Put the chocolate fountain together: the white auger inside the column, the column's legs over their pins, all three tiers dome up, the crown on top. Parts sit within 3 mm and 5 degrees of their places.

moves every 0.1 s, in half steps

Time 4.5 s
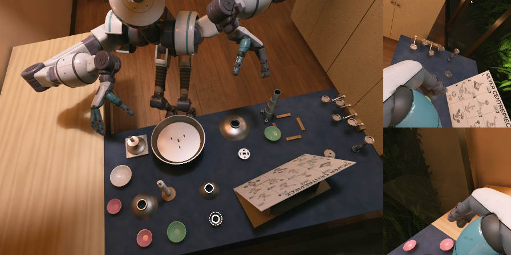C561 R408699367545567441428488432119t521486652i530630654m506630655e297703437 L547666397499552415413458475119t521514652i530370654m506370654e596658514

hold
R500498500e503506497 L500498500
R500490500e510520491 L500490500e499490502
R502480501e516528487 L501480503e500480504
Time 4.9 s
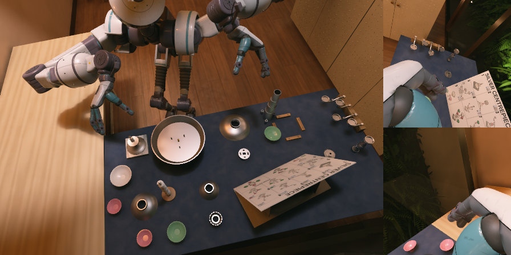C561 R408698367545567441428488432119t521486652i530630654m506630655e298705437 L547665397499552415413458475119t521514652i530370654m506370654e596657514

R501468503e520524488 L501470503e500468504
R501462503e521514491 L499462502e500458504
R500454500e521504491 L499456502e498452506
R501448498498500499500e523500490 L499448502e495450507
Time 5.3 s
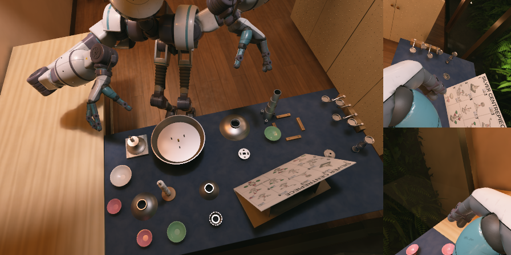C561 R408689367545567441428488432119t521486652i530630654m506630655e302707434 L547656398499552415413458475119t521514652i530370654m506370654e596649515

R502450501e523496490 L500448500e496452505
R500458500e517490496 L500458500e499456504
R500460500e514484497 L500462500e500458504
R500460500e514484497 L500460500497500501500e500458504
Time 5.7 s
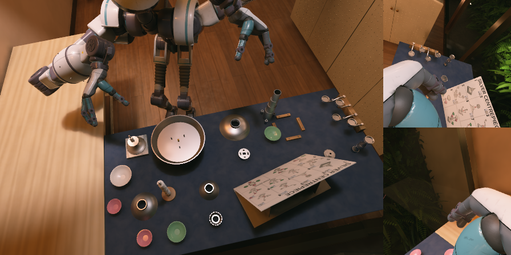C561 R408679367545567441428488432119t521486652i530630654m506630655e306706433 L547647398499552415413458475119t521514652i530370654m506370654e595639516

R502456501e516482498 L500454500e499456504
R502458501e513480499 L500456500e499456504
R500460500e513480499 L502460501e499456504
R500458500499500502500e513478499 L500458500e499456504
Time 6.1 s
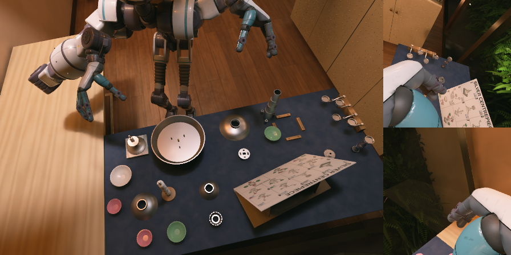C561 R408671367545567441428488432119t521486652i530630654m506630655e309702433 L547638398499551414413457475119t521514652i530370654m506370654e595630517

R500456500e513476499 L500458500e499454504
R500456500e513476501 L499458502e499454504
R500454500e515476501 L501456503e499454504
R502454501e512472502 L500456500e499452504
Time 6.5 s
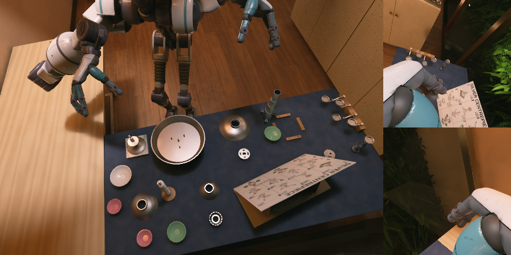C561 R408661367544567440428488432119t521486652i530630654m506630655e312696433 L547629398499551414413457475119t521514652i530370654m506370654e595620518

R502454501e514472503 L500454500e499450504
R500452500e514472503 L500452500e498448506
R500454500498500499500e513472505 L501454503e500450506
R502456501e512472507 L501456503e500450506
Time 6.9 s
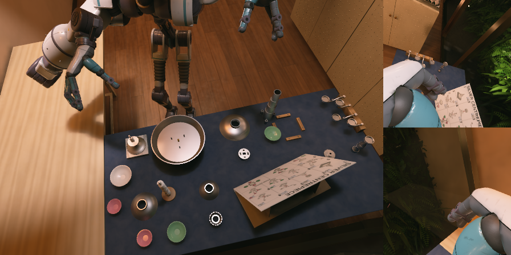C561 R408652367545567440428487432119t521486652i530630654m506630655e314690433 L547619398499551414413457475119t521514652i530370654m506370654e594609519

R502456501e512472507 L499456502498500499500e500448506
R500454500e514470508 L500454500e500446506
R499454502e515472510 L499456502e500446506
R499454502e517470513 L499454502e499442508
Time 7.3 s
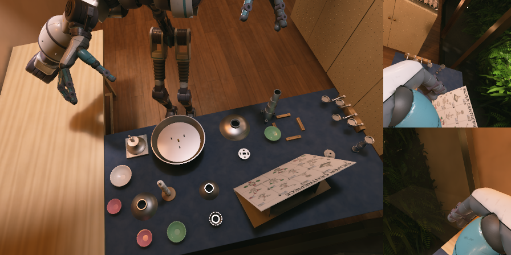C561 R408642368545566440428487432119t521486652i530630654m506630655e317684435 L547610399499551414413457476119t521514652i530370654m506370654e594598520

R502454501e517472513 L499454502e499440508
R500456500e520474516 L500456500e497438507
R500458500e521478519 L500458500e497436507
R501466498e521482523 L501464498e497436507
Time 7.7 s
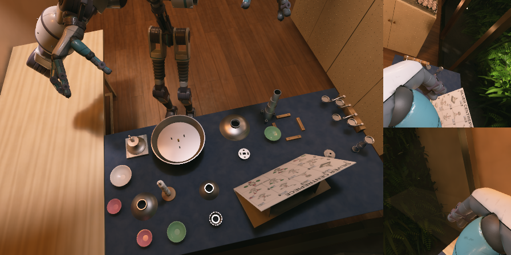C561 R408633368545567440428487432119t521486652i530630654m506630655e321679438 L547601399499551414413457476119t521514652i530370654m506370654e593585521

R501478496e519488529 L500474496502500501500e498438506
R500490496502500501500e524504522 L500488494e497454501
R500500496e526520510 L500498494503500499500e496474499
R500510496e522526500 L500504496
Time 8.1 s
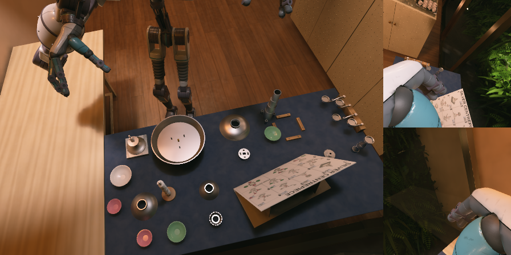C561 R408632367545568441428488432119t521486652i530630654m506630655e326679443 L547599397500552415413458475119t521514652i530370654m506370654e593575522

L499500497
hold
hold
hold
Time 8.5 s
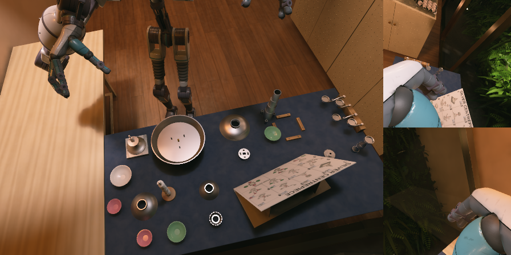C561 R408632367544567441428488432119t521486652i530630654m506630655e327681442 L547599397499552415413458475119t521514652i530370654m506370654e592575521

hold
L499502497501502503500
R501498498501500498500 L495508496502504507500e504506501
L490514494502506511500e506508502
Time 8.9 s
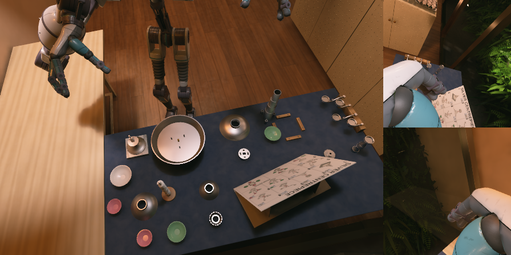C561 R408632366545567441428489432119t521486652i530630654m506630655e327681442 L546600397496553415414456476119t521514652i530370654m506370654e593576521

R502498501500500500500 L485518494501508513500e508512501
R501498503 L479524492502510518500e511518498
L472528489502514522500e514524497
L466530487505516527500e514528497
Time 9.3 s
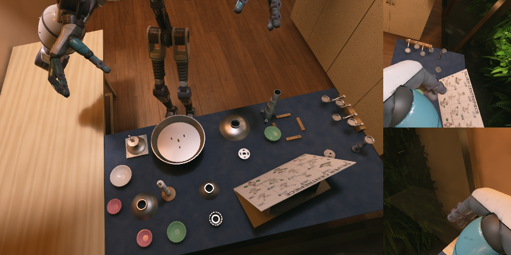C561 R408632367545567441428488432119t521486652i530630654m506630655e327681443 L540606395482553417419445482119t521514652i530370654m506370654e595579521

L458532486503518531500e517532496
L452532486504520536500e519536495
L445528487502522539500e521538495
L439524487502522546500e521544491
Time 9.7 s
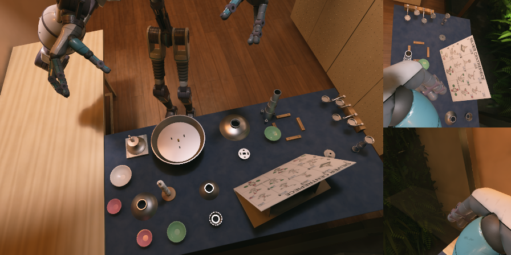C561 R408632367545567441428488432119t521486652i530630654m506630655e327681442 L529612392458547422434426491119t521514652i530370654m506370654e598585520

L432516487500522549500e521548489
L426508487499522553500e523552485
L424496486495522558500e524556488
L427484485494520562500e524560483
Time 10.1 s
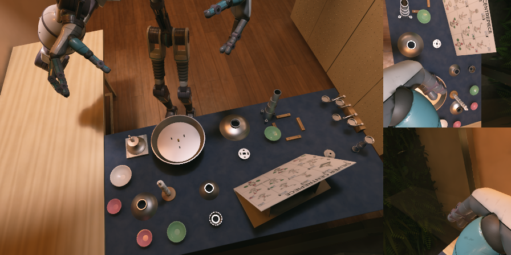C561 R408632367545567441428488432119t521486652i530630654m506630655e327681442 L512612389433524429466406500119t521514652i530370654m506370654e602595517

L431472484494518566500e523564479
L436458482493516568500e520566476
L445446477492512572500e519568473
L458438471493508574500e517570468
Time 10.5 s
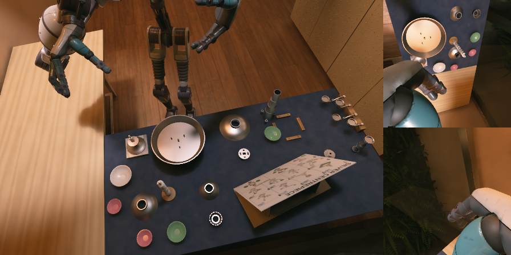C561 R408632367545567441428488432119t521486652i530630654m506630655e327681442 L499601385425485436515401506119t521514652i530370654m506370654e606607512

L474428467492502576500e515570467
L492430459494498577500e512570464
L508434452498494578500e509570460
L527442442500488577500e507570460
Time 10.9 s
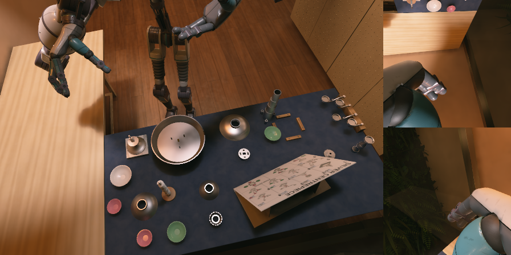C561 R408632367545567441428488432119t521486652i530630654m506630655e327681442 L499586376445448435563423509119t521514652i530370654m506370654e609620505

L541452432506482575500e503570454
L553470424511478573500e497566447
L559494418516474570500
L563516413521470568500
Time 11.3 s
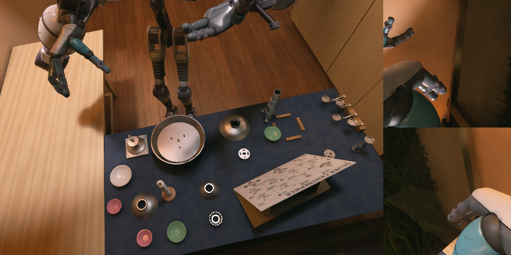C561 R408632367545567441428488432119t521486652i530630654m506630655e327681442 L512580360487436424591462516119t521514652i530370654m506370654e609633495

L562540410528468562500
L556568410534468556500
L545590415541470550500
L534612423545470545500
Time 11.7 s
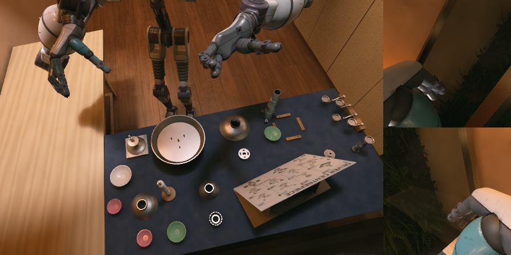C561 R408632367545567441428488432119t521486652i530630654m506630655e327681442 L525596342525459412595493531119t521514652i530370654m506370654e605645483

L519628434551470539500e476540439
L503642448556474532500
L485648460560478527500
L465650469562484528500e463534430
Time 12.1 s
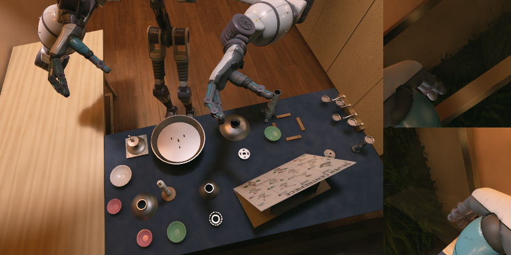C561 R408632367544567441428488432119t521486652i530630654m506630655e327681442 L526627331545503411589498545119t521514652i530370654m506370654e600653471

L443630476560490529500e459524427
L432596481551496528500e459512429
L427564485542500529500e461504434
L428544487537502527500e463498439
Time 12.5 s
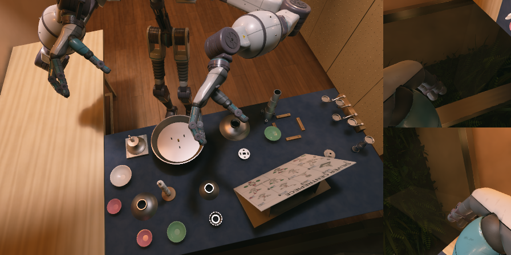C561 R408632367545567441428488432119t521486652i530630654m506630655e327681442 L512647327543541419588500547119t521514652i530370654m506370654e592656457

L428530492531504525500e465492446
L431522495528504521500e465488450
L434518500527502519500e467486453
L435516503526502516500e468484456
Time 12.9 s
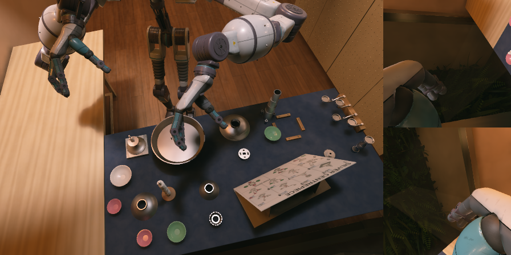C561 R408632367545567441428488432119t521486652i530630654m506630655e327681442 L497653327534562429589504546119t521514652i530370654m506370654e585654447

L438510504524504516500e470484461
L443504504523504513500e472482466
L450506507520502510500e474482468
L454502508518502509500e477482472
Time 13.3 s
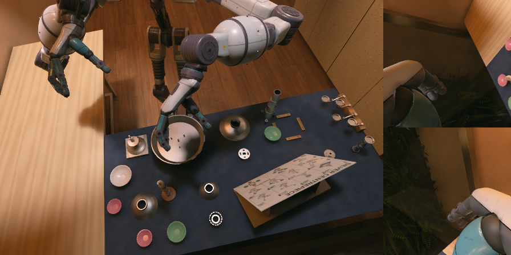C561 R408632367545567441428488432119t521486652i530630654m506630655e327681442 L486655329527574438589504544119t521514652i530370654m506370654e579651439

L460502508516502508500e479486477
L465498508512502507500e482486480
L472498506511502504500e485486484
L478502507509502504500e488490487
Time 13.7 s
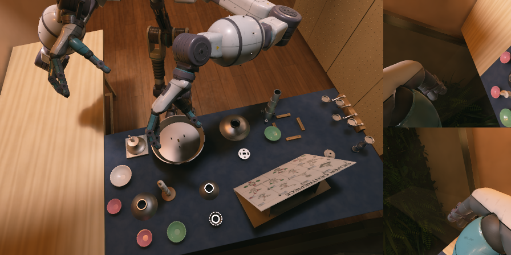C561 R408632367545567441428488432119t521486652i530630654m506630655e327681442 L479655330523581446590504544119t521514652i530370654m506370654e575648435

L481498504507502503500e489492489
L488498504
L493500502502500501500
hold
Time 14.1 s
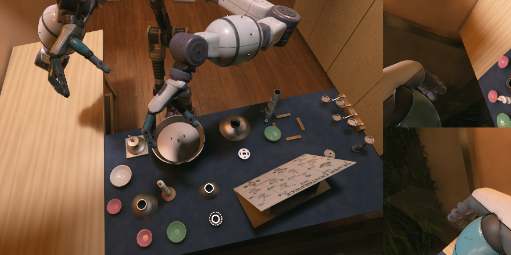C561 R408632367545567441428488432119t521486652i530630654m506630655e327681442 L476655331522582447590503543119t521514652i530370654m506370654e574647433

hold
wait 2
L496514494t500498501i500502501m500503500
L489532485501502498500t500494501i500506501m500506500
L477558472501504498500t500491501i500509501m500509500
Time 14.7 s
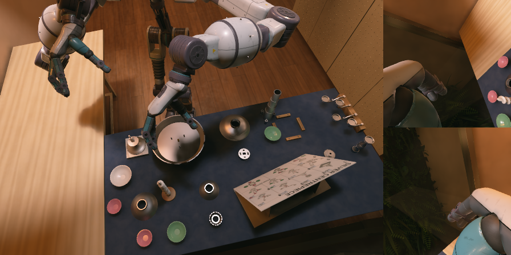C561 R408632367545567441428488432119t521486652i530630654m506630655e327681442 L475658330522582448590503543117t522511653i530374655m506373654e573648432

L467574462501506498500t500490501i500510500m500510500
L459590456501506498500t500490500i500509500m500511500
L454592452501506498500t500490500i500509500m500511500e459532472
L448592452500506500500t500490500i500510500m500511500e456532470
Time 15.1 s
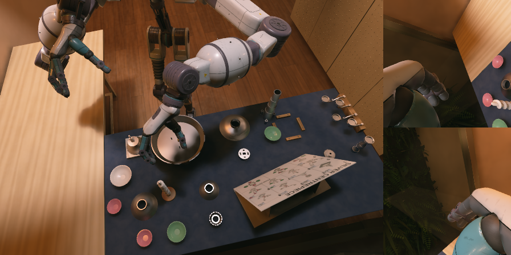C561 R408632367544567441428488432119t521486652i530630654m506630655e327681442 L468675321521583448592501539090t522497653i530387655m506387654e566655427

L443588453499508502500t500489500i500511500m500510500
L444596457497506503500t500489500i500511500m500510500
L451596460497506503500t500495500i500502500m500502500
L466598472t500502500i500500499m500501500
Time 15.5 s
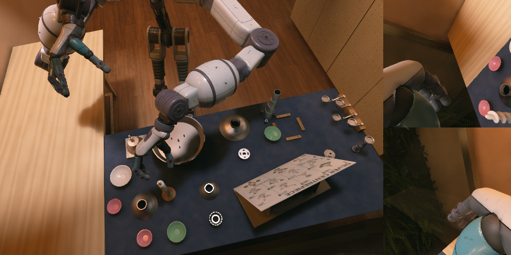C561 R408632367545567441428488432119t521486652i530630654m506630655e327681442 L456694312518583447594503535067t522485653i530399655m506398654e556663422

R500500500 L479590483497502501500t500501500i500502500m500503500
L490572494497502501500i500501500m500501500e492528503
L498548499t500489499i500507500m500503499
L500520500t500499500i500501500m500501500
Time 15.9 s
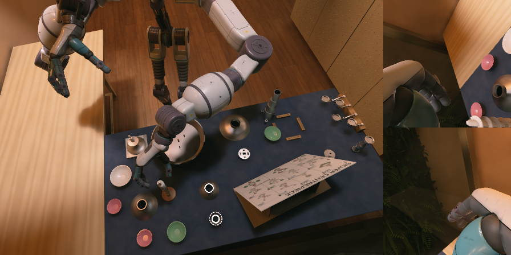C561 R408632367545567441428488432119t521486652i530630654m506630655e327681442 L453709309517582446594503534064t522484653i530400655m506399654e553669421

L499510502t499500500
Lt500502500i500498500
hold
Lt500499500i500502500m500502500
L500504500500496500500t500496500i500505500m500505500
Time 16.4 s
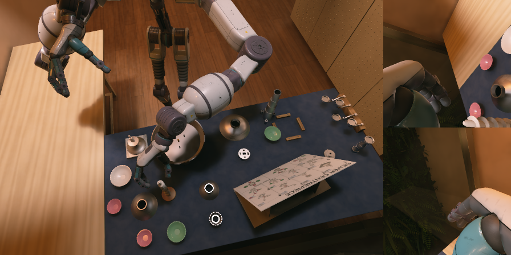C561 R408632367545567441428488432119t521486652i530630654m506630655e327681442 L453710309517582446594504534062t522483653i530401655m506401654e553670422

L497508501500490500500t500492500i500509500m500508500
L496516500500482500500t500490500i500505500m500505500
L495522502498478499500t500496500i500505500m500505500
L495530502498482499500t500497500i500503500m500504500
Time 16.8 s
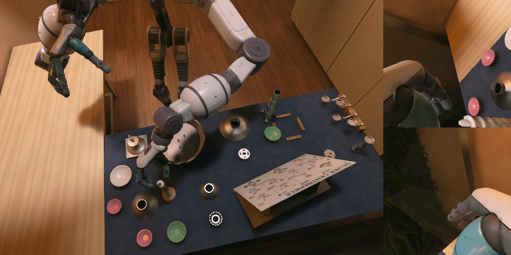C561 R408632367545567441428488432119t521486652i530630654m506630655e327681442 L453713309522582448590504544046t522475653i530409655m506408654e551673421

L497538501500486500500t499500500i500501500m500501500
L500540500t500495499i500503499m500501499
L500542500t500498500i500501500m500501500
L500544500i500501500
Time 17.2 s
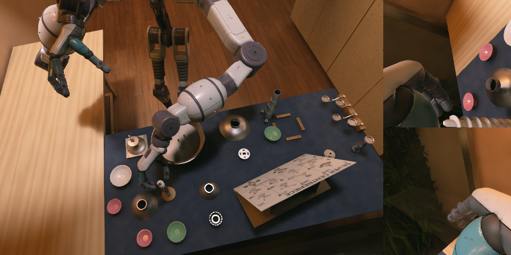C561 R408632367545567441428488432119t521486652i530630654m506630655e327681442 L453721310525583450587504550040t522472653i530412654m506411654e549677422

L500542500i500499501m500500501
L499536502t500497500i500503500m500503500
L499530502t500493500i500507500m500507500e499510502
L500518500t500490500i500510500m500510500e502504501
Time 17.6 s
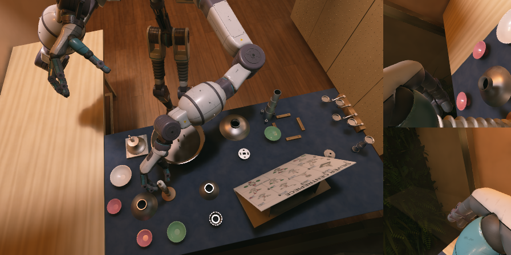C561 R408632367545567441428488432119t521486652i530630654m506630655e327681442 L452729310525582449587504549035t522469653i530415655m506414654e548680423

Lt500490500i500510500m500511500e502500501
Lt500499500i500502500m500501500
Lt500495499i500503499m500501499
Lt500493498i500504499m500501499
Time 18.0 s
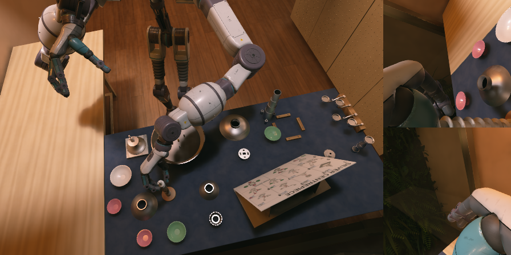C561 R408632367545567441428488432119t521486652i530630654m506630655e327681442 L453730310525582449587504549022t522463653i530422655m506420654e548680423

Li500504499
L500498500t501493498i500505498m500504499
L500486500t500495499i500505499
L500472500t500496499i500503499m500503499
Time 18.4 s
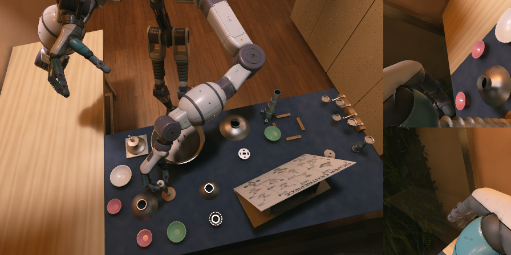C561 R408632367545567441428488432119t521486652i530630654m506630655e327681442 L453729310525582449587504549019t522462653i530423654m506422654e549680423

L500460500
L499456502
L500442504m500502500
L503428510500502500500
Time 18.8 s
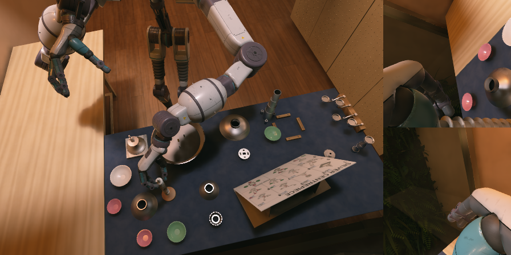C561 R408632367545567441428488432119t521486652i530630654m506630655e327681442 L453720310525582449587504549019t522462653i530423654m506422654e550677422

L509420531502506501500t500494499e532460506
L515422557504512501500i500504500m500502499e549456517
L520424576504514501500i500504499e560458527
L522432583504516501500t501493498m500503499
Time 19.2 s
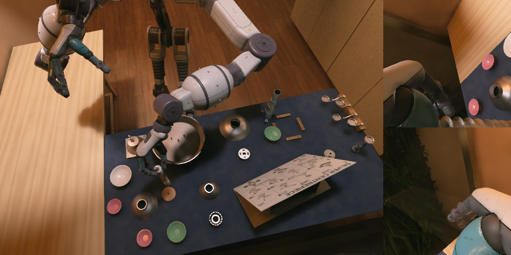C561 R408632367545567441428488432119t521486652i530630654m506630655e327681442 L455704320521583448590504543019t521462653i530423655m506422655e558669425

L524442588504518500500t501492498i500505499m500504499
L523452592506518500500
L523462597504516501500
L526474600504514501500
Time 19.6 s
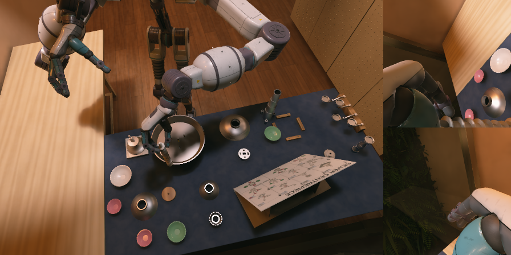C561 R408632367545567441428488432119t521486652i530630654m506630655e327681442 L459693339515584447595504532018t522462653i530423655m506422655e571663434

L526488604502514501500e565478559
L526498604501514503500
L525508597499512502500
L521520585500510500500
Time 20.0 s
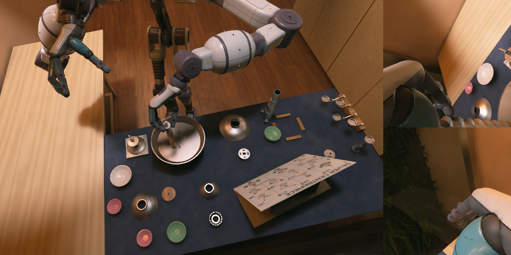C561 R408632367545567441428488432119t521486652i530630654m506630655e327681442 L464692360509583445597505523018t522462653i530423655m506422655e584660447

L514528565502508501500
L510532547502506501500
L507536526
L504532512
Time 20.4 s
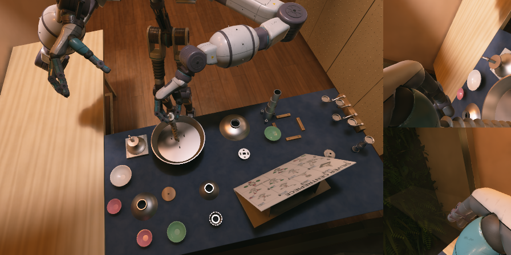C561 R408632367545567441428488432119t521486652i530630654m506630655e327681442 L467698370506583445598505519018t522462653i530423655m506422655e590660454

L500520504
hold
L500500500
hold
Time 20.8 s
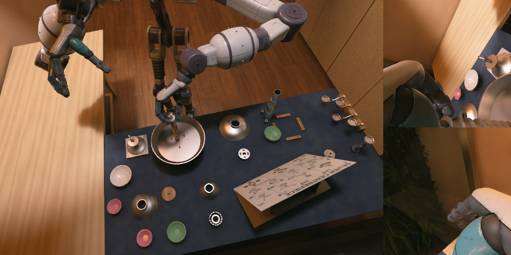C561 R408632367545567441428488432119t521486652i530630654m506630655e327681442 L467701371506583445598505519018t522462653i530423655m506422655e590661455

L500502500
L500504500
L498510499
L498512499503500499500
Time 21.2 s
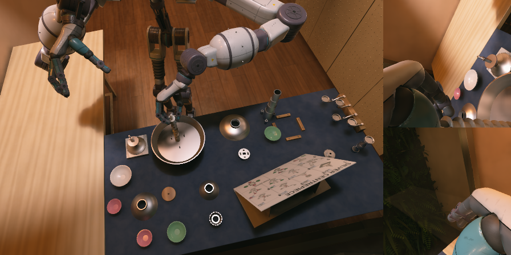C561 R408632367545567441428488432119t521486652i530630654m506630655e327681442 L467702371506584445598505519018t522462653i530423655m506422655e590661455

L499512502
L499510502503502499500
L499512502
L500510500
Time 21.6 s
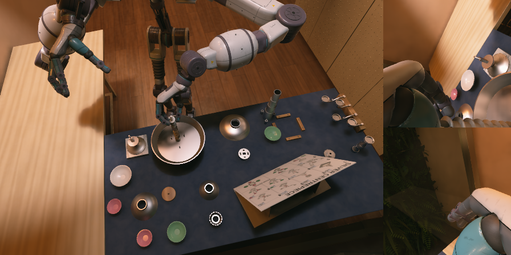C561 R408632367545567441428488432119t521486652i530630654m506630655e327681442 L466704371507584447598504518018t522462653i530423655m506422655e589662454

L500510500
L500510500
L500512500
L500510500
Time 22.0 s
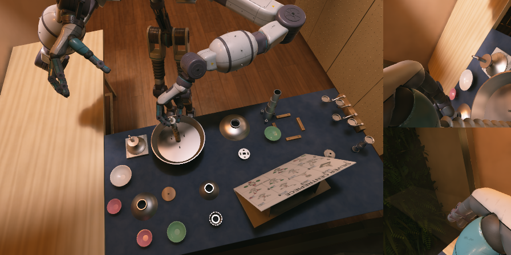C561 R408632367545567441428488432119t521486652i530630654m506630655e327681442 L466707371507584447598504518018t522462653i530423655m506422655e589662454

L500510500
L500510500
L500510500
L500510500
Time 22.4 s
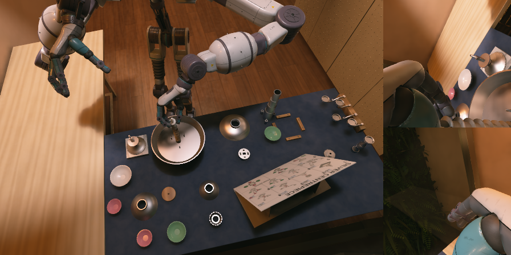C561 R408632367545567441428488432119t521486652i530630654m506630655e327681442 L466709371507584447598504518018t522462653i530423655m506422655e589663455

L500510500t499492498i499505498m501504498
L500508500
hold
L500500500
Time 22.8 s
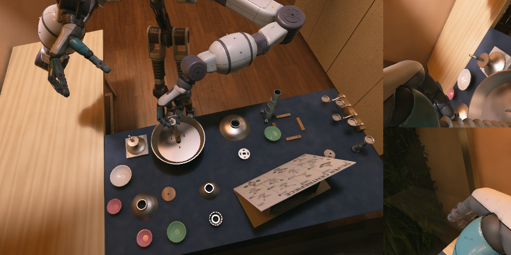C561 R408632367545567441428488432119t521486652i530630654m506630655e327681442 L466710371507584447598504518018t521462653i529424654m506422654e589664455

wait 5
Lt501493499i500504499m500503499
Lt501497500i500502500m500501500
Lt500500499i500499500m500499500
Lt500500499
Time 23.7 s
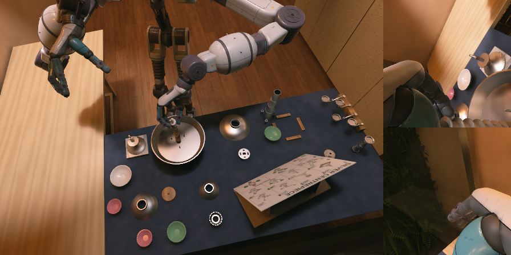C561 R408632367545567441428488432119t521486652i530630654m506630655e327681442 L466709371507584447598504518020t521463653i529423655m506421655e589664455

Lt500501500i500499500m500499500
Lt500501500i500499500m500499500
Lt500502500i500497500m500498500
Lt500502500m500498500
Li500497500
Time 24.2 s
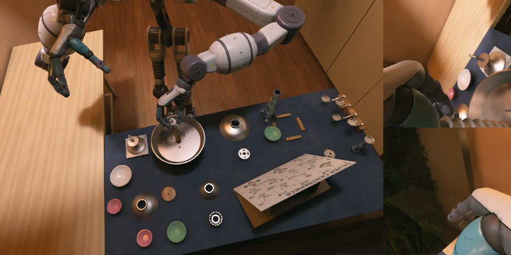C561 R408632367545567441428488432119t521486652i530630654m506630655e327681442 L466710371507584447598504518025t520465653i530420654m506419655e589664455

Lt501501500m500499500
hold
Li500499500
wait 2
L500484504
L500466511500498500500t500502500i500498500m500498500
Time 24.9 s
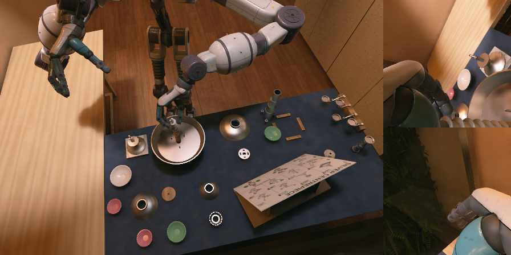C561 R408632367545567441428488432119t521486652i530630654m506630655e327681442 L466709371507584447598504518027t521466653i530418654m506418655e589663455

L503440520t500506500i500494500m500494500
L515432529503494499500t500509500i500491500m500491500
L549446529503484497500t500510500i500490500m500490500
L585478530508472497500t500511500i500490500m500490500
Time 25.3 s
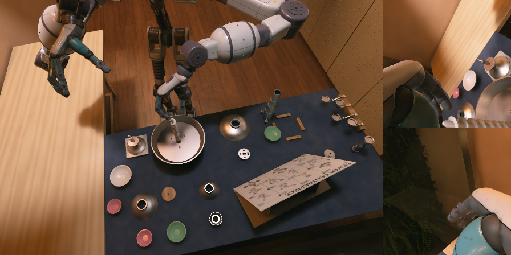C561 R408632367545567441428488432119t521486652i530630654m506630655e327681442 L471697376510585448597503523045t521474653i530409654m506409655e592658458

L605502527508464495500t500511500i500490500m500489500
L610512525509462493500t500509500i500491500m500491500
L608518524509462493500i500495500
L607518522509464493500
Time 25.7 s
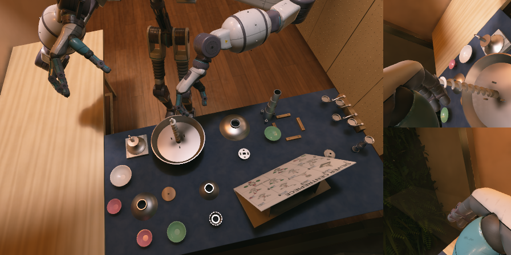C561 R408632367545567441428488432119t521486652i530630654m506630655e327681442 L493698382525587458588497548068t521486653i530398654m506397655e601651473

L607516522508464495500
L607514522507462494500
L608512526507462494500
L607510528506462496500
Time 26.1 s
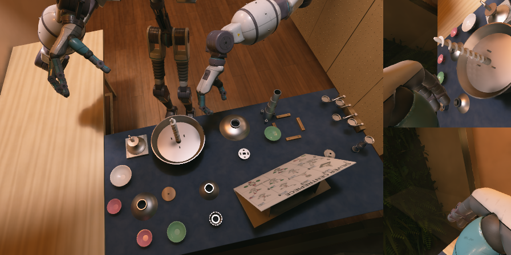C561 R408632367545567441428488432119t521486652i530630654m506630655e327681442 L516702388538588471572492568069t521486653i530398654m506397655e607643488

L609504529503462497500
L609502529501462496500
L607498533499464497500e509456576
L607492533498464499500e509458583
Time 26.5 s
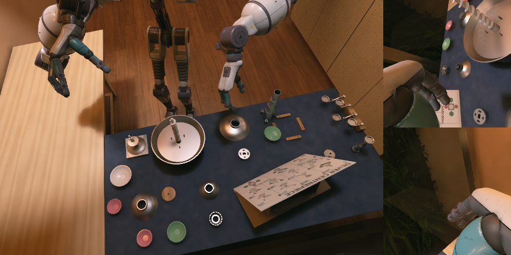C561 R408632367545567441428488432119t521486652i530630654m506630655e327681442 L539702394545588483551490585069t521486653i530398654m506397655e610633504

L609486535496462500500
L607486539494460498500
L605484540492462499500
L605486540492462499500
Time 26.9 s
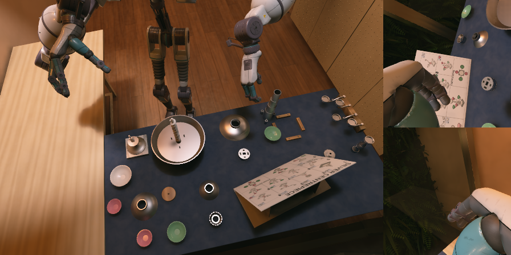C561 R408632367545567441428488432119t521486652i530630654m506630655e327681442 L561699402548587492527494596069t521486653i530398654m506397655e610623521

L605498538492462499500e494470573
L601514539494464500500e492480559
L584538532494470500500
L562556522496478500500
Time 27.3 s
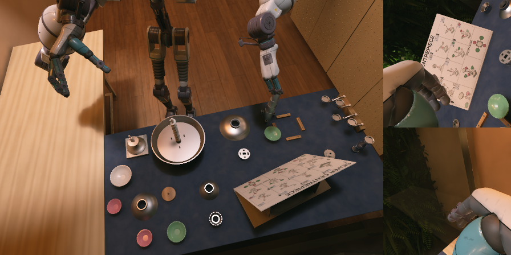C561 R408632367545567441428488432119t521486652i530630654m506630655e327681442 L582702411548587500502499600069t521486653i530398654m506397655e609618533

L532556510498488499500
L509542504
L500522500
hold
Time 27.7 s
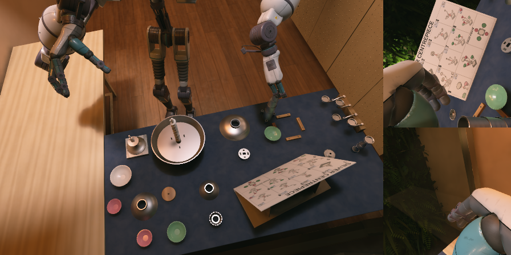C561 R408632367545567441428488432119t521486652i530630654m506630655e327681442 L586711412548587502496500600069t521486653i530398654m506397655e609619532

hold
L499500502
L500504500t500496500i500502500m500502500
L502514501t500493500i500505500m500505500
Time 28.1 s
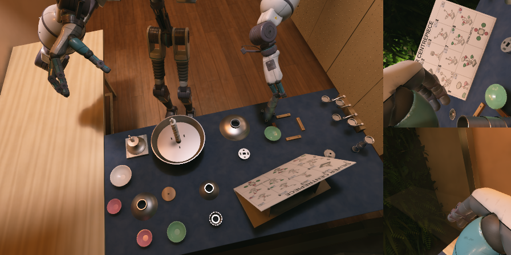C561 R408632367545567441428488432119t521486652i530630654m506630655e327681442 L586711412549587502496500600068t521486653i530398654m506397655e609619532

L503526499i500505500m500505500
L502536501498500499500t500496500i500505500m500505500
L500542500t500497500i500505500m500505500
L500544500t501495500m500502500
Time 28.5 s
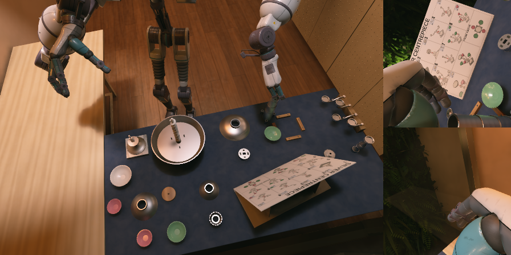C561 R408632367545567441428488432119t521486652i530630654m506630655e327681442 L586718412549587501496501600055t521479653i530405654m506404655e609620530

L500542500t500501500i500501500m500501500
L500536500t500499500i500503500m500504500
L499528502t500496500i500506500m500507500e503514493
L499516502t500491500i500509500m500510500
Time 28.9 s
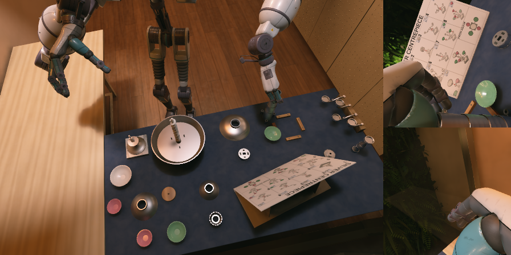C561 R408632367545567441428488432119t521486652i530630654m506630655e327681442 L586725412549587501496501600048t521477653i530409654m506409655e610622526

Lt500489500i500510500m500510500
L500500500t500490500i500511500m500511500
Lt500490500i500505500m500506500
Lt500498499m500502499
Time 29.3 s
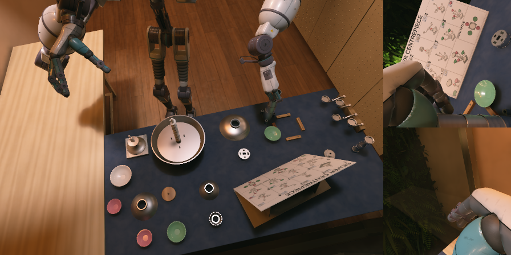C561 R408632367545567441428488432119t521486652i530630654m506630655e327681442 L586726412549587501497501600029t521468654i530419655m506419656e610623526

Lt501487496i500507497m500504497
L500498500t502478493i500514495m500508496
L500484500t502475493i500516495m500509497
L498466499t501481495i500513497m500508498
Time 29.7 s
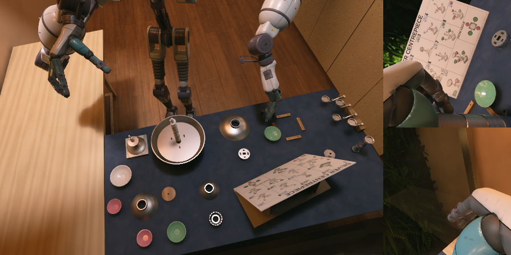C561 R408632367545567441428488432119t521486652i530630654m506630655e327681442 L586724412549587501497501600026t522466653i530420654m505419655e610623527

L489442496500504500500t501480494m501509497
L473426492501510503500t502478493i499515495
L448422484503520503500t502475492i499516494m501510496
L428426477504528506500
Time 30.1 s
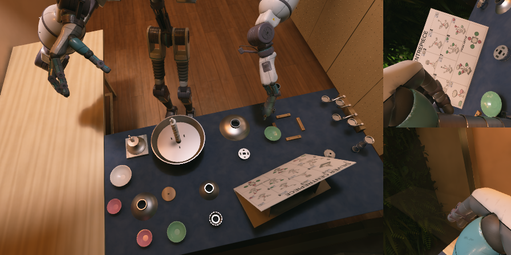C561 R408632367545567441428488432119t521486652i530630654m506630655e327681442 L579710410548588497506500600026t522466653i530421654m506419655e609619530

L413432471505534508500i499516495e501504492
L410436468505536508500e503510482
L410438468505538508500e504512474
L409440469505538508500e504514467
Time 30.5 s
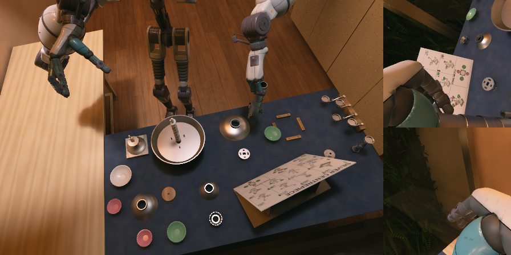C561 R408632367545567441428488432119t521486652i530630654m506630655e327681442 L561697403541590489532497595026t522466653i530420654m506419655e610620527

L409438469503538508500
L409438469504536506500
L410436468504536506500
L410436468502534505500
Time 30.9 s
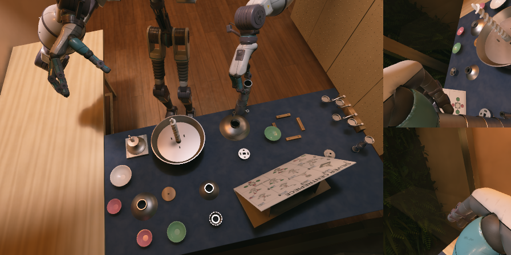C561 R408632367545567441428488432119t521486652i530630654m506630655e327681442 L542685397534592482555496583026t522466653i530420654m506419654e610625517

L411434468500534504500
L413432471500534504500
L413430471500532504500
L413430471499532504500
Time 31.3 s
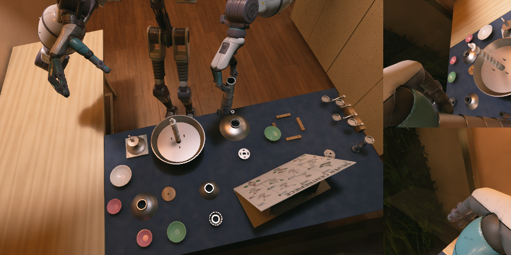C561 R408632367544567441428488432119t521486652i530630654m506630655e327681442 L523671390527593475573497568026t522466653i530420654m506419654e610633502

L415430472497532501500
L416430472497530501500
L416428472496530500500
L416426472496530500500e462526393
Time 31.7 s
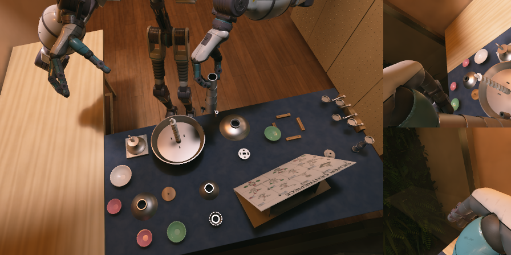C561 R408632367544567441428488432119t521486652i530630654m506630655e327681442 L506656384520592467587499550026t522466653i530420654m506419654e605642480

L416426472496530500500
L418426473494530500500
L416432474494530500500
L414432473494530500500
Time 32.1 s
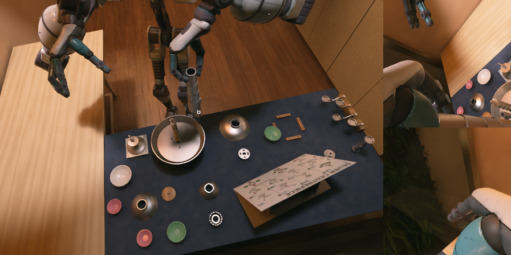C561 R408632367544567441428488432119t521486652i530630654m506630655e327681442 L488642379512591460595501530026t522466653i530420654m506419654e594645458

L411438470494532500500
L409452469494532500500
L416484472494528500500e443504431
L431516478496524500500e461510457
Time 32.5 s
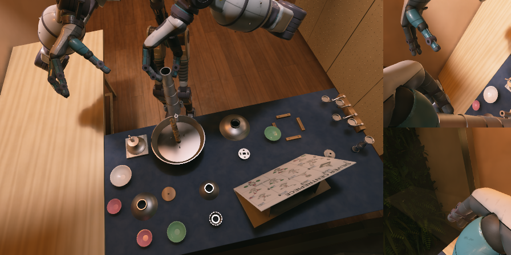C561 R408632366545567441428488432119t521486652i530630654m506630655e327681442 L470635372503589455600501509026t522466653i530420654m506419654e580646440

L461532489497514501500
L488532498497506501500
L501520503
hold
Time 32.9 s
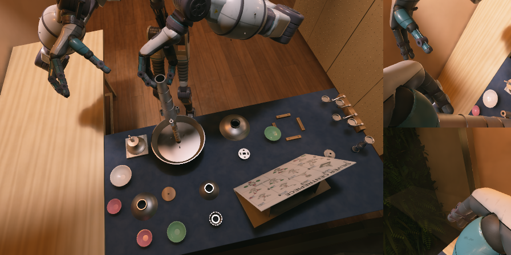C561 R408632367545567441428488432119t521486652i530630654m506630655e327681442 L467641371501589454600501505026t522466653i530420654m506419654e578648438

hold
hold
L500500500
hold
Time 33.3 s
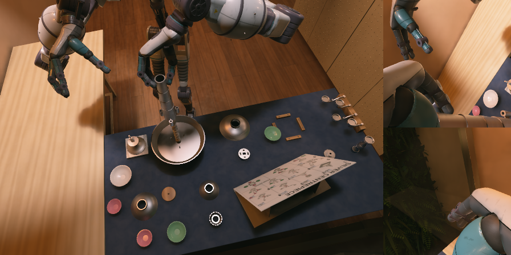C561 R408632367545567441428488432119t521486652i530630654m506630655e327681442 L467641371501589454600501505026t522466653i530420654m506419654e578648438

hold
L502498501
hold
hold
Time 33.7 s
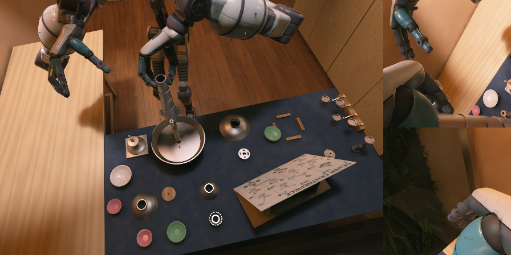C561 R408632367545567441428488432119t521486652i530630654m506630655e327681442 L467641371501589453600501505026t522466653i530420654m506419654e578648438

hold
L499512502501498498500
L499528504
L499540504
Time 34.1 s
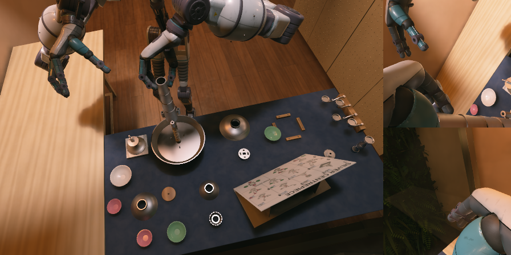C561 R408632367545567441428488432119t521486652i530630654m506630655e327681443 L467645371502589454600500506026t522466653i530420654m506419654e579649439

L500542504
L501544503t500475492
L502548501
L499560502
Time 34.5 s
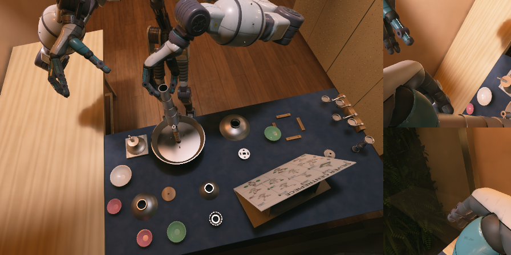C561 R408632367545567441428488432119t521486652i530630654m506630655e327681442 L467655371502589454600501506026t521466653i530421654m506419654e581653442

L499572502
L500584500
L500588500e518522526
L499592502
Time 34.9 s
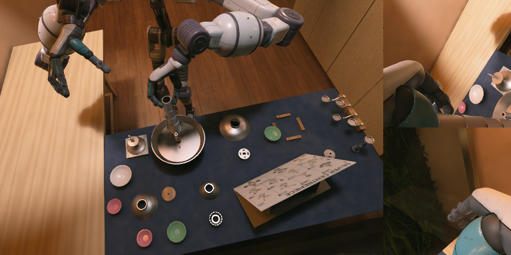C561 R408632367545567441428488432119t521486652i530630654m506630655e327681442 L467673371502589454600500506026t521466653i530421654m506419654e584659446

L499590502498500499500
L499588502
L502580501
L501562503
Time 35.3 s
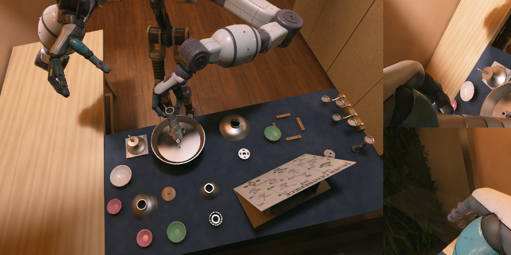C561 R408632367545567441428488432119t521486652i530630654m506630655e327681442 L467690371503589454600500506026t521466653i530421654m506419654e586664451

L499542502
L499520502
hold
hold
Lt502475492
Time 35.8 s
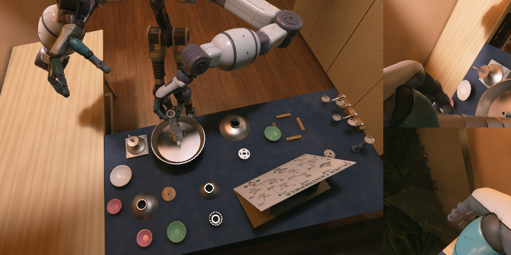C561 R408632367545567441428488432119t521486652i530630654m506630655e327681442 L467695371502588453600500506026t521466653i530421654m506419654e587666452

hold
hold
hold
L497496501
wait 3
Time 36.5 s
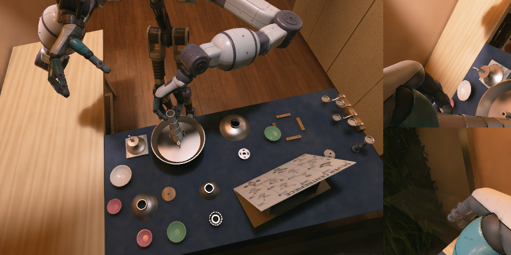C561 R408632367545567441428488432119t521486652i530630654m506630655e327681442 L467694371503588453600500506026t521466653i530421654m506419654e586666452

L500500500500498500500
L500506500
L499510502501496503500
L499510502
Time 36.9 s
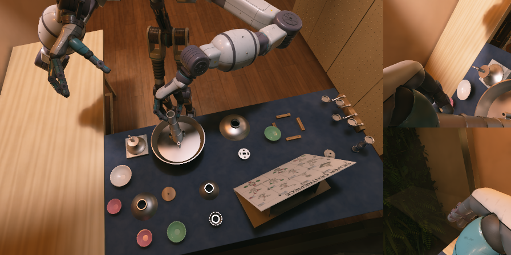C561 R408632367545567441428488432119t521486652i530630654m506630655e327681442 L467696371503589454600501508026t521466653i530421654m506419654e586667452

L499508502
L500508500
L500510500
L500510500
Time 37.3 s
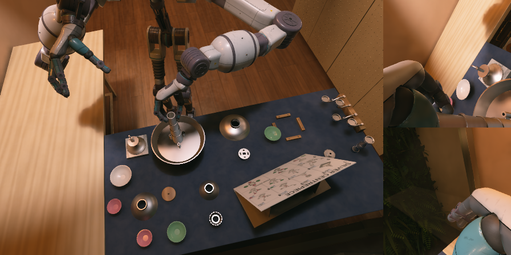C561 R408632367545567441428488432119t521486652i530630654m506630655e327681442 L467698371503589454600501508026t521466653i530421654m506419654e586667452

L499510502
L499508502
L499508502
L500508500
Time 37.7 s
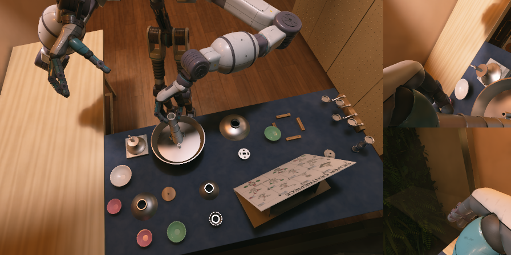C561 R408632367545567441428488432119t521486652i530630654m506630655e327681442 L467700371503589454600501508026t521466653i530421654m506419654e587668453

L500508500
L500508500
L501506503
L501504503
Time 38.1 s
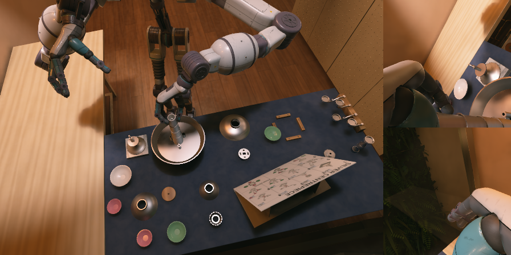C561 R408632367545567441428488432119t521486652i530630654m506630655e327681442 L467702371502589454600501508026t521466653i530421654m506419654e587669453

Lt503475492
L500500500
hold
L500498500
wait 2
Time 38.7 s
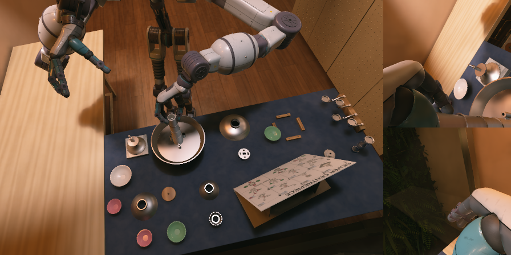C561 R408632367545567441428488432119t521486652i530630654m506630655e327681442 L467702371503589454600501508026t521466653i530421654m506419654e587669453

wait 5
L500500500t502480494i500513496m500508497
Lt501492498i500505499m500503499
Lt500501500i500499500m500499500
hold
Li500499500m500499500
Lt500501500
Lt500502500i500498500m500498500
Lt500504500i500496500m500496500
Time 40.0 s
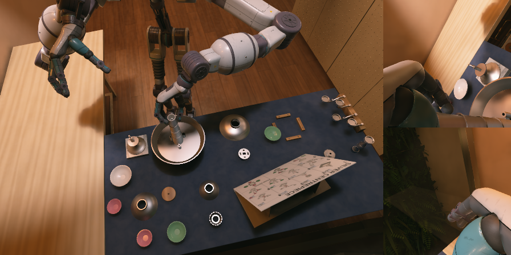C561 R408632367545567441428488432119t521486652i530630654m506630655e327681442 L467702371503589454600501508032t521469653i530417655m506416655e587669453

hold
Lt500501500i500497500
hold
hold
R500502496500494506500 L500486504
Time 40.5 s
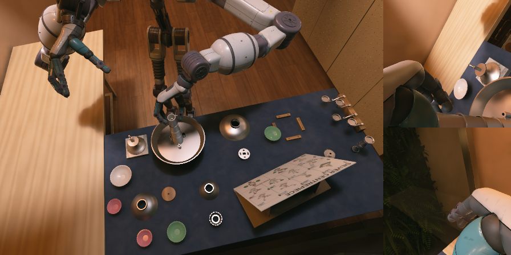C561 R408632367545567441428488432119t521486652i530630654m506630655e327681442 L467702371503589454600501508038t521471653i530414655m506413655e587669453

R500504489499488513500 L500468511t500501500i500498500m500499499
R500508483498478521500 L504444519500498500500t500505500i500495500m500495499
R500512478497470529500 L515436527501494498500t500508500i500492500m500492500
R499516474497464535500 L549464529501484496500t500511500i500490500m500490500
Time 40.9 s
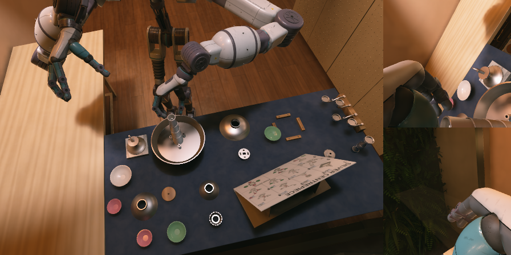C561 R408634364542573447440478423119t521486652i530630654m506630655e323679444 L468693375504589454600501510047t521475653i530408655m506408654e588665454

R500518472496460539500 L581508529503476497500t500511500i500489500m500490500
R503520471498458540500e461474517 L600542525503470497500t500511500i500489500m500489500
R504518472497458542500e465470514 L601548521501468496500t500510500i500491500m500491500
R503518471495458541500e472470511 L597552522501470496500
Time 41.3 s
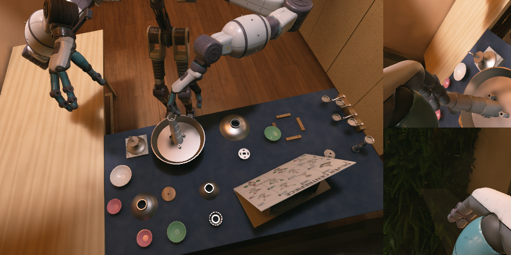C561 R408638358533584456473464411119t521486652i530630654m506630655e316673447 L487698380515589457596498529074t521489653i530395655m506395654e599658469

R501520470496458539500e477472509 L594556523501470496500
R500520472498458540500 L591560524499470497500
R502520473498458540500 L591560526494470498500
R504520474498458540500 L590562528493470497500
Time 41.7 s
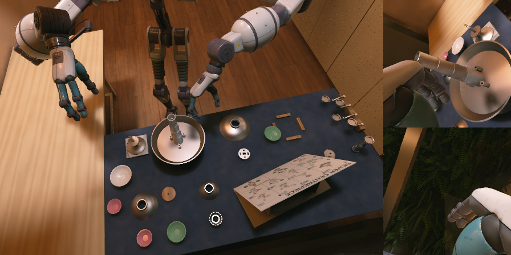C561 R408643353519591462512460409119t521486652i530630654m506630655e312667448 L506709385525588460587497549079t521492653i530393655m506393654e606647486

R504522474496458539500 L589566530491470496500
R503522475496456539500 L586568533486472497500
R501524475498458540500 L581570533484472498500
R500522477497458542500 L577574534484474498500
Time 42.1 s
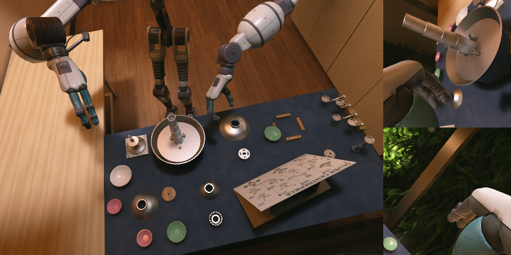C561 R408647347503593463549467419119t521486652i530630654m506630655e312661446 L524723392535584459575501566079t521492653i530393655m506392654e609636497

R502524477497458542500 L571580532485474499500
R504524478498458540500 L564590529486476497500
R504526478498460540500 L553596523488480498500
R502524479497462535500 L539596515492486499500
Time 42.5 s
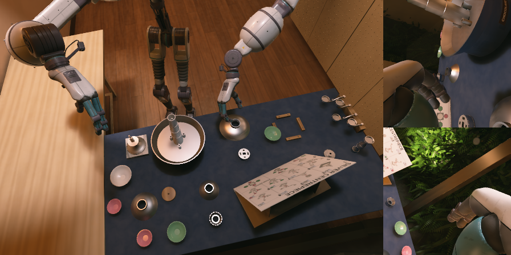C561 R407652343486591460578485439119t521486652i530630654m506630655e315655443 L538741398542580458563508577079t521492653i530393655m506392654e609636499

R500520483499468532500e513474488 L524588509494492498500
R499514487500476523500 L510568506
R499508491499484515500 L503544503
R499508497500492506500 L501524503
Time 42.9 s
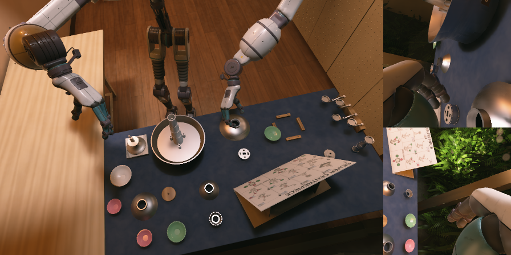C561 R407656340478587456589499455119t521486652i530630654m506630655e317652441 L541756399544579457560509579079t521492653i530393655m506392654e609644495

hold
hold
hold
L500514500t500496500i500501500m500502500
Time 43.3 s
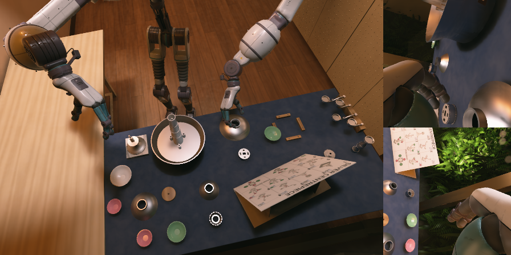C561 R407656340478587455590500456119t521486652i530630654m506630655e317652441 L541757399544579457560509579079t521492653i530393655m506392654e609645495

L498528499t500493500i500505500m500505500
L498540499
L498540499t500495500i500505500m500506500
L502538501t500493500i500506500m500507500
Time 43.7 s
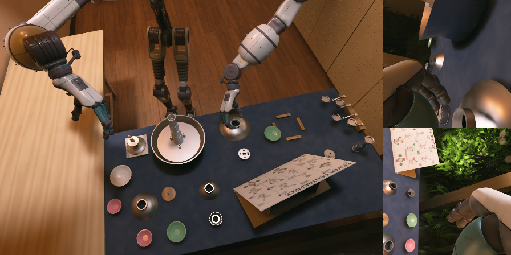C561 R407656340478587455590500456119t521486652i530630654m506630655e317652441 L541764399544579457560509579067t521485653i530398655m506398654e608649493

L500530500t500491500i500509500m500509500
L500518500t500490500i500510500m500510500
Lt501500500i500501500m500501500
Lt501493499i500505499m500501499
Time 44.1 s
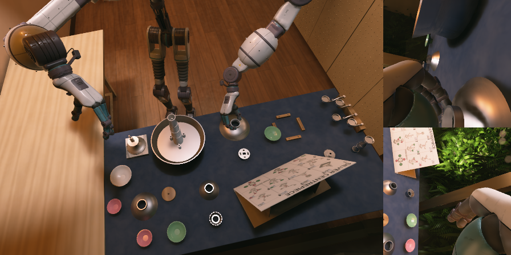C561 R407656340478587455590500456119t521486652i530630654m506630655e317652441 L541768399544579457560509579050t521478653i530407655m506408654e607652492

Lt502483497i500511498m500503499
Lt502473494i499518496m500509498
Lt502476495
L500498500t502477495i499519496m500506499
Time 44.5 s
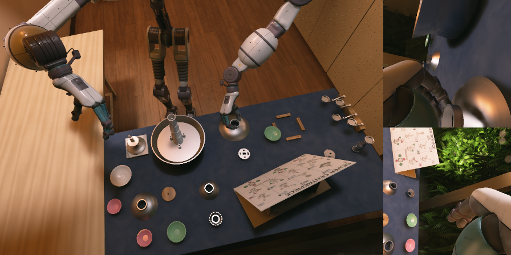C561 R407656340478587455590500456119t521486652i530630654m506630655e317652441 L541768399544579457560509579042t521473652i530407654m506414652e607652492

L500484500t502479496
L500466500t502481496i500517497
L497440497t502483497i500515498m500501500
L493422495499500502500t502485497i500514498
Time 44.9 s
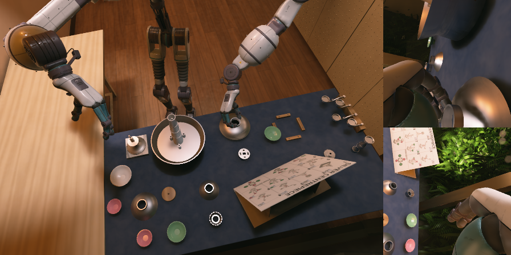C561 R407656340478587455590500456119t521486652i530630654m506630655e317652441 L541762399544579457560509579042t521473653i530406655m506415653e608648493

L480404486501504503500t502487498i499513498m500499500
L470400478503508503500t501489498i499512498
L463396469502510505500t501490498
L459400467502510505500t501491499i500511499m500499501
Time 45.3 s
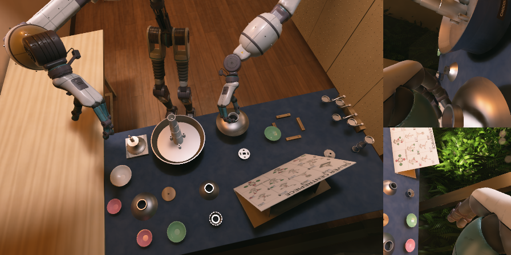C561 R407656340478587455590500456119t521486652i530630654m506630655e317652441 L536742395540580456564510577043t521473653i530406655m506414653e609639497

L456400464500510504500i500512498
Re500502500 L453402465500510504500e500496504
L454400463502512505500i499510498
L452398462502512505500t502491499i499509499m500499500
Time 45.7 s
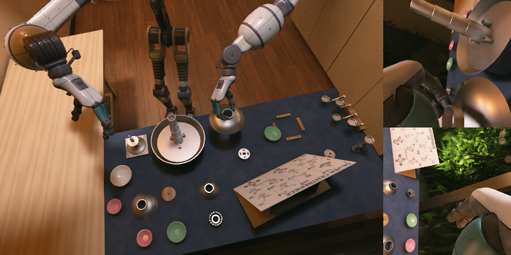C561 R407656340478587455590500456119t521486652i530630654m506630655e317652441 L526722387535582455569511572044t521475653i530407655m506413654e609637498

L450400464502512505500i499508499
L447406465500512504500
L445408466500512504500t501492499
L441410469501514503500
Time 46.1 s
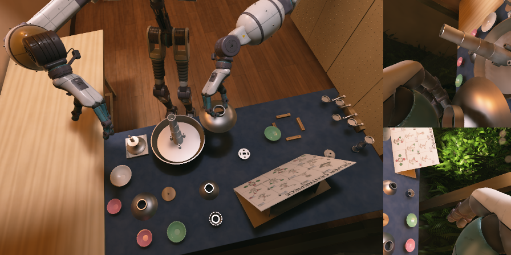C561 R407656340478587455590500456119t521486652i530630654m506630655e317652441 L515702380528584453574512566044t522475653i530407655m506412654e608640493

L434412471499514502500
L430414471497514501500
L423420473498514499500
L417426477498514499500
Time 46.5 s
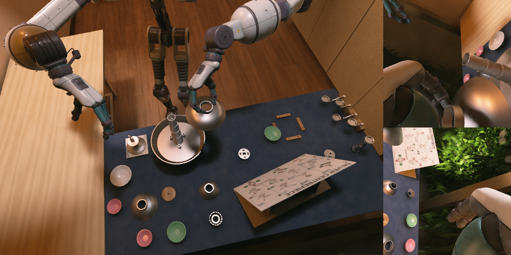C561 R407656340478587455590500456119t521486652i530630654m506630655e318652441 L501684374523583450581512558045t522475653i530407655m506412654e604649480

L408436482497516497500e454542403
L402446486496516494500e447536398
L395460490494518493500
L394476492494516493500
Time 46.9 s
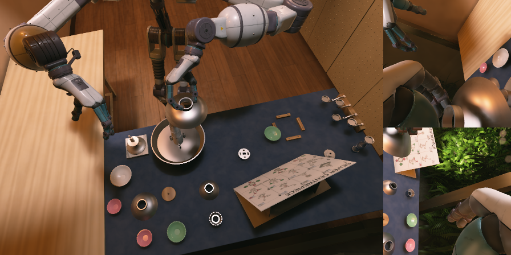C561 R407656340478587455590500456119t521486652i530630654m506630655e317652441 L481673371520581445587511548045t522475653i530407655m506412654e593657459

L412510494494514493500
R500500500 L435540497496510494500
L467550498497506497500
L487538499
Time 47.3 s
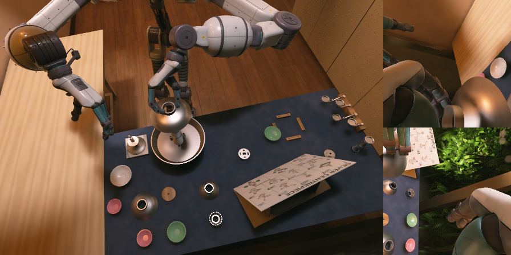C561 R407656339478587455590500456119t521486652i530630654m506630655e317652441 L466678370519579442591508541045t522475653i530407655m506412654e584665448

L499520502
hold
Lt500492499
hold
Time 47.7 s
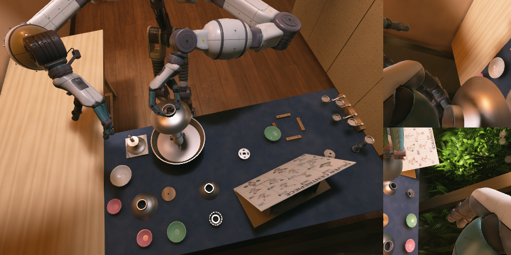C561 R407656340478587455590500456119t521486652i530630654m506630655e317652441 L467681370518579441591509540045t522475653i530407655m506412654e584666449

hold
hold
L502514501
L502530501
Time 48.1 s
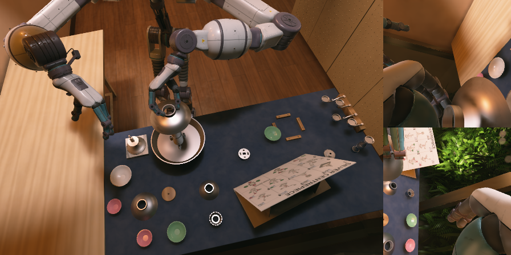C561 R407656340478587455590500456119t521486652i530630654m506630655e317652441 L466682370518579441591509540045t521475653i530407655m506412654e584666449

L501542503
L501546503500502500500
L502548501
L502552501
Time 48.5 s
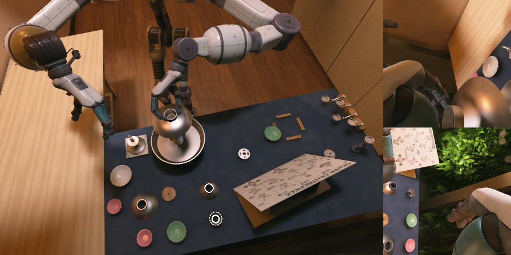C561 R407656340478587455590500456119t521486652i530630654m506630655e317652441 L467691370518579441591508540045t521475653i530407655m506412654e585669452

L500560500e502514511
L500570500
L500578500
L499582502
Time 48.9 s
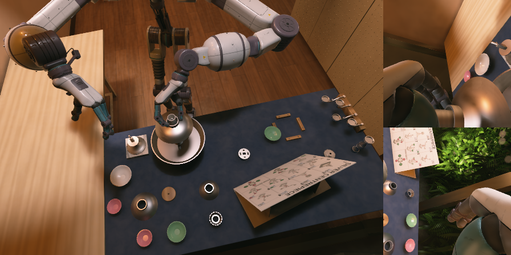C561 R407656340478587455590500456119t521486652i530630654m506630655e317652441 L467705370518579441591508540045t521475653i530407655m506412654e586674454

L499582502
L499580502
L499572502500500500500
L500560500
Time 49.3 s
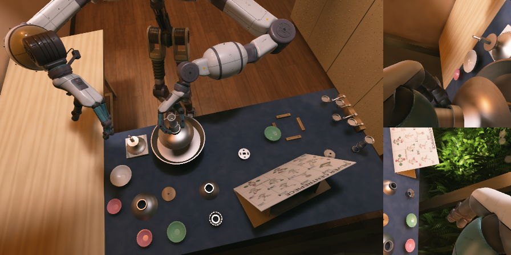C561 R407656340478587455590500456119t521486652i530630654m506630655e317652441 L467722370518579442591508540045t521475653i530407655m506412654e585681457

L500542500
L502528501
L502520501
L499516502t499491499
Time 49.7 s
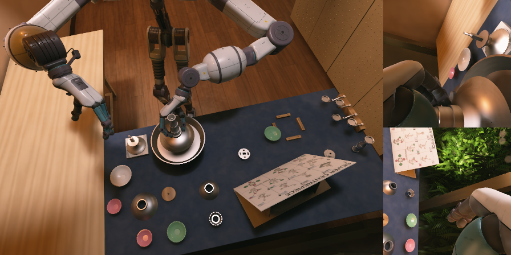C561 R407656340478587455590500456119t521486652i530630654m506630655e317652441 L467729369518579442591508540045t521475653i530407655m506412654e585683459

L499510502
L500502500
hold
Lt501492499i500508499
Lt501494499i500506499
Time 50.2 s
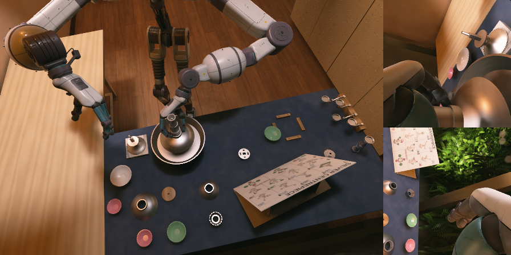C561 R407656340478587455590500456119t521486652i530630654m506630655e317652441 L467730370518579442591509540045t520475654i530407655m506412654e584684459

Lt500498500i500502500
Lt500501500i500499500
L500498500m500499500
Lt500501500i500499500m500498500
Lt500501500i500499500m500498500
Lt500503500i500497500m500496500
Lt500506500i500494500m500493501
Lt501509500i500492500m500490501
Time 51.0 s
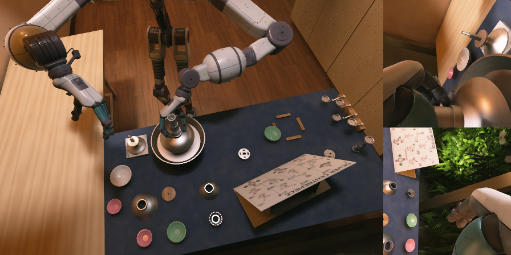C561 R407656340478587455590500456119t521486652i530630654m506630655e317652441 L467730370518579442591508540054t520479654i530402655m506407654e584684459

Lt501510499i500491499m500489500
Lt501510500i500491500m500489500
Li500495500
Li500499500
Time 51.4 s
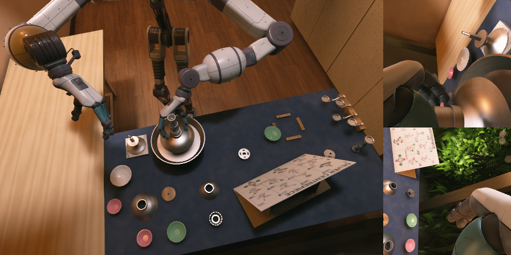C561 R407656340478587455590500456119t521486652i530630654m506630655e317652441 L467730370518579442591508540078t521491654i530391655m505393655e584684459

R501506498t500502501i500498501m500497500 L499496504e501492496
R504520491500498500500t500506501i500494501m500494500 L496488516
R507540481500494500500t500509501i500491501m500491500 L490476531
R511564470498492499500t500510501i500490500m500490500 L485462550
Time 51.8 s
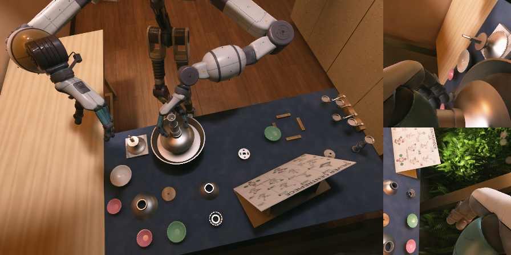C561 R408660338479587455590500457110t522493653i530623655m506624654e318654441 L466727373518579442591508540079t521492654i530392655m505393655e585683459

R513584460497490497500t500510500i500491500m500489500e513542499 L479448565
R516598453497488497500t500510500i500491500m500489500 L478438575
R517600451497488497500t500510500i500490500m500489500 L486428572503500499500
R519604450497488497500t500502500i500499500m500499500 L509416555506500500500
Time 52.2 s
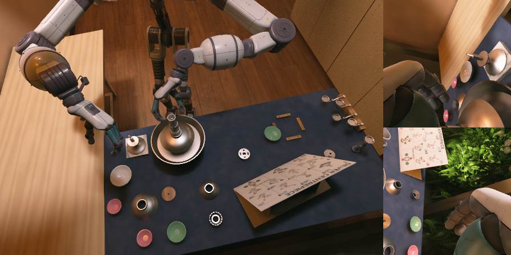C561 R411679329484587452593498464084t522506653i530610655m506610654e322664440 L462715387518579442591508540079t521492654i530392655m506392655e586680459

R518604447494486498500t500510500i500494500m500497500 L534408528512502502500
R518602447494486498500t500501500i500498500m500497500 L557410502513502505500
R520604448494486498500t500502500i500496500e535546492 L570414486515502506500
R521602446493486497500t500506500i500496500m500497500e540542490 L579420472515502506500
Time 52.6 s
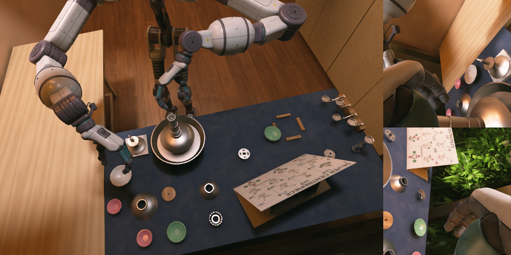C561 R415700318490585449596495474076t522510653i530606655m506606654e330674438 L472697390516584448592507539079t521492654i530392655m506392655e595665464

R519602445493484497500t500499500i500501500m500499500 L581424462515504506500
R516598442490484498500t500499500i500501500 L582432452515502506500
R516602442490484498500 L582446443514500503500
R518604443490484498500 L582464431512496502500
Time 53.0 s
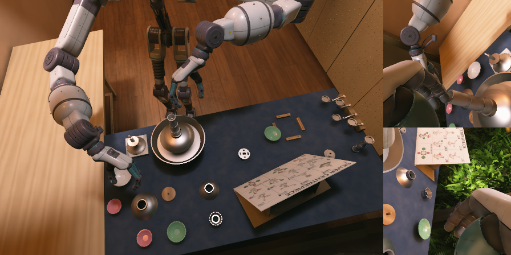C561 R419721306497583444599493485075t521511654i530606655m506605655e342683435 L488684382512589456592506538079t521492654i530392655m506392655e601652473

R516604446490484498500 L579480421508492501500
R513606454489486500500 L575496415506490500500
R509608465491490501500 L569510415503488499500e491504484
R507602475494494500500 L563520413500486496500e489508479
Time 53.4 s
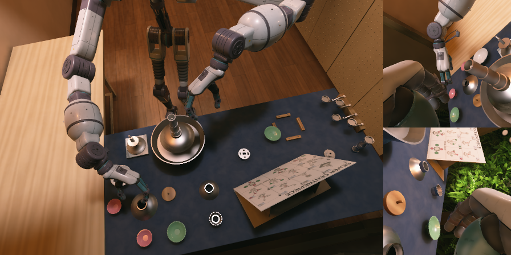C561 R422743297504580440600492496075t521511654i530606655m506605655e358690433 L504683366514591462590505544079t521492654i530392655m506392655e601652472

R504586484 L560528411498484495500
R503562493 L553536411498484495500
R501542498497500501500 L551542412498484495500
R499516497 L546546413496484494500
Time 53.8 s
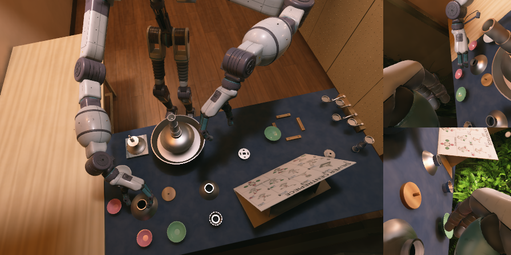C561 R423757295505579438600491497075t521511654i530606655m506605655e368693432 L516689347521591463585502553079t521492654i530392655m506392655e597656466

L544548412494484493500
R500500500 L542552413494484493500
L539552414494484493500
L534550423494484493500
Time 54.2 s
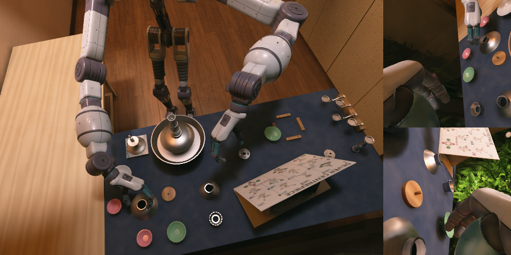C561 R422758295505578438600492497075t521511654i530606655m506605655e369694432 L525699329528589464578501562079t521492654i530392655m506392655e591663458

L527542435494486493500e475518469
L520530454494490493500
L511516472
L504508489
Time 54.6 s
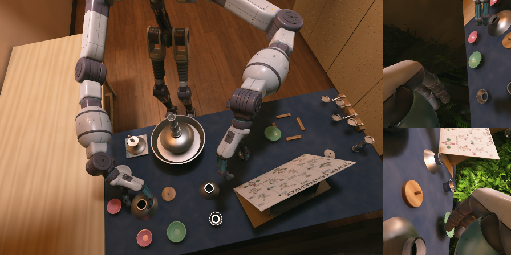C561 R422758295505578438600492497075t521511654i530606655m506605655e369694432 L530706319533587464573500568079t521492654i530392655m506392655e587666453

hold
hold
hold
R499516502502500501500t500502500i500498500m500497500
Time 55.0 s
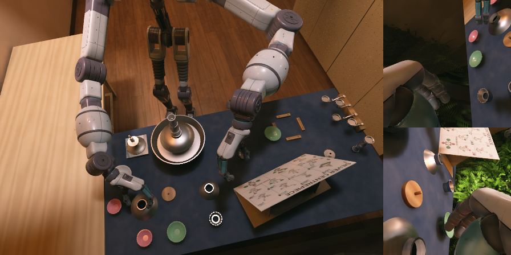C561 R423758295505578438600492497075t521511654i530606655m506605655e369694432 L530706319534587463573500568079t521492654i530392655m506392655e587666453

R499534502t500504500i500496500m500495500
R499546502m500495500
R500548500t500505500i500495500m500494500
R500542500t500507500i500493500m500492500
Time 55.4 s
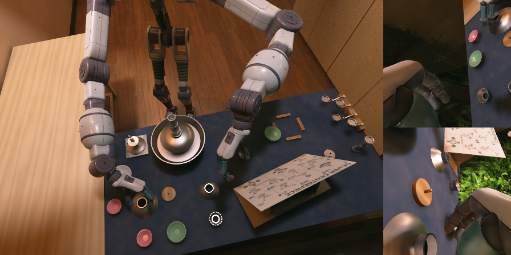C561 R422766295505579439600492497065t522515654i530601655m506599655e374694432 L530706319534587463573500568079t521492654i530392655m506392655e587666453

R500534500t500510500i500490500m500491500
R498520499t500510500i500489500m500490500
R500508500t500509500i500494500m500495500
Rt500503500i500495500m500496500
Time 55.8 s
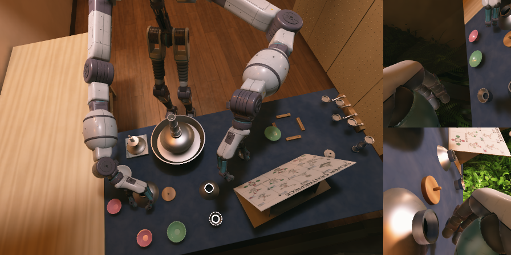C561 R422771295505579439600492497042t522526654i530589655m506588655e379693431 L530706319534587463573500568079t521492654i530392655m506392655e587666453

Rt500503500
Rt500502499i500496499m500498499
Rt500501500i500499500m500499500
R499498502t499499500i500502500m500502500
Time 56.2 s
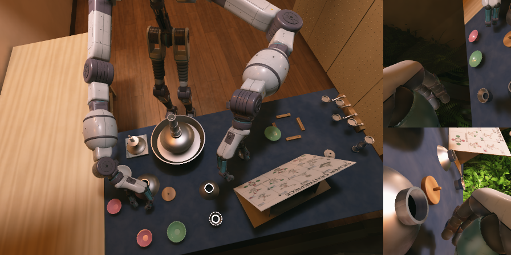C561 R422771296504579439600492497037t522529653i530586655m506586654e379693431 L530706319534587463573500568079t521492654i530392655m506392655e587666453

R500492511500496500500t499495500i500506500m500506500e469510508
R500486523500490500500t500492500i500509500m500509500e450518513
R500478540500480500500t500490500i500511500m500511500e437524519
R501472554502474501500t500489500i500511500m500511500
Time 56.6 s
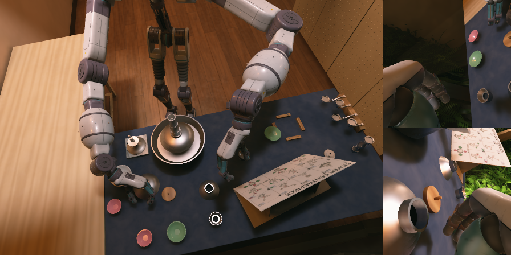C561 R423767301509579439600493506058t521520653i530597655m506597654e370697434 L530706319534587463574500568079t521492654i530392655m506392655e587666453

R499468559502468501500t500489500i500510500m500510500
R499468559501464498500
R496474554501462496500
R497480548501462498500
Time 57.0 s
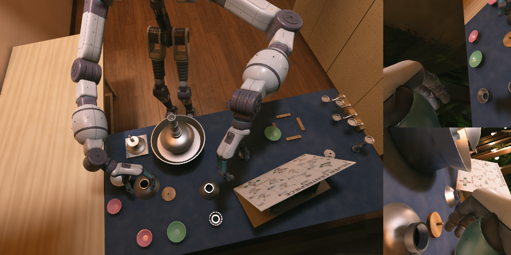C561 R423762313524579443595493530074t521511653i530605655m506605654e359700438 L530706319534587463574500568079t521492654i530392655m506392655e587666453

R495484536503466499500
R496488528503472499500
R497492520501478498500
R499496513501484498500
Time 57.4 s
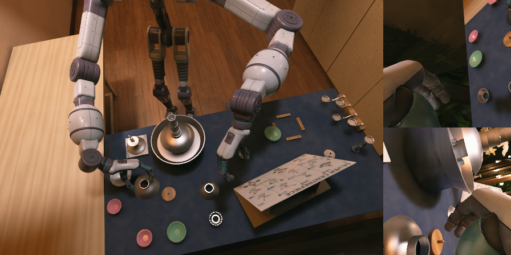C561 R422760319535578448588492547075t521510653i530605655m506605654e358698437 L530706319534587463573500568079t521492654i530392655m506392655e587666453

R500498506
hold
hold
hold
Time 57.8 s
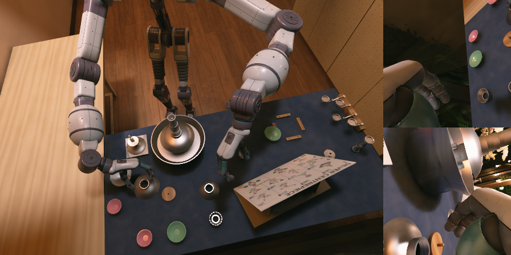C561 R423759319536579450587491548075t521510653i530605655m506605654e359698437 L530706319534587463573500568079t521492654i530392655m506392655e587666453

R500514500t500503500i500499500m500498500
R500530500t500507500i500495500m500495500
R501542503t500506500
R500542500499500502500t500506500i500495500m500494500
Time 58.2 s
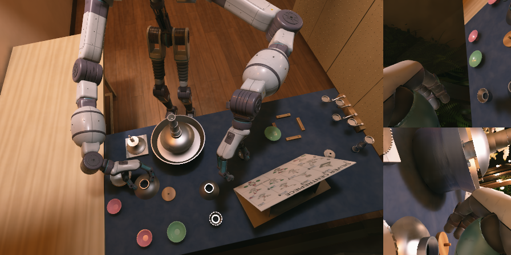C561 R423766320536579450587491549064t521516653i530601655m506601654e362698436 L530706319534587463573500568079t521492654i530392655m506392655e587666453

R500538500t500507500i500493500m500493500
R500530500t500509500i500491500m500491500
R500516500t500510500i500490500m500490500
Rt500503500i500495500m500495500
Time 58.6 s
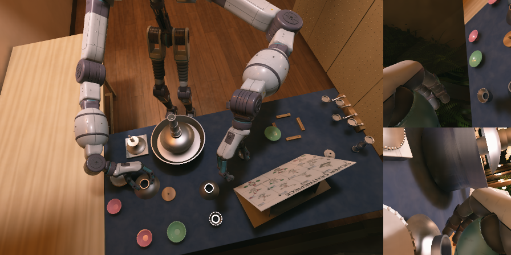C561 R423771320536579450587492549045t521525654i530591655m506590654e365699436 L530706319534587463573500568079t521492654i530392655m506392655e587666453

Rt500497500i500495500m500495500
R500500500t501507498i500494498m500499499
Rt501519496i500489497m500496498
Rt502526494i500487497m500495498
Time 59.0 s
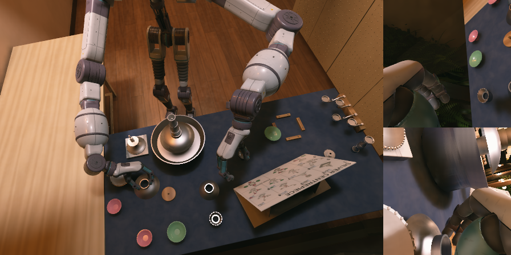C561 R423771320535579450587492549040t521527653i530590654m506586653e366699436 L530706319534587463573500568079t521492654i530392655m506392655e587666453

R500496500t502522495i500486497m500496499
R500484500i500482497m500496500e487492499
R500468500t502518496i499483497m500498500e477492500
R500442500t502516497i499484497e464490504
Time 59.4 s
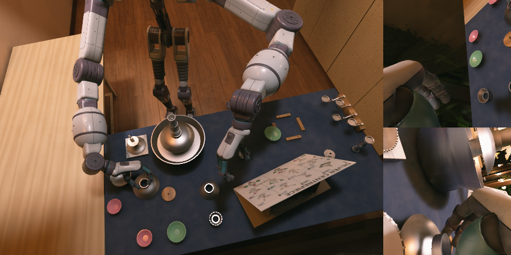C561 R423766319535579450587492548037t521529652i530591655m506583653e363698436 L530706318534587463573500568079t521492654i530392655m506392655e587666453

R499426504t502514498i499486497m500499500e457492505
R502404505t502511498i499487497m500501500e451486505
R505394508500502500500t502510498i499488498e449482504
R515390516501504498500t502508498i499490498m500502500e448484508
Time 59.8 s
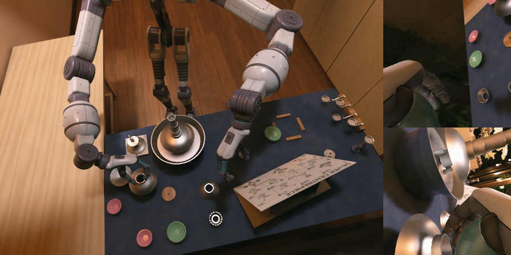C561 R424746320534579449588493547039t521528653i530591655m506583653e353696437 L530706319534587463574500568079t521492654i530392655m506392655e587666453

R525392525501508498500t501507499e449486510
R533398532501512498500e450488513
R536400535501514498500t501509498i500489498
R538402540501514498500t501511498
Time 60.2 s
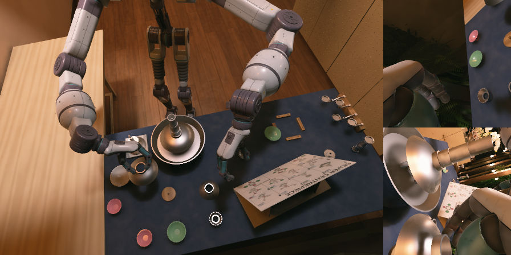C561 R430725327530579446592492539040t521527653i530590655m506585653e342692440 L530706319534587463574500568079t521492654i530392655m506392655e587666453

R541404544501514498500t502513498i500488498m500499500
R543404544501516498500m500498500
R546406543501516498500
R547408546500518500500e477464493
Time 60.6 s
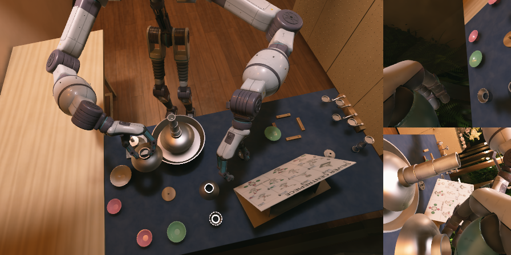C561 R439705335523579443596492528038t522528653i530590655m506583653e336688441 L530706319534587463574500568079t521492654i530392655m506392655e587666453

R548410548500518500500t501511498i499489498m500501500
R549410551500518500500t501509498
R550412553501520498500i499490498
R553416557501522498500t501508499
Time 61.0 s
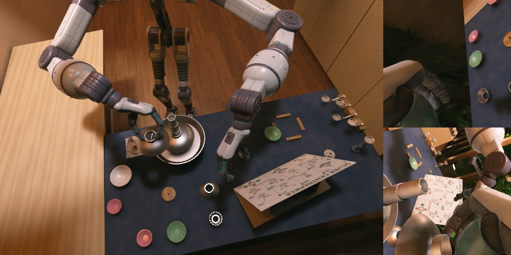C561 R449686346514579440599492513039t522527653i530590655m506584653e333680438 L530706319534587463573500568079t521492654i530392655m506392655e587666453

R554422561501522498500t501509499
R557432569500524500500t501510498i500489498
R557446575500528500500
R555476575500528500500
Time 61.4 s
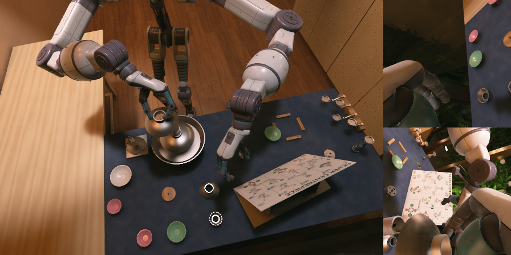C561 R460674360504579439599491495039t521527653i530590655m506584653e337675435 L530706319534587463573500568079t521492654i530392655m506392655e587666453

R547504567500526500500
R533528547500518500500t501511498
R519538529500510500500
R508544514
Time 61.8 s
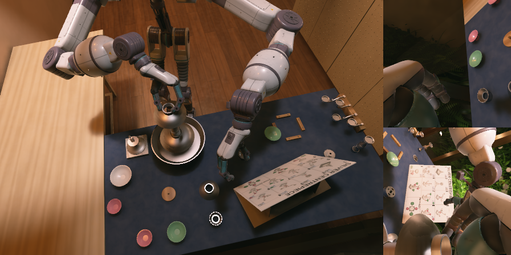C561 R466679369496579439598491483039t521527653i530590655m506584653e342678434 L530706319534587463573500568079t521492654i530392655m506392655e587666453

R502538505500502500500
R500520500
hold
hold
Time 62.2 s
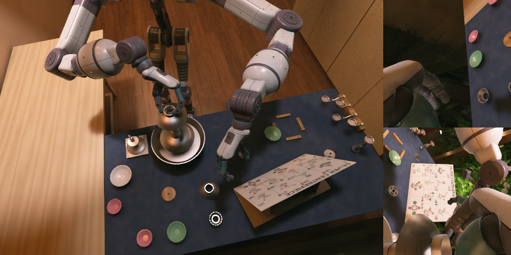C561 R466683369496579438598491483039t521527653i530590655m506584653e342681435 L530706319534587463573500568079t521492654i530392655m506392655e587666453

hold
R497514501
R497528501501500498500
R497540501500500496500
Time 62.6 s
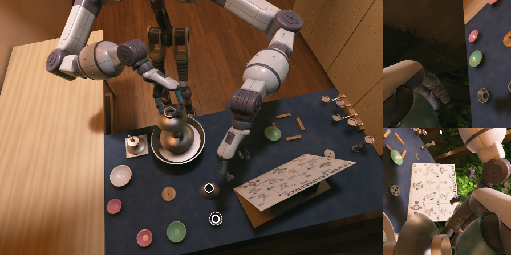C561 R466687369497579439598491483039t521527653i530590655m506584653e341683436 L530706319534587463573500568079t521492654i530392655m506392655e587666453

R498542499
R500544500
R500542500
R502552501
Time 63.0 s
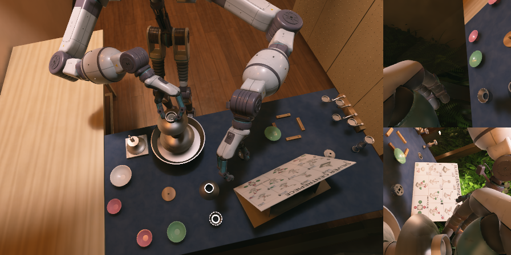C561 R466696369498579438598489483039t521527653i530590655m506584653e340689439 L530706319534587463573500568079t521492654i530392655m506392655e587666453

R500562500
R499570502
R497570501
R500562500
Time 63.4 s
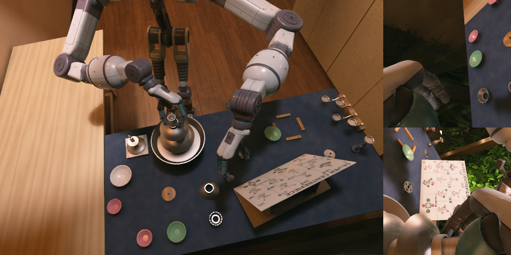C561 R465710369497579438598490483039t521527653i530590655m506584653e339697444 L530706319534587463574500568079t521492654i530392655m506392655e587666453

R500550500e497518514
R500534500
R500522500
R499516502
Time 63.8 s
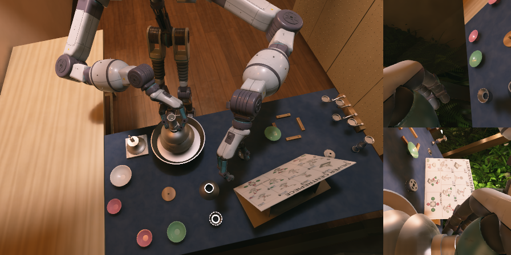C561 R466717369497579438598490483040t521527653i530590655m506585653e339700446 L530706319534587463573500568079t521492654i530392655m506392655e587666453

R499516502t502512499i499488498m500498500
hold
hold
Rt502510498i500489498
Rt502508498i500490498m500499499
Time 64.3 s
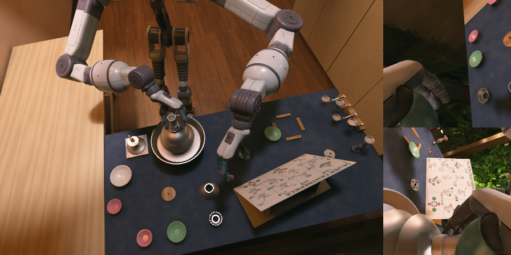C561 R466719369497579438598490483040t521527653i530590655m506585654e339701447 L530706319534587463573500568079t521492654i530392655m506392655e587666453

Rt502506499i500493499m500499500
Rt501502500i500498500m500499500
R500500500t500500501i500501500m500501500
hold
Rt500499500i500501500m500501500
Rm500501500
Rt500497499i500503500m500503500
Rt500494499i500506499m500508500
Rt501492500i500508500m500511501
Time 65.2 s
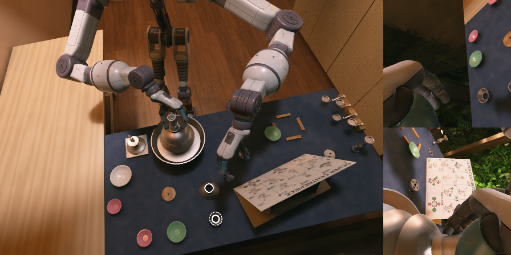C561 R466719369497579438598490483049t521523653i530595655m506590654e339701447 L530706319534587463573500568079t521492654i530392655m506392655e587666453

Rt501491500i500509500m500512501
Rt500490500i500509500m500512500
Rt500493500i500505500
hold
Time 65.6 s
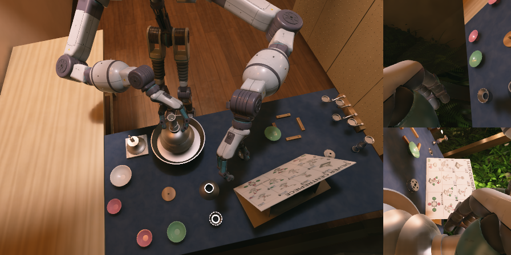C561 R466719369497579438598490483073t521512653i530606655m506605654e339701447 L530706319534587463573500568079t521492654i530392655m506392655e587666453

Rm500501500
R500496504 L498504499t500499500i500503500m500503500
R500486517 L491518496502504501500t500496500i500505500m500505500
R499474536 L481536493502510501500m500504500
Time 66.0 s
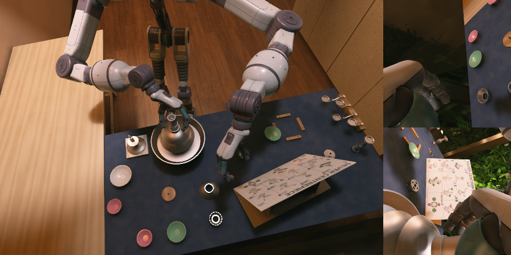C561 R466717371498579438598490483075t521510653i530606655m506606654e339701447 L529707318533587463574500567076t521491654i530395655m506395655e587667452

R491460557502502501500 L468556488501516503500
R473458565502506501500 L458572486501520503500t500501500
R435470552504512501500 L447582486500522504500t500497500i500503500m500502500
R403490536507516503500 L439586487496524505500t500500499i500500499m500500499
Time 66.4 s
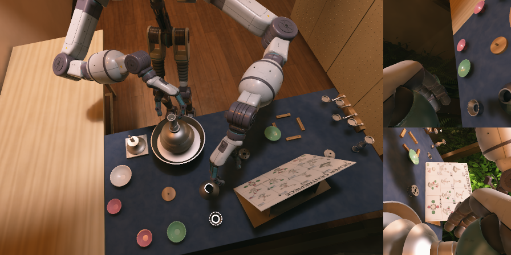C561 R460710382495579439597490479075t521510653i530606655m506606654e333700450 L521721316527588461582501557071t521489654i530398655m506397655e582673449

R384500522509518504500 L431586489492524505500i500501500m500500499
R382502517510520502500 L433586490490520505500t500499500i500498500m500499500
R383502515509518504500 L443592493492516505500t500499500e472542489
R385498516507518503500 L456596496492512503500e473540492
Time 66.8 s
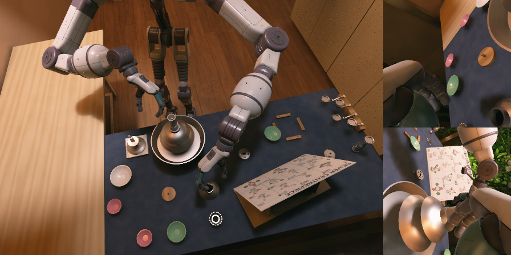C561 R436710387487583445594493466075t521510653i530606655m506606654e317698460 L507739313517586453590506544070t521487653i530397654m506397654e576682446

R385494514507516503500 L473592498495508502500
R384492513507516503500e420460559 L483580500496506500500
R383490515509514504500e423456562 L496560500
R387488515509514504500e428458565 L497538501
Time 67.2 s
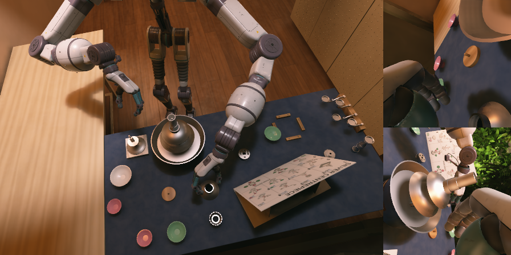C561 R412709390480585451590496456075t521510653i530606655m506606654e300691473 L503756312515585450591508540070t521487653i530397654m506397654e572689446

R396488514507512503500e438460562 L500514500
R412490511506510502500
R437492508506508502500
R460492504
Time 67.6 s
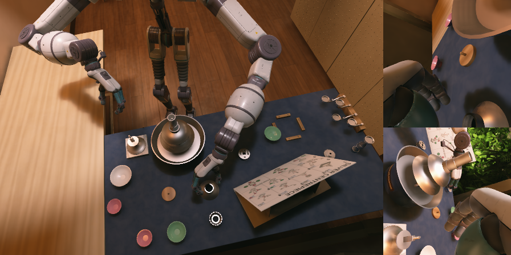C561 R393706393475586456587499450075t521510653i530606655m506606654e289684485 L503758313515585449591508540070t521487653i530397654m506397654e571690446

hold
hold
hold
R500500500
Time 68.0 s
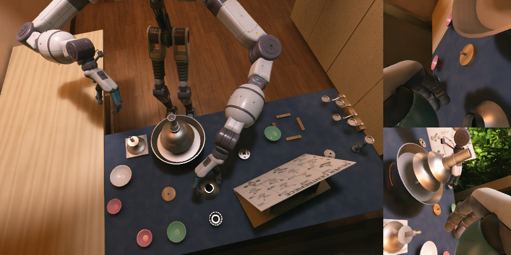C561 R391706393475587457586500449075t521510653i530606655m506606654e288683486 L503758312515585449591508540070t521487653i530397654m506397654e571690446

L500506500t500497500i500503500m500503500
L500518500t500495500i500505500m500505500
L500532500t500495500i500505500m500505500
L500542500t500495500i500504500m500504500
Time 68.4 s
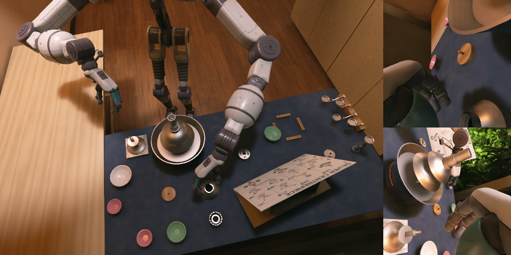C561 R391706393475587457586500449075t521510653i530606655m506606654e288683486 L503761312515585449591508540062t521483653i530401654m506401655e570691446

L500542500t500495500i500503500m500501500
L500536500t500501500i500501500m500501500
L500526500t500499500i500503500m500504500
Lt500496500i500506500m500507500
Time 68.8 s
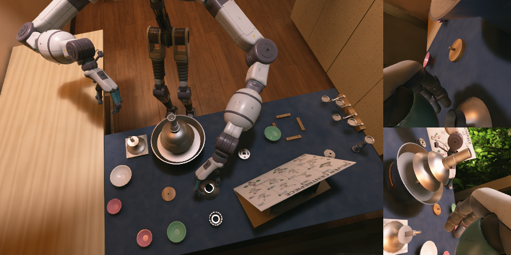C561 R391706393475587457586500449075t521510653i530606655m506606654e288683486 L503769312515585449591508540057t521481653i530404654m506404654e568695446

Lt500491500i500509500m500510500
Lt500489500i500510500m500505500
Lt500496500i500505500m500505500
Lt500501500i500501500m500501500
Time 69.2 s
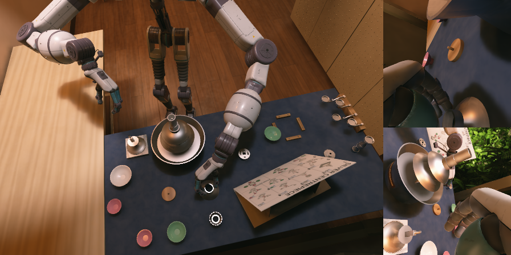C561 R391706393475587457586500449075t521510653i530606655m506606654e288683486 L503769312515585449591508540039t521473653i530413655m506413655e568695446

Lt501490498i500507498m500504499
Lt502480495i500513497m500506498
Lt502477494i500514496m500507497
L500488500i500516496m500506498
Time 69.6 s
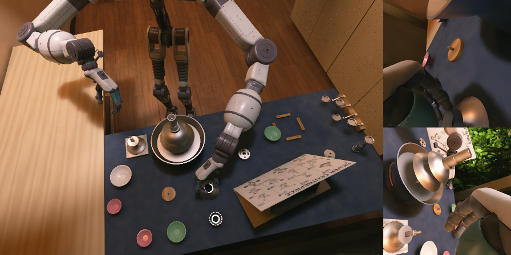C561 R391706393475587457586500449075t521510653i530606655m506606654e288683486 L503769312515585449591508540032t521469652i530413654m506420652e568695446

L500472500t502482496m500503500
L501446498t503484497i499515497
L500422500t503485497i499514497
L496404509t503488498i499513497m500499500e529456503
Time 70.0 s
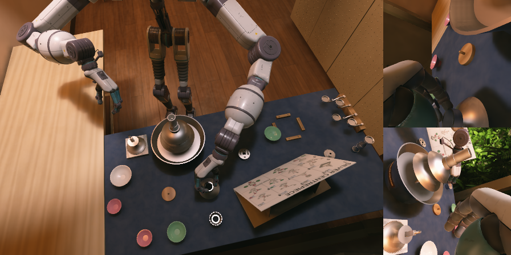C561 R391706393475587457586500449075t521510653i530606655m506606654e288683486 L503757312515585449591508540031t521469652i531412655m506421653e571691446

L489396524502500501500t503490498i499512497
L486396537503500499500t503492499i499510498m500498501
L482398547503502499500t502493499m500498501
L479400554503502499500
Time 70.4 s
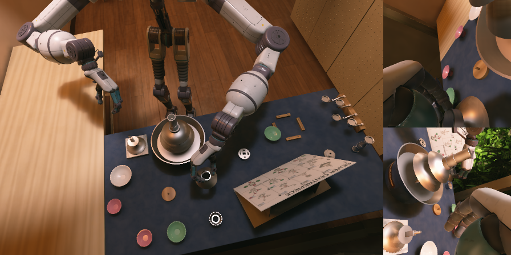C561 R391706393475587457586500449075t521510653i530606655m506606654e288683486 L500736320515585449592507539034t522470653i530413655m506419653e578682449

L479400556t501493499i499508499m500499500
L476404557503502497500m500499500
L475406559
L473406560t501493499
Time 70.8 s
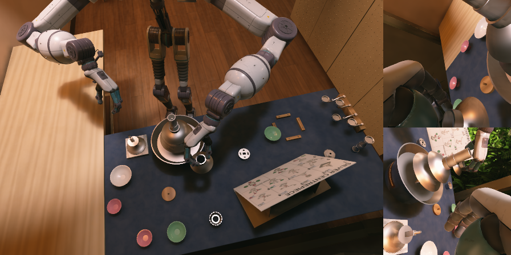C561 R391706393475587457586500449075t521510653i530606655m506606654e288683486 L495716333516585450592505539035t522471653i529413655m506418653e584675452

L474406563501500498500t501494499i500507498m500499500e522460510
L470408561e517464506
L468408561503500499500e512466502
L463410563t501492499i500507499
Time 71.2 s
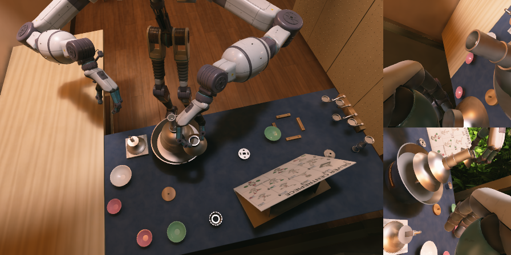C561 R391706393475587457586500449075t521510653i530606655m506606654e288683486 L489697345517585450592504539035t522471653i530414655m506417653e588667454

L461410562t501491498i500508498m500501500
L455416562
L449418562499500502500t501490498i500510498m500502500
L438426562499498504500t501489498
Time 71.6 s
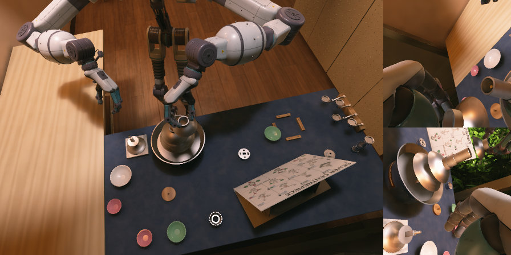C561 R391706393475587457586500449075t521510653i530606655m506606654e288683486 L479680358516585450592505539034t521471653i530414655m506419653e588663453

L431440563498496506500i500511498
L434478554498496506500i499510498
L447522544499498504500t502490498
L468546526t502491499i499509498
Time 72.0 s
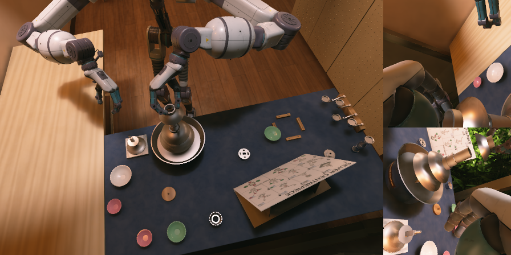C561 R391706393475587457586500449075t521510653i530606655m506606654e288683486 L467678369515585449591509541034t521471653i529414655m506420653e584665448

L489542513499500502500t502492499e503510508
L499524502
Lt501492499i500508499
Lt501493499m500499500
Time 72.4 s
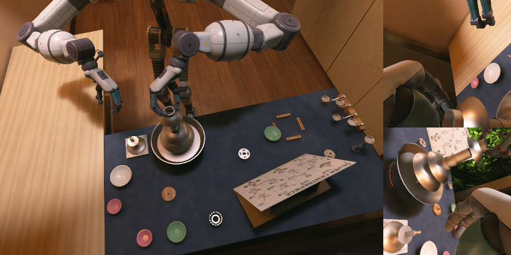C561 R391706393474587457586500449075t521510653i530606655m506606654e288683486 L466682369515584448591509541034t522471653i530414655m506420653e584666449

Li500507499
Lt501494499
Lt501495499i500506498
L502506501
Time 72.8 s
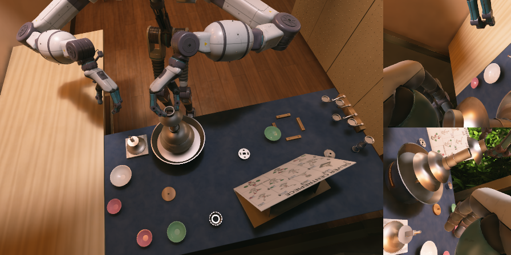C561 R391706393475587457586500449075t521510653i530606655m506606654e288683486 L466682369515584449591509541035t522472653i530414655m506419653e584666449

L502518501
L502530501t501492499i500507499
L500532500t501490498i500508499m500501500
L500530500
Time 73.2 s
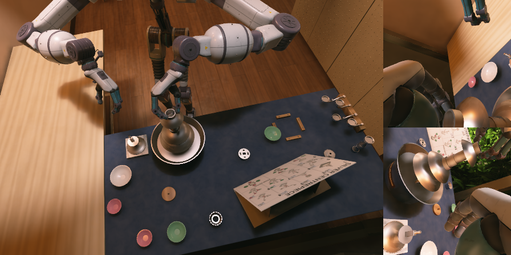C561 R391706393475587457586500449075t521510653i530606655m506606654e288683486 L466688369514585449591509541034t522471653i530414655m506419653e585668450

L499526502
L499522502t501493499
L500520500i499508498m500499500
L500522500t501494499i499507498
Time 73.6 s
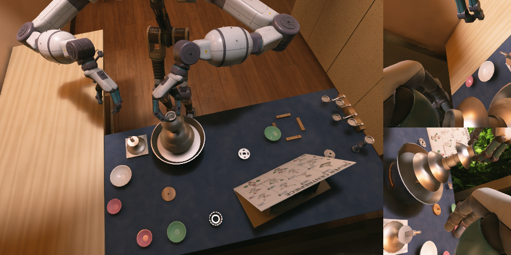C561 R391706393475587457586500449075t521510653i530606655m506606654e288683486 L466693369515585449591509541034t521471653i530414655m506419653e585670451

L500526500
L500530500
L500536500t502492499i500508499
L502538501t502491499
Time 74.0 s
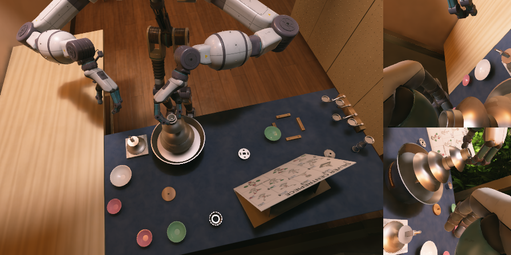C561 R391706393475587457586500449075t521510653i530606655m506606654e288683486 L466700369515585449591509541035t522471653i530414655m506419653e585672453

L500530500m500501500
L500520500t501492499
L499516502t501494499i500507498m500500501
L500514500t501495499
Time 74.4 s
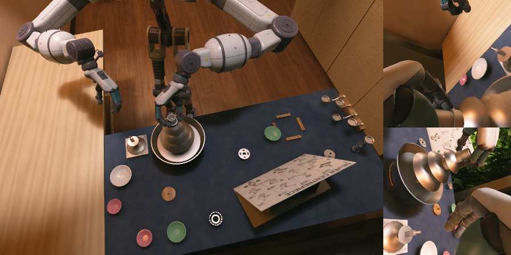C561 R391706393475587457586500449075t521510653i530606655m506606654e288683486 L466704370515585449591509541035t522471654i530414655m506419654e585674454

L500508500t501496499i500506499m500499500
Li499505499
Lt501495499
Lt501493499i500507499
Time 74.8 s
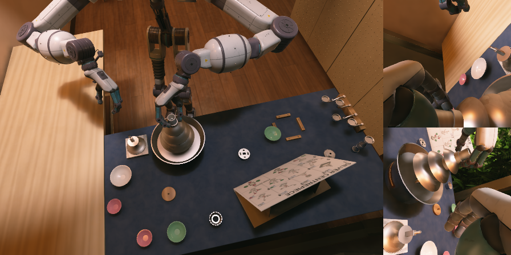C561 R391706393475587457586500449075t521510653i530606655m506606654e288683486 L466705369515585449591509541036t521472653i530413655m506418654e585674454

Lt501496499i500504499
Lt500499500i500501500
L500500500t500501500i500499500
Lm500499500
Lt500501500i500499500m500498500
Lt501502500i500499500m500498500
Lt501505500i500496500m500496500
Lt500507500i500493499m500490500
Lt500509500i500491499m500487500
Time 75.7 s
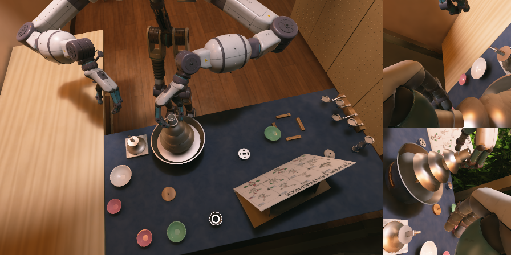C561 R391706393475587457586500449075t521510653i530606655m506606654e288683486 L466705369515585449591509541047t522478653i530408655m506412654e585674454

Lt500510500i500490500m500486501
Lt500508500i500492500m500490500
Lt500504500m500494500
Lt500501500
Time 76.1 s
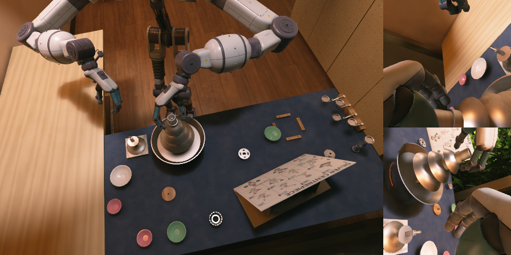C561 R391706393475587457586500449075t521510653i530606655m506606654e288683486 L466705369515585449591509541069t522487653i530398654m505398654e585674454

L500498500
L499490502
L497476507
L498456510t500503500i500496500m500497500
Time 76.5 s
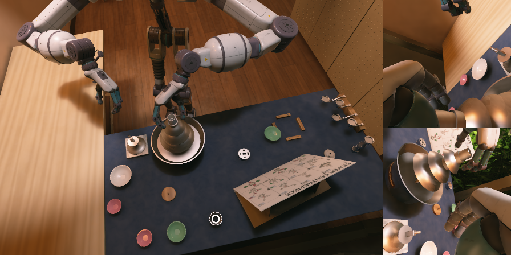C561 R391706393475587457586500449075t521510653i530606655m506606654e288683486 L466702370514584448591509541070t522487653i530397654m505397654e585674454

L501438509t500506500i500494500m500494500
L513458483501498498500
L530504445e501490496
L542546418501496498500i500499500e502502501
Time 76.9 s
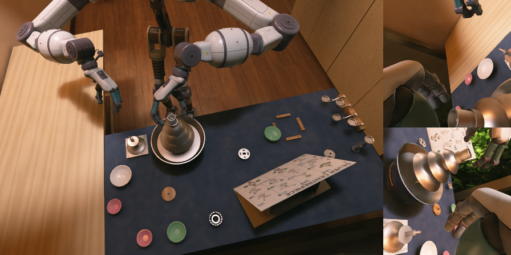C561 R391706393475587457586500449075t521510653i530606655m506606654e288683486 L469695367516584449591508542081t522493653i530392654m505391654e585671452

L547556411499496497500
L546558413499496497500
L545558415499496497500
L543560416
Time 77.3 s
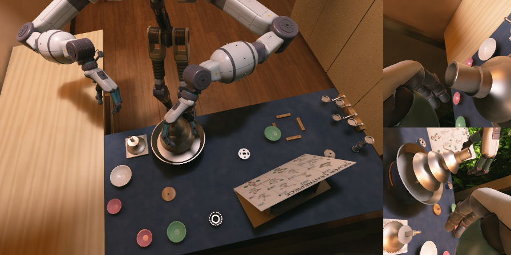C561 R391706393474587457586500449075t521510653i530606655m506606654e288683486 L479707348519584450589507544082t522493653i530391654m505391654e584673452

L541560415496496499500
L543562416496496499500
L541562415497496497500
L542560413499496497500
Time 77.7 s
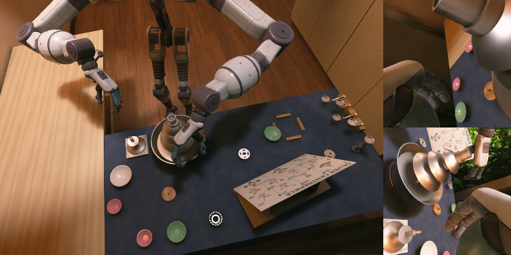C561 R391706393474587457586500449075t521510653i530606655m506606654e288683486 L487719331521584449588506546082t522493653i530391654m505391654e580678449

L540560412499494497500
L540558412498494499500e466516472
L538558412496496499500
L539556410496494499500
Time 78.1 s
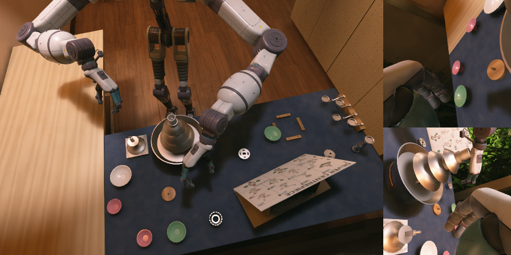C561 R391706393474586457586500449075t521510653i530606655m506606654e288683486 L496731313523583450587505550082t522493653i530391654m505391654e573681443

L536560411498494499500
L535558408498494499500
L533556408498494499500
L530558415498494499500
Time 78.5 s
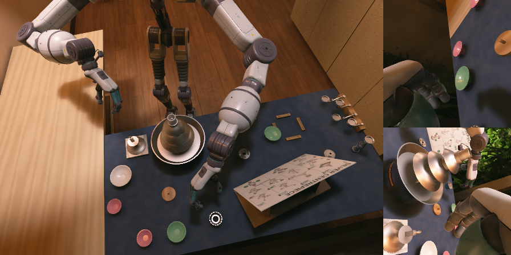C561 R391706393474587457586500449075t521510653i530606655m506606654e288683486 L503743294525584451585505553082t522493653i530391654m505391654e561685434

L527558425498494499500
L523556440
L516550453496496499500
L512546468
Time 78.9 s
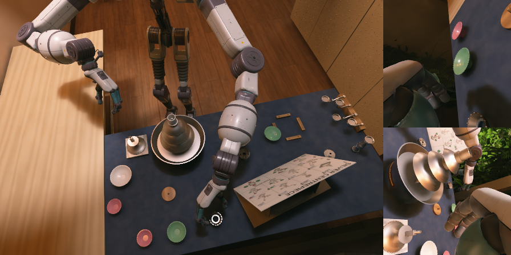C561 R391706393474587457586500449075t521510653i530606655m506606654e288683486 L508754281527583452583506556082t522493653i530391654m505391654e548689426

L507540481498498499500
L503528493
hold
L500504500
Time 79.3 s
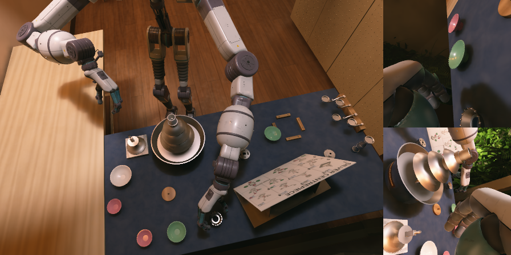C561 R391706393475587457586500449075t521510653i530606655m506606654e288683486 L509760279527583452582506556082t522493653i530391654m505391654e543691425

hold
Lt500499500i500501500
L500508500t500496500i500504500m500504500
L500520500t500495500i500505500m500505500
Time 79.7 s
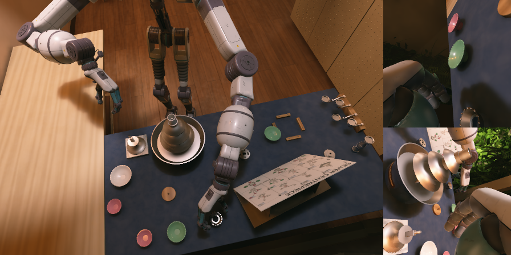C561 R391706393475587457586500449075t521510653i530606655m506606654e288683486 L509761279527583451582506556080t522492653i530393654m505392654e543691425

L500534500t500499500i500501500m501500500
L501540498t500495500i500503500m500501500e484510496
L501540498t500499500i500501500m500502500e482510495
L500540500t500498500i500502500m500501500e480514497
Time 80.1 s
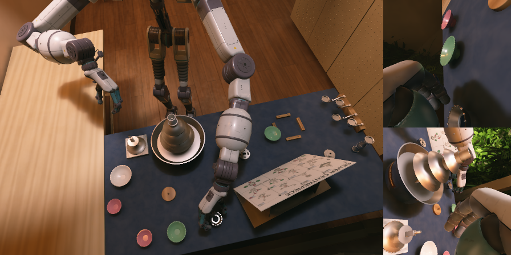C561 R391706393474587457586500449075t521510653i530606655m506606654e288683486 L509768279527583452582506556072t522488653i530396654m506395654e539693424

L498536499t500495500i500505500m500502500e477514498
L502534501t500497500i500504500m500503500e479512498
L499524502t500495500i500506500m500506500
Lt499493500i500507500m500509500
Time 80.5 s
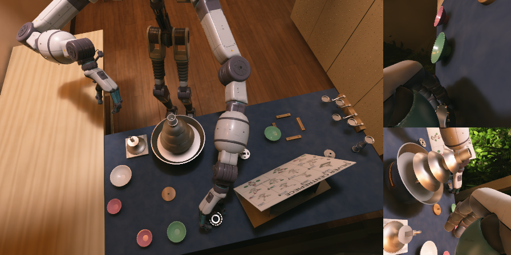C561 R391706393475587457586500449075t521510653i530606655m506606654e288683486 L509775279527583451582506556064t522484653i530401654m506399654e535696424

Lt499490500i500510500m500510500
Lt500490500i500510500m500511500
Lt500490500i500505500m500510500
Lt500497500i500505500m500505500
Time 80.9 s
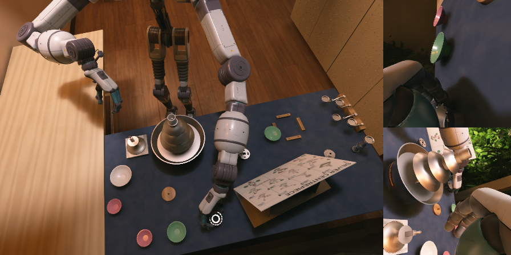C561 R391706393475587457586500449075t521510653i530606655m506606654e288683486 L509775279527583451582506556041t521473653i530412654m506411655e535696424

Lt500500499i500501500m500499500
Lt500497499i500503499m500500499
Lt501492498i500504499m500502499
L500490500t501491499i500505499m500503499
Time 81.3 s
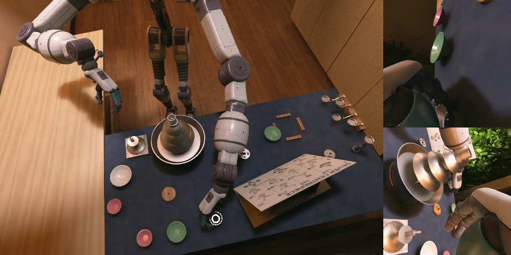C561 R391706393475587457586500449075t521510653i530606655m506606654e288683486 L509775279527583451582506556040t521473653i530414654m506411654e535696424

L500474500t501491498i500506499m500504499
L499450504t500491499i500507499m500504499
L497428514
L493416536502502501500
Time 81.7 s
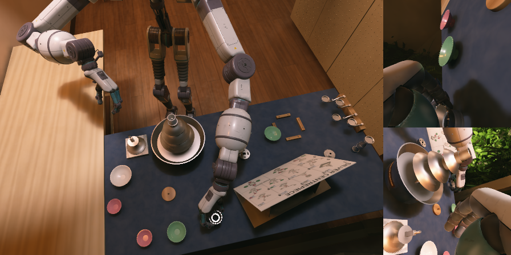C561 R391706393475587457586500449075t521510653i530606655m506606654e288683486 L509766280528583451582506556038t522472653i530414654m506412654e542693425

L489412558506504502500
L484414575507506503500
L482416581507506505500
L481420585507508505500e578462543
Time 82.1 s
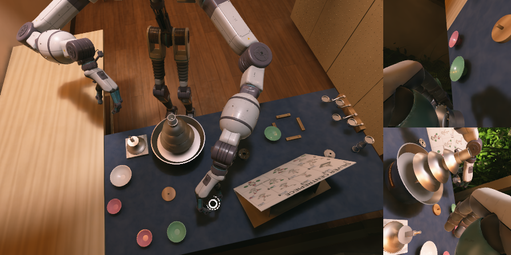C561 R391706393475587457586500449075t521510653i530606655m506606654e288683486 L506748294525584453584505554038t521472653i530414654m506412654e560687434

L481422585507508503500
L479420584506506502500
L473424586507506503500
L470424585507506503500
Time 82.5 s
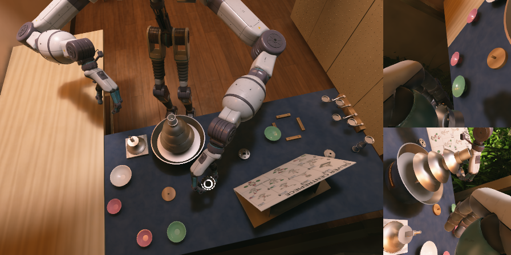C561 R391706393475587457586500449075t521510653i530606655m506606654e288683486 L501732311522586454586505550038t521472653i530414654m506412654e573679442

L467422581506506502500
L462424582506504502500
L459424580506504502500
L457424580506504502500
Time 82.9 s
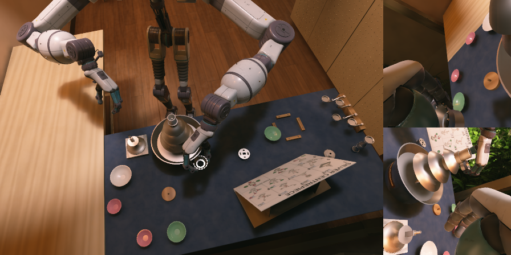C561 R391706393475587457586500449075t521510653i530606655m506606654e288683486 L494717328520587456588504548038t521472653i530414654m506412654e581673448

L453426578506504502500e520468510
L451428578504504501500
L449428577
L447428578504504501500
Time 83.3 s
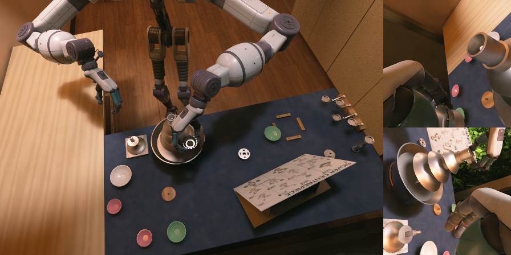C561 R391706393475587457586500449075t521510653i530606655m506606654e288683486 L484702344518588457589504546038t521472653i530414654m506412654e584668450

L444428579
L445436577
L447446572502502501500
L455458562502504501500
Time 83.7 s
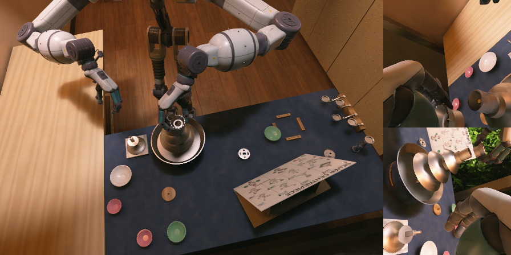C561 R391706393475587457586500449075t521510653i530606655m506606654e288683486 L473689360517589457589504545038t521472653i530414654m506412654e584665448

L462474554
L472494539
L482512525
L491518512
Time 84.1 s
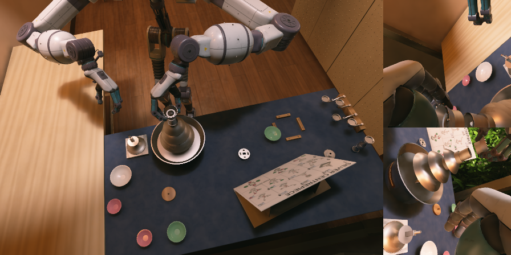C561 R391706393475587457586500449075t521510653i530606655m506606654e288683486 L467687369516589457590504543038t521472653i530414654m506412654e583666447

L496510505502502501500
hold
L500500500502500501500
hold
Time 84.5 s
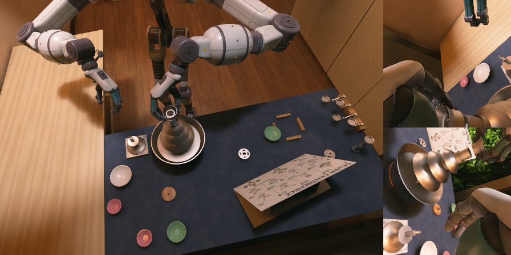C561 R391706393475587457586500449075t521510653i530606655m506606654e288683486 L466688369516589458590504543038t521472653i530414654m506412654e583666447

hold
L500502500498500499500
L499508502494500498500
L499512502493500497500
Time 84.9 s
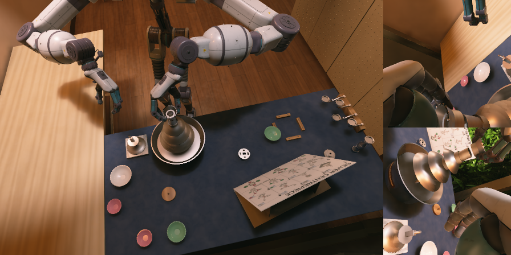C561 R391706393475587457586500449075t521510653i530606655m506606654e288683486 L466689370517588456590504543038t521472653i530414654m506412654e583666447

L499512502493500497500
L500512500494500500500
L500512500496500500500e504498506
L500512500498500499500
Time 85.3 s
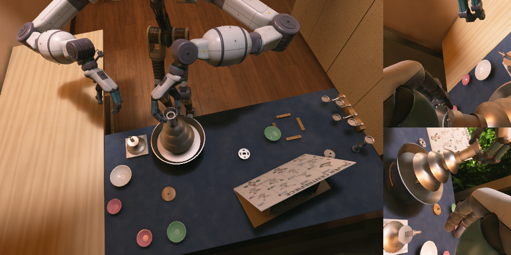C561 R391706393475587457586500449075t521510653i530606655m506606654e288683486 L466692369517586453590505543038t521472653i530414654m506412654e583667448

L499510502
L499512502
L500512500
L500512500
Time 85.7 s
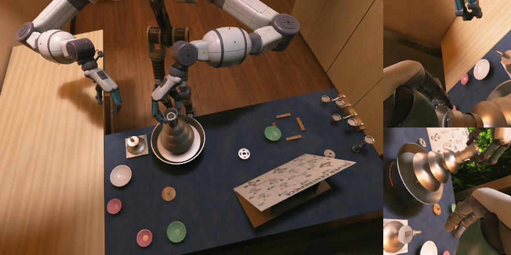C561 R391706393475587457586500449075t521510653i530606655m506606654e288683486 L466694369517586453590505543038t521472653i530414654m506412654e584668449

L500512500
L500510500
L500506500
hold
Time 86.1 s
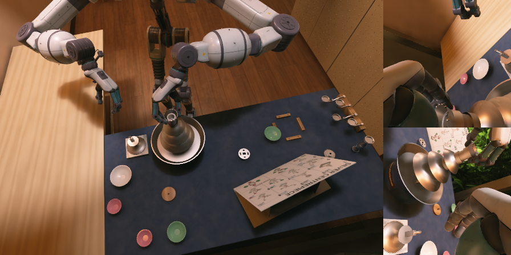C561 R391706393475587457586500449075t521510653i530606655m506606654e288683486 L466695370518586453590505543038t521472653i530414654m506412654e584668449

hold
Lt501494499i500504499m500502500
Lt500498500i500501500m500501500
Lt500501500i500499500m500499500
hold
Lt500501500i500499500m500499500
Li500499500m500498500
Lt500503500i500496500m500496500
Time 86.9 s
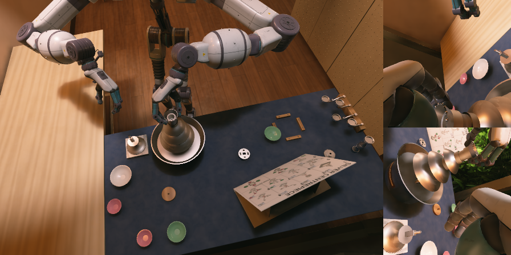C561 R391706393475587457586500449075t521510653i530606655m506606654e288683486 L466696370518586453590505543042t521474653i530412655m506410654e584668449

Lt501507500i500492500m500493500
Lt501509500i500490500m500491500
hold
hold
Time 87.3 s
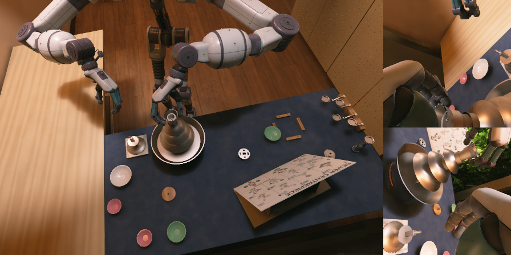C561 R391706393475587457586500449075t521510653i530606655m506606654e288683486 L466696369517586453590505543061t521483653i530402655m505401654e584668449

hold
L500498500i500499500
L500484500t500504500i500495500m500496500
L500464500t500507500i500492500m500493500
L500436500t500510500i500490500m500490500
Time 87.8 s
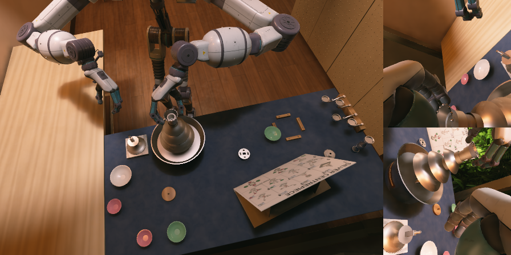C561 R391706393475587457586500449075t521510653i530606655m506606654e288683486 L466692369517586453590505543069t521487653i530397655m505397654e584667448

L509422504t500511500i500490500m500490500
L536420512t500511500i500490500m500489500
L564432522t500509500i500492500
L589452532t500505500
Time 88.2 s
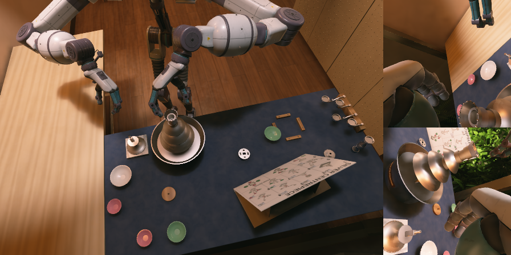C561 R391706393475587457586500449075t521510653i530606655m506606654e288683486 L473677372518586453590505543096t521500653i530384655m505384654e588660452

L599470538
L596480535
L581484529
L559488520
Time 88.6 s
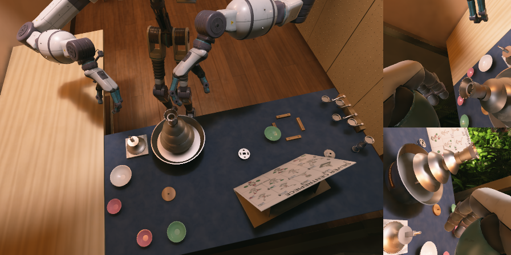C561 R391706393475587457586500449075t521510653i530606655m506606654e288683486 L492672379517586452590505543099t521502653i530382655m505383654e601650472

L538494512
L518498505
hold
hold
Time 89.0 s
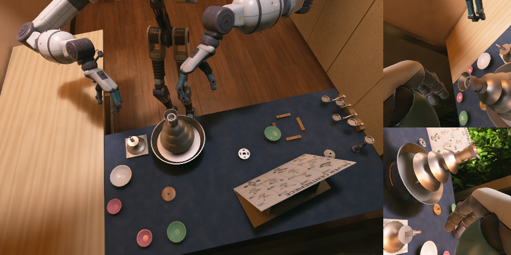C561 R391706393475587457586500449075t521510653i530606655m506606654e288683486 L496671381517586453590505543099t521502653i530382655m505383654e603646478

hold
hold
L502500501
hold
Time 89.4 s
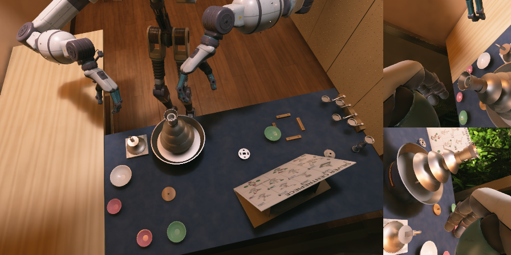C561 R391706393475587457586500449075t521510653i530606655m506606654e288683486 L497671381518586453590505543099t521502653i530382655m505383654e603646478

hold
hold
hold
hold
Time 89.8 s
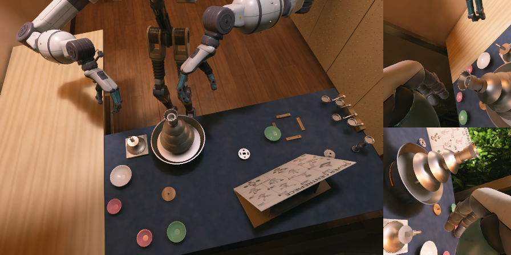C561 R391706393475587457586500449075t521510653i530606655m506606654e288683486 L497671381518586453590505543099t521502653i530382655m505383654e603646478

hold
hold
hold
hold
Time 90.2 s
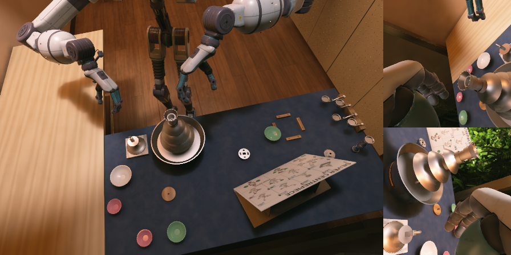C561 R391706393475587457586500449075t521510653i530606655m506606654e288683486 L497671381518586453590505543099t521502653i530382655m505383654e603646478

done
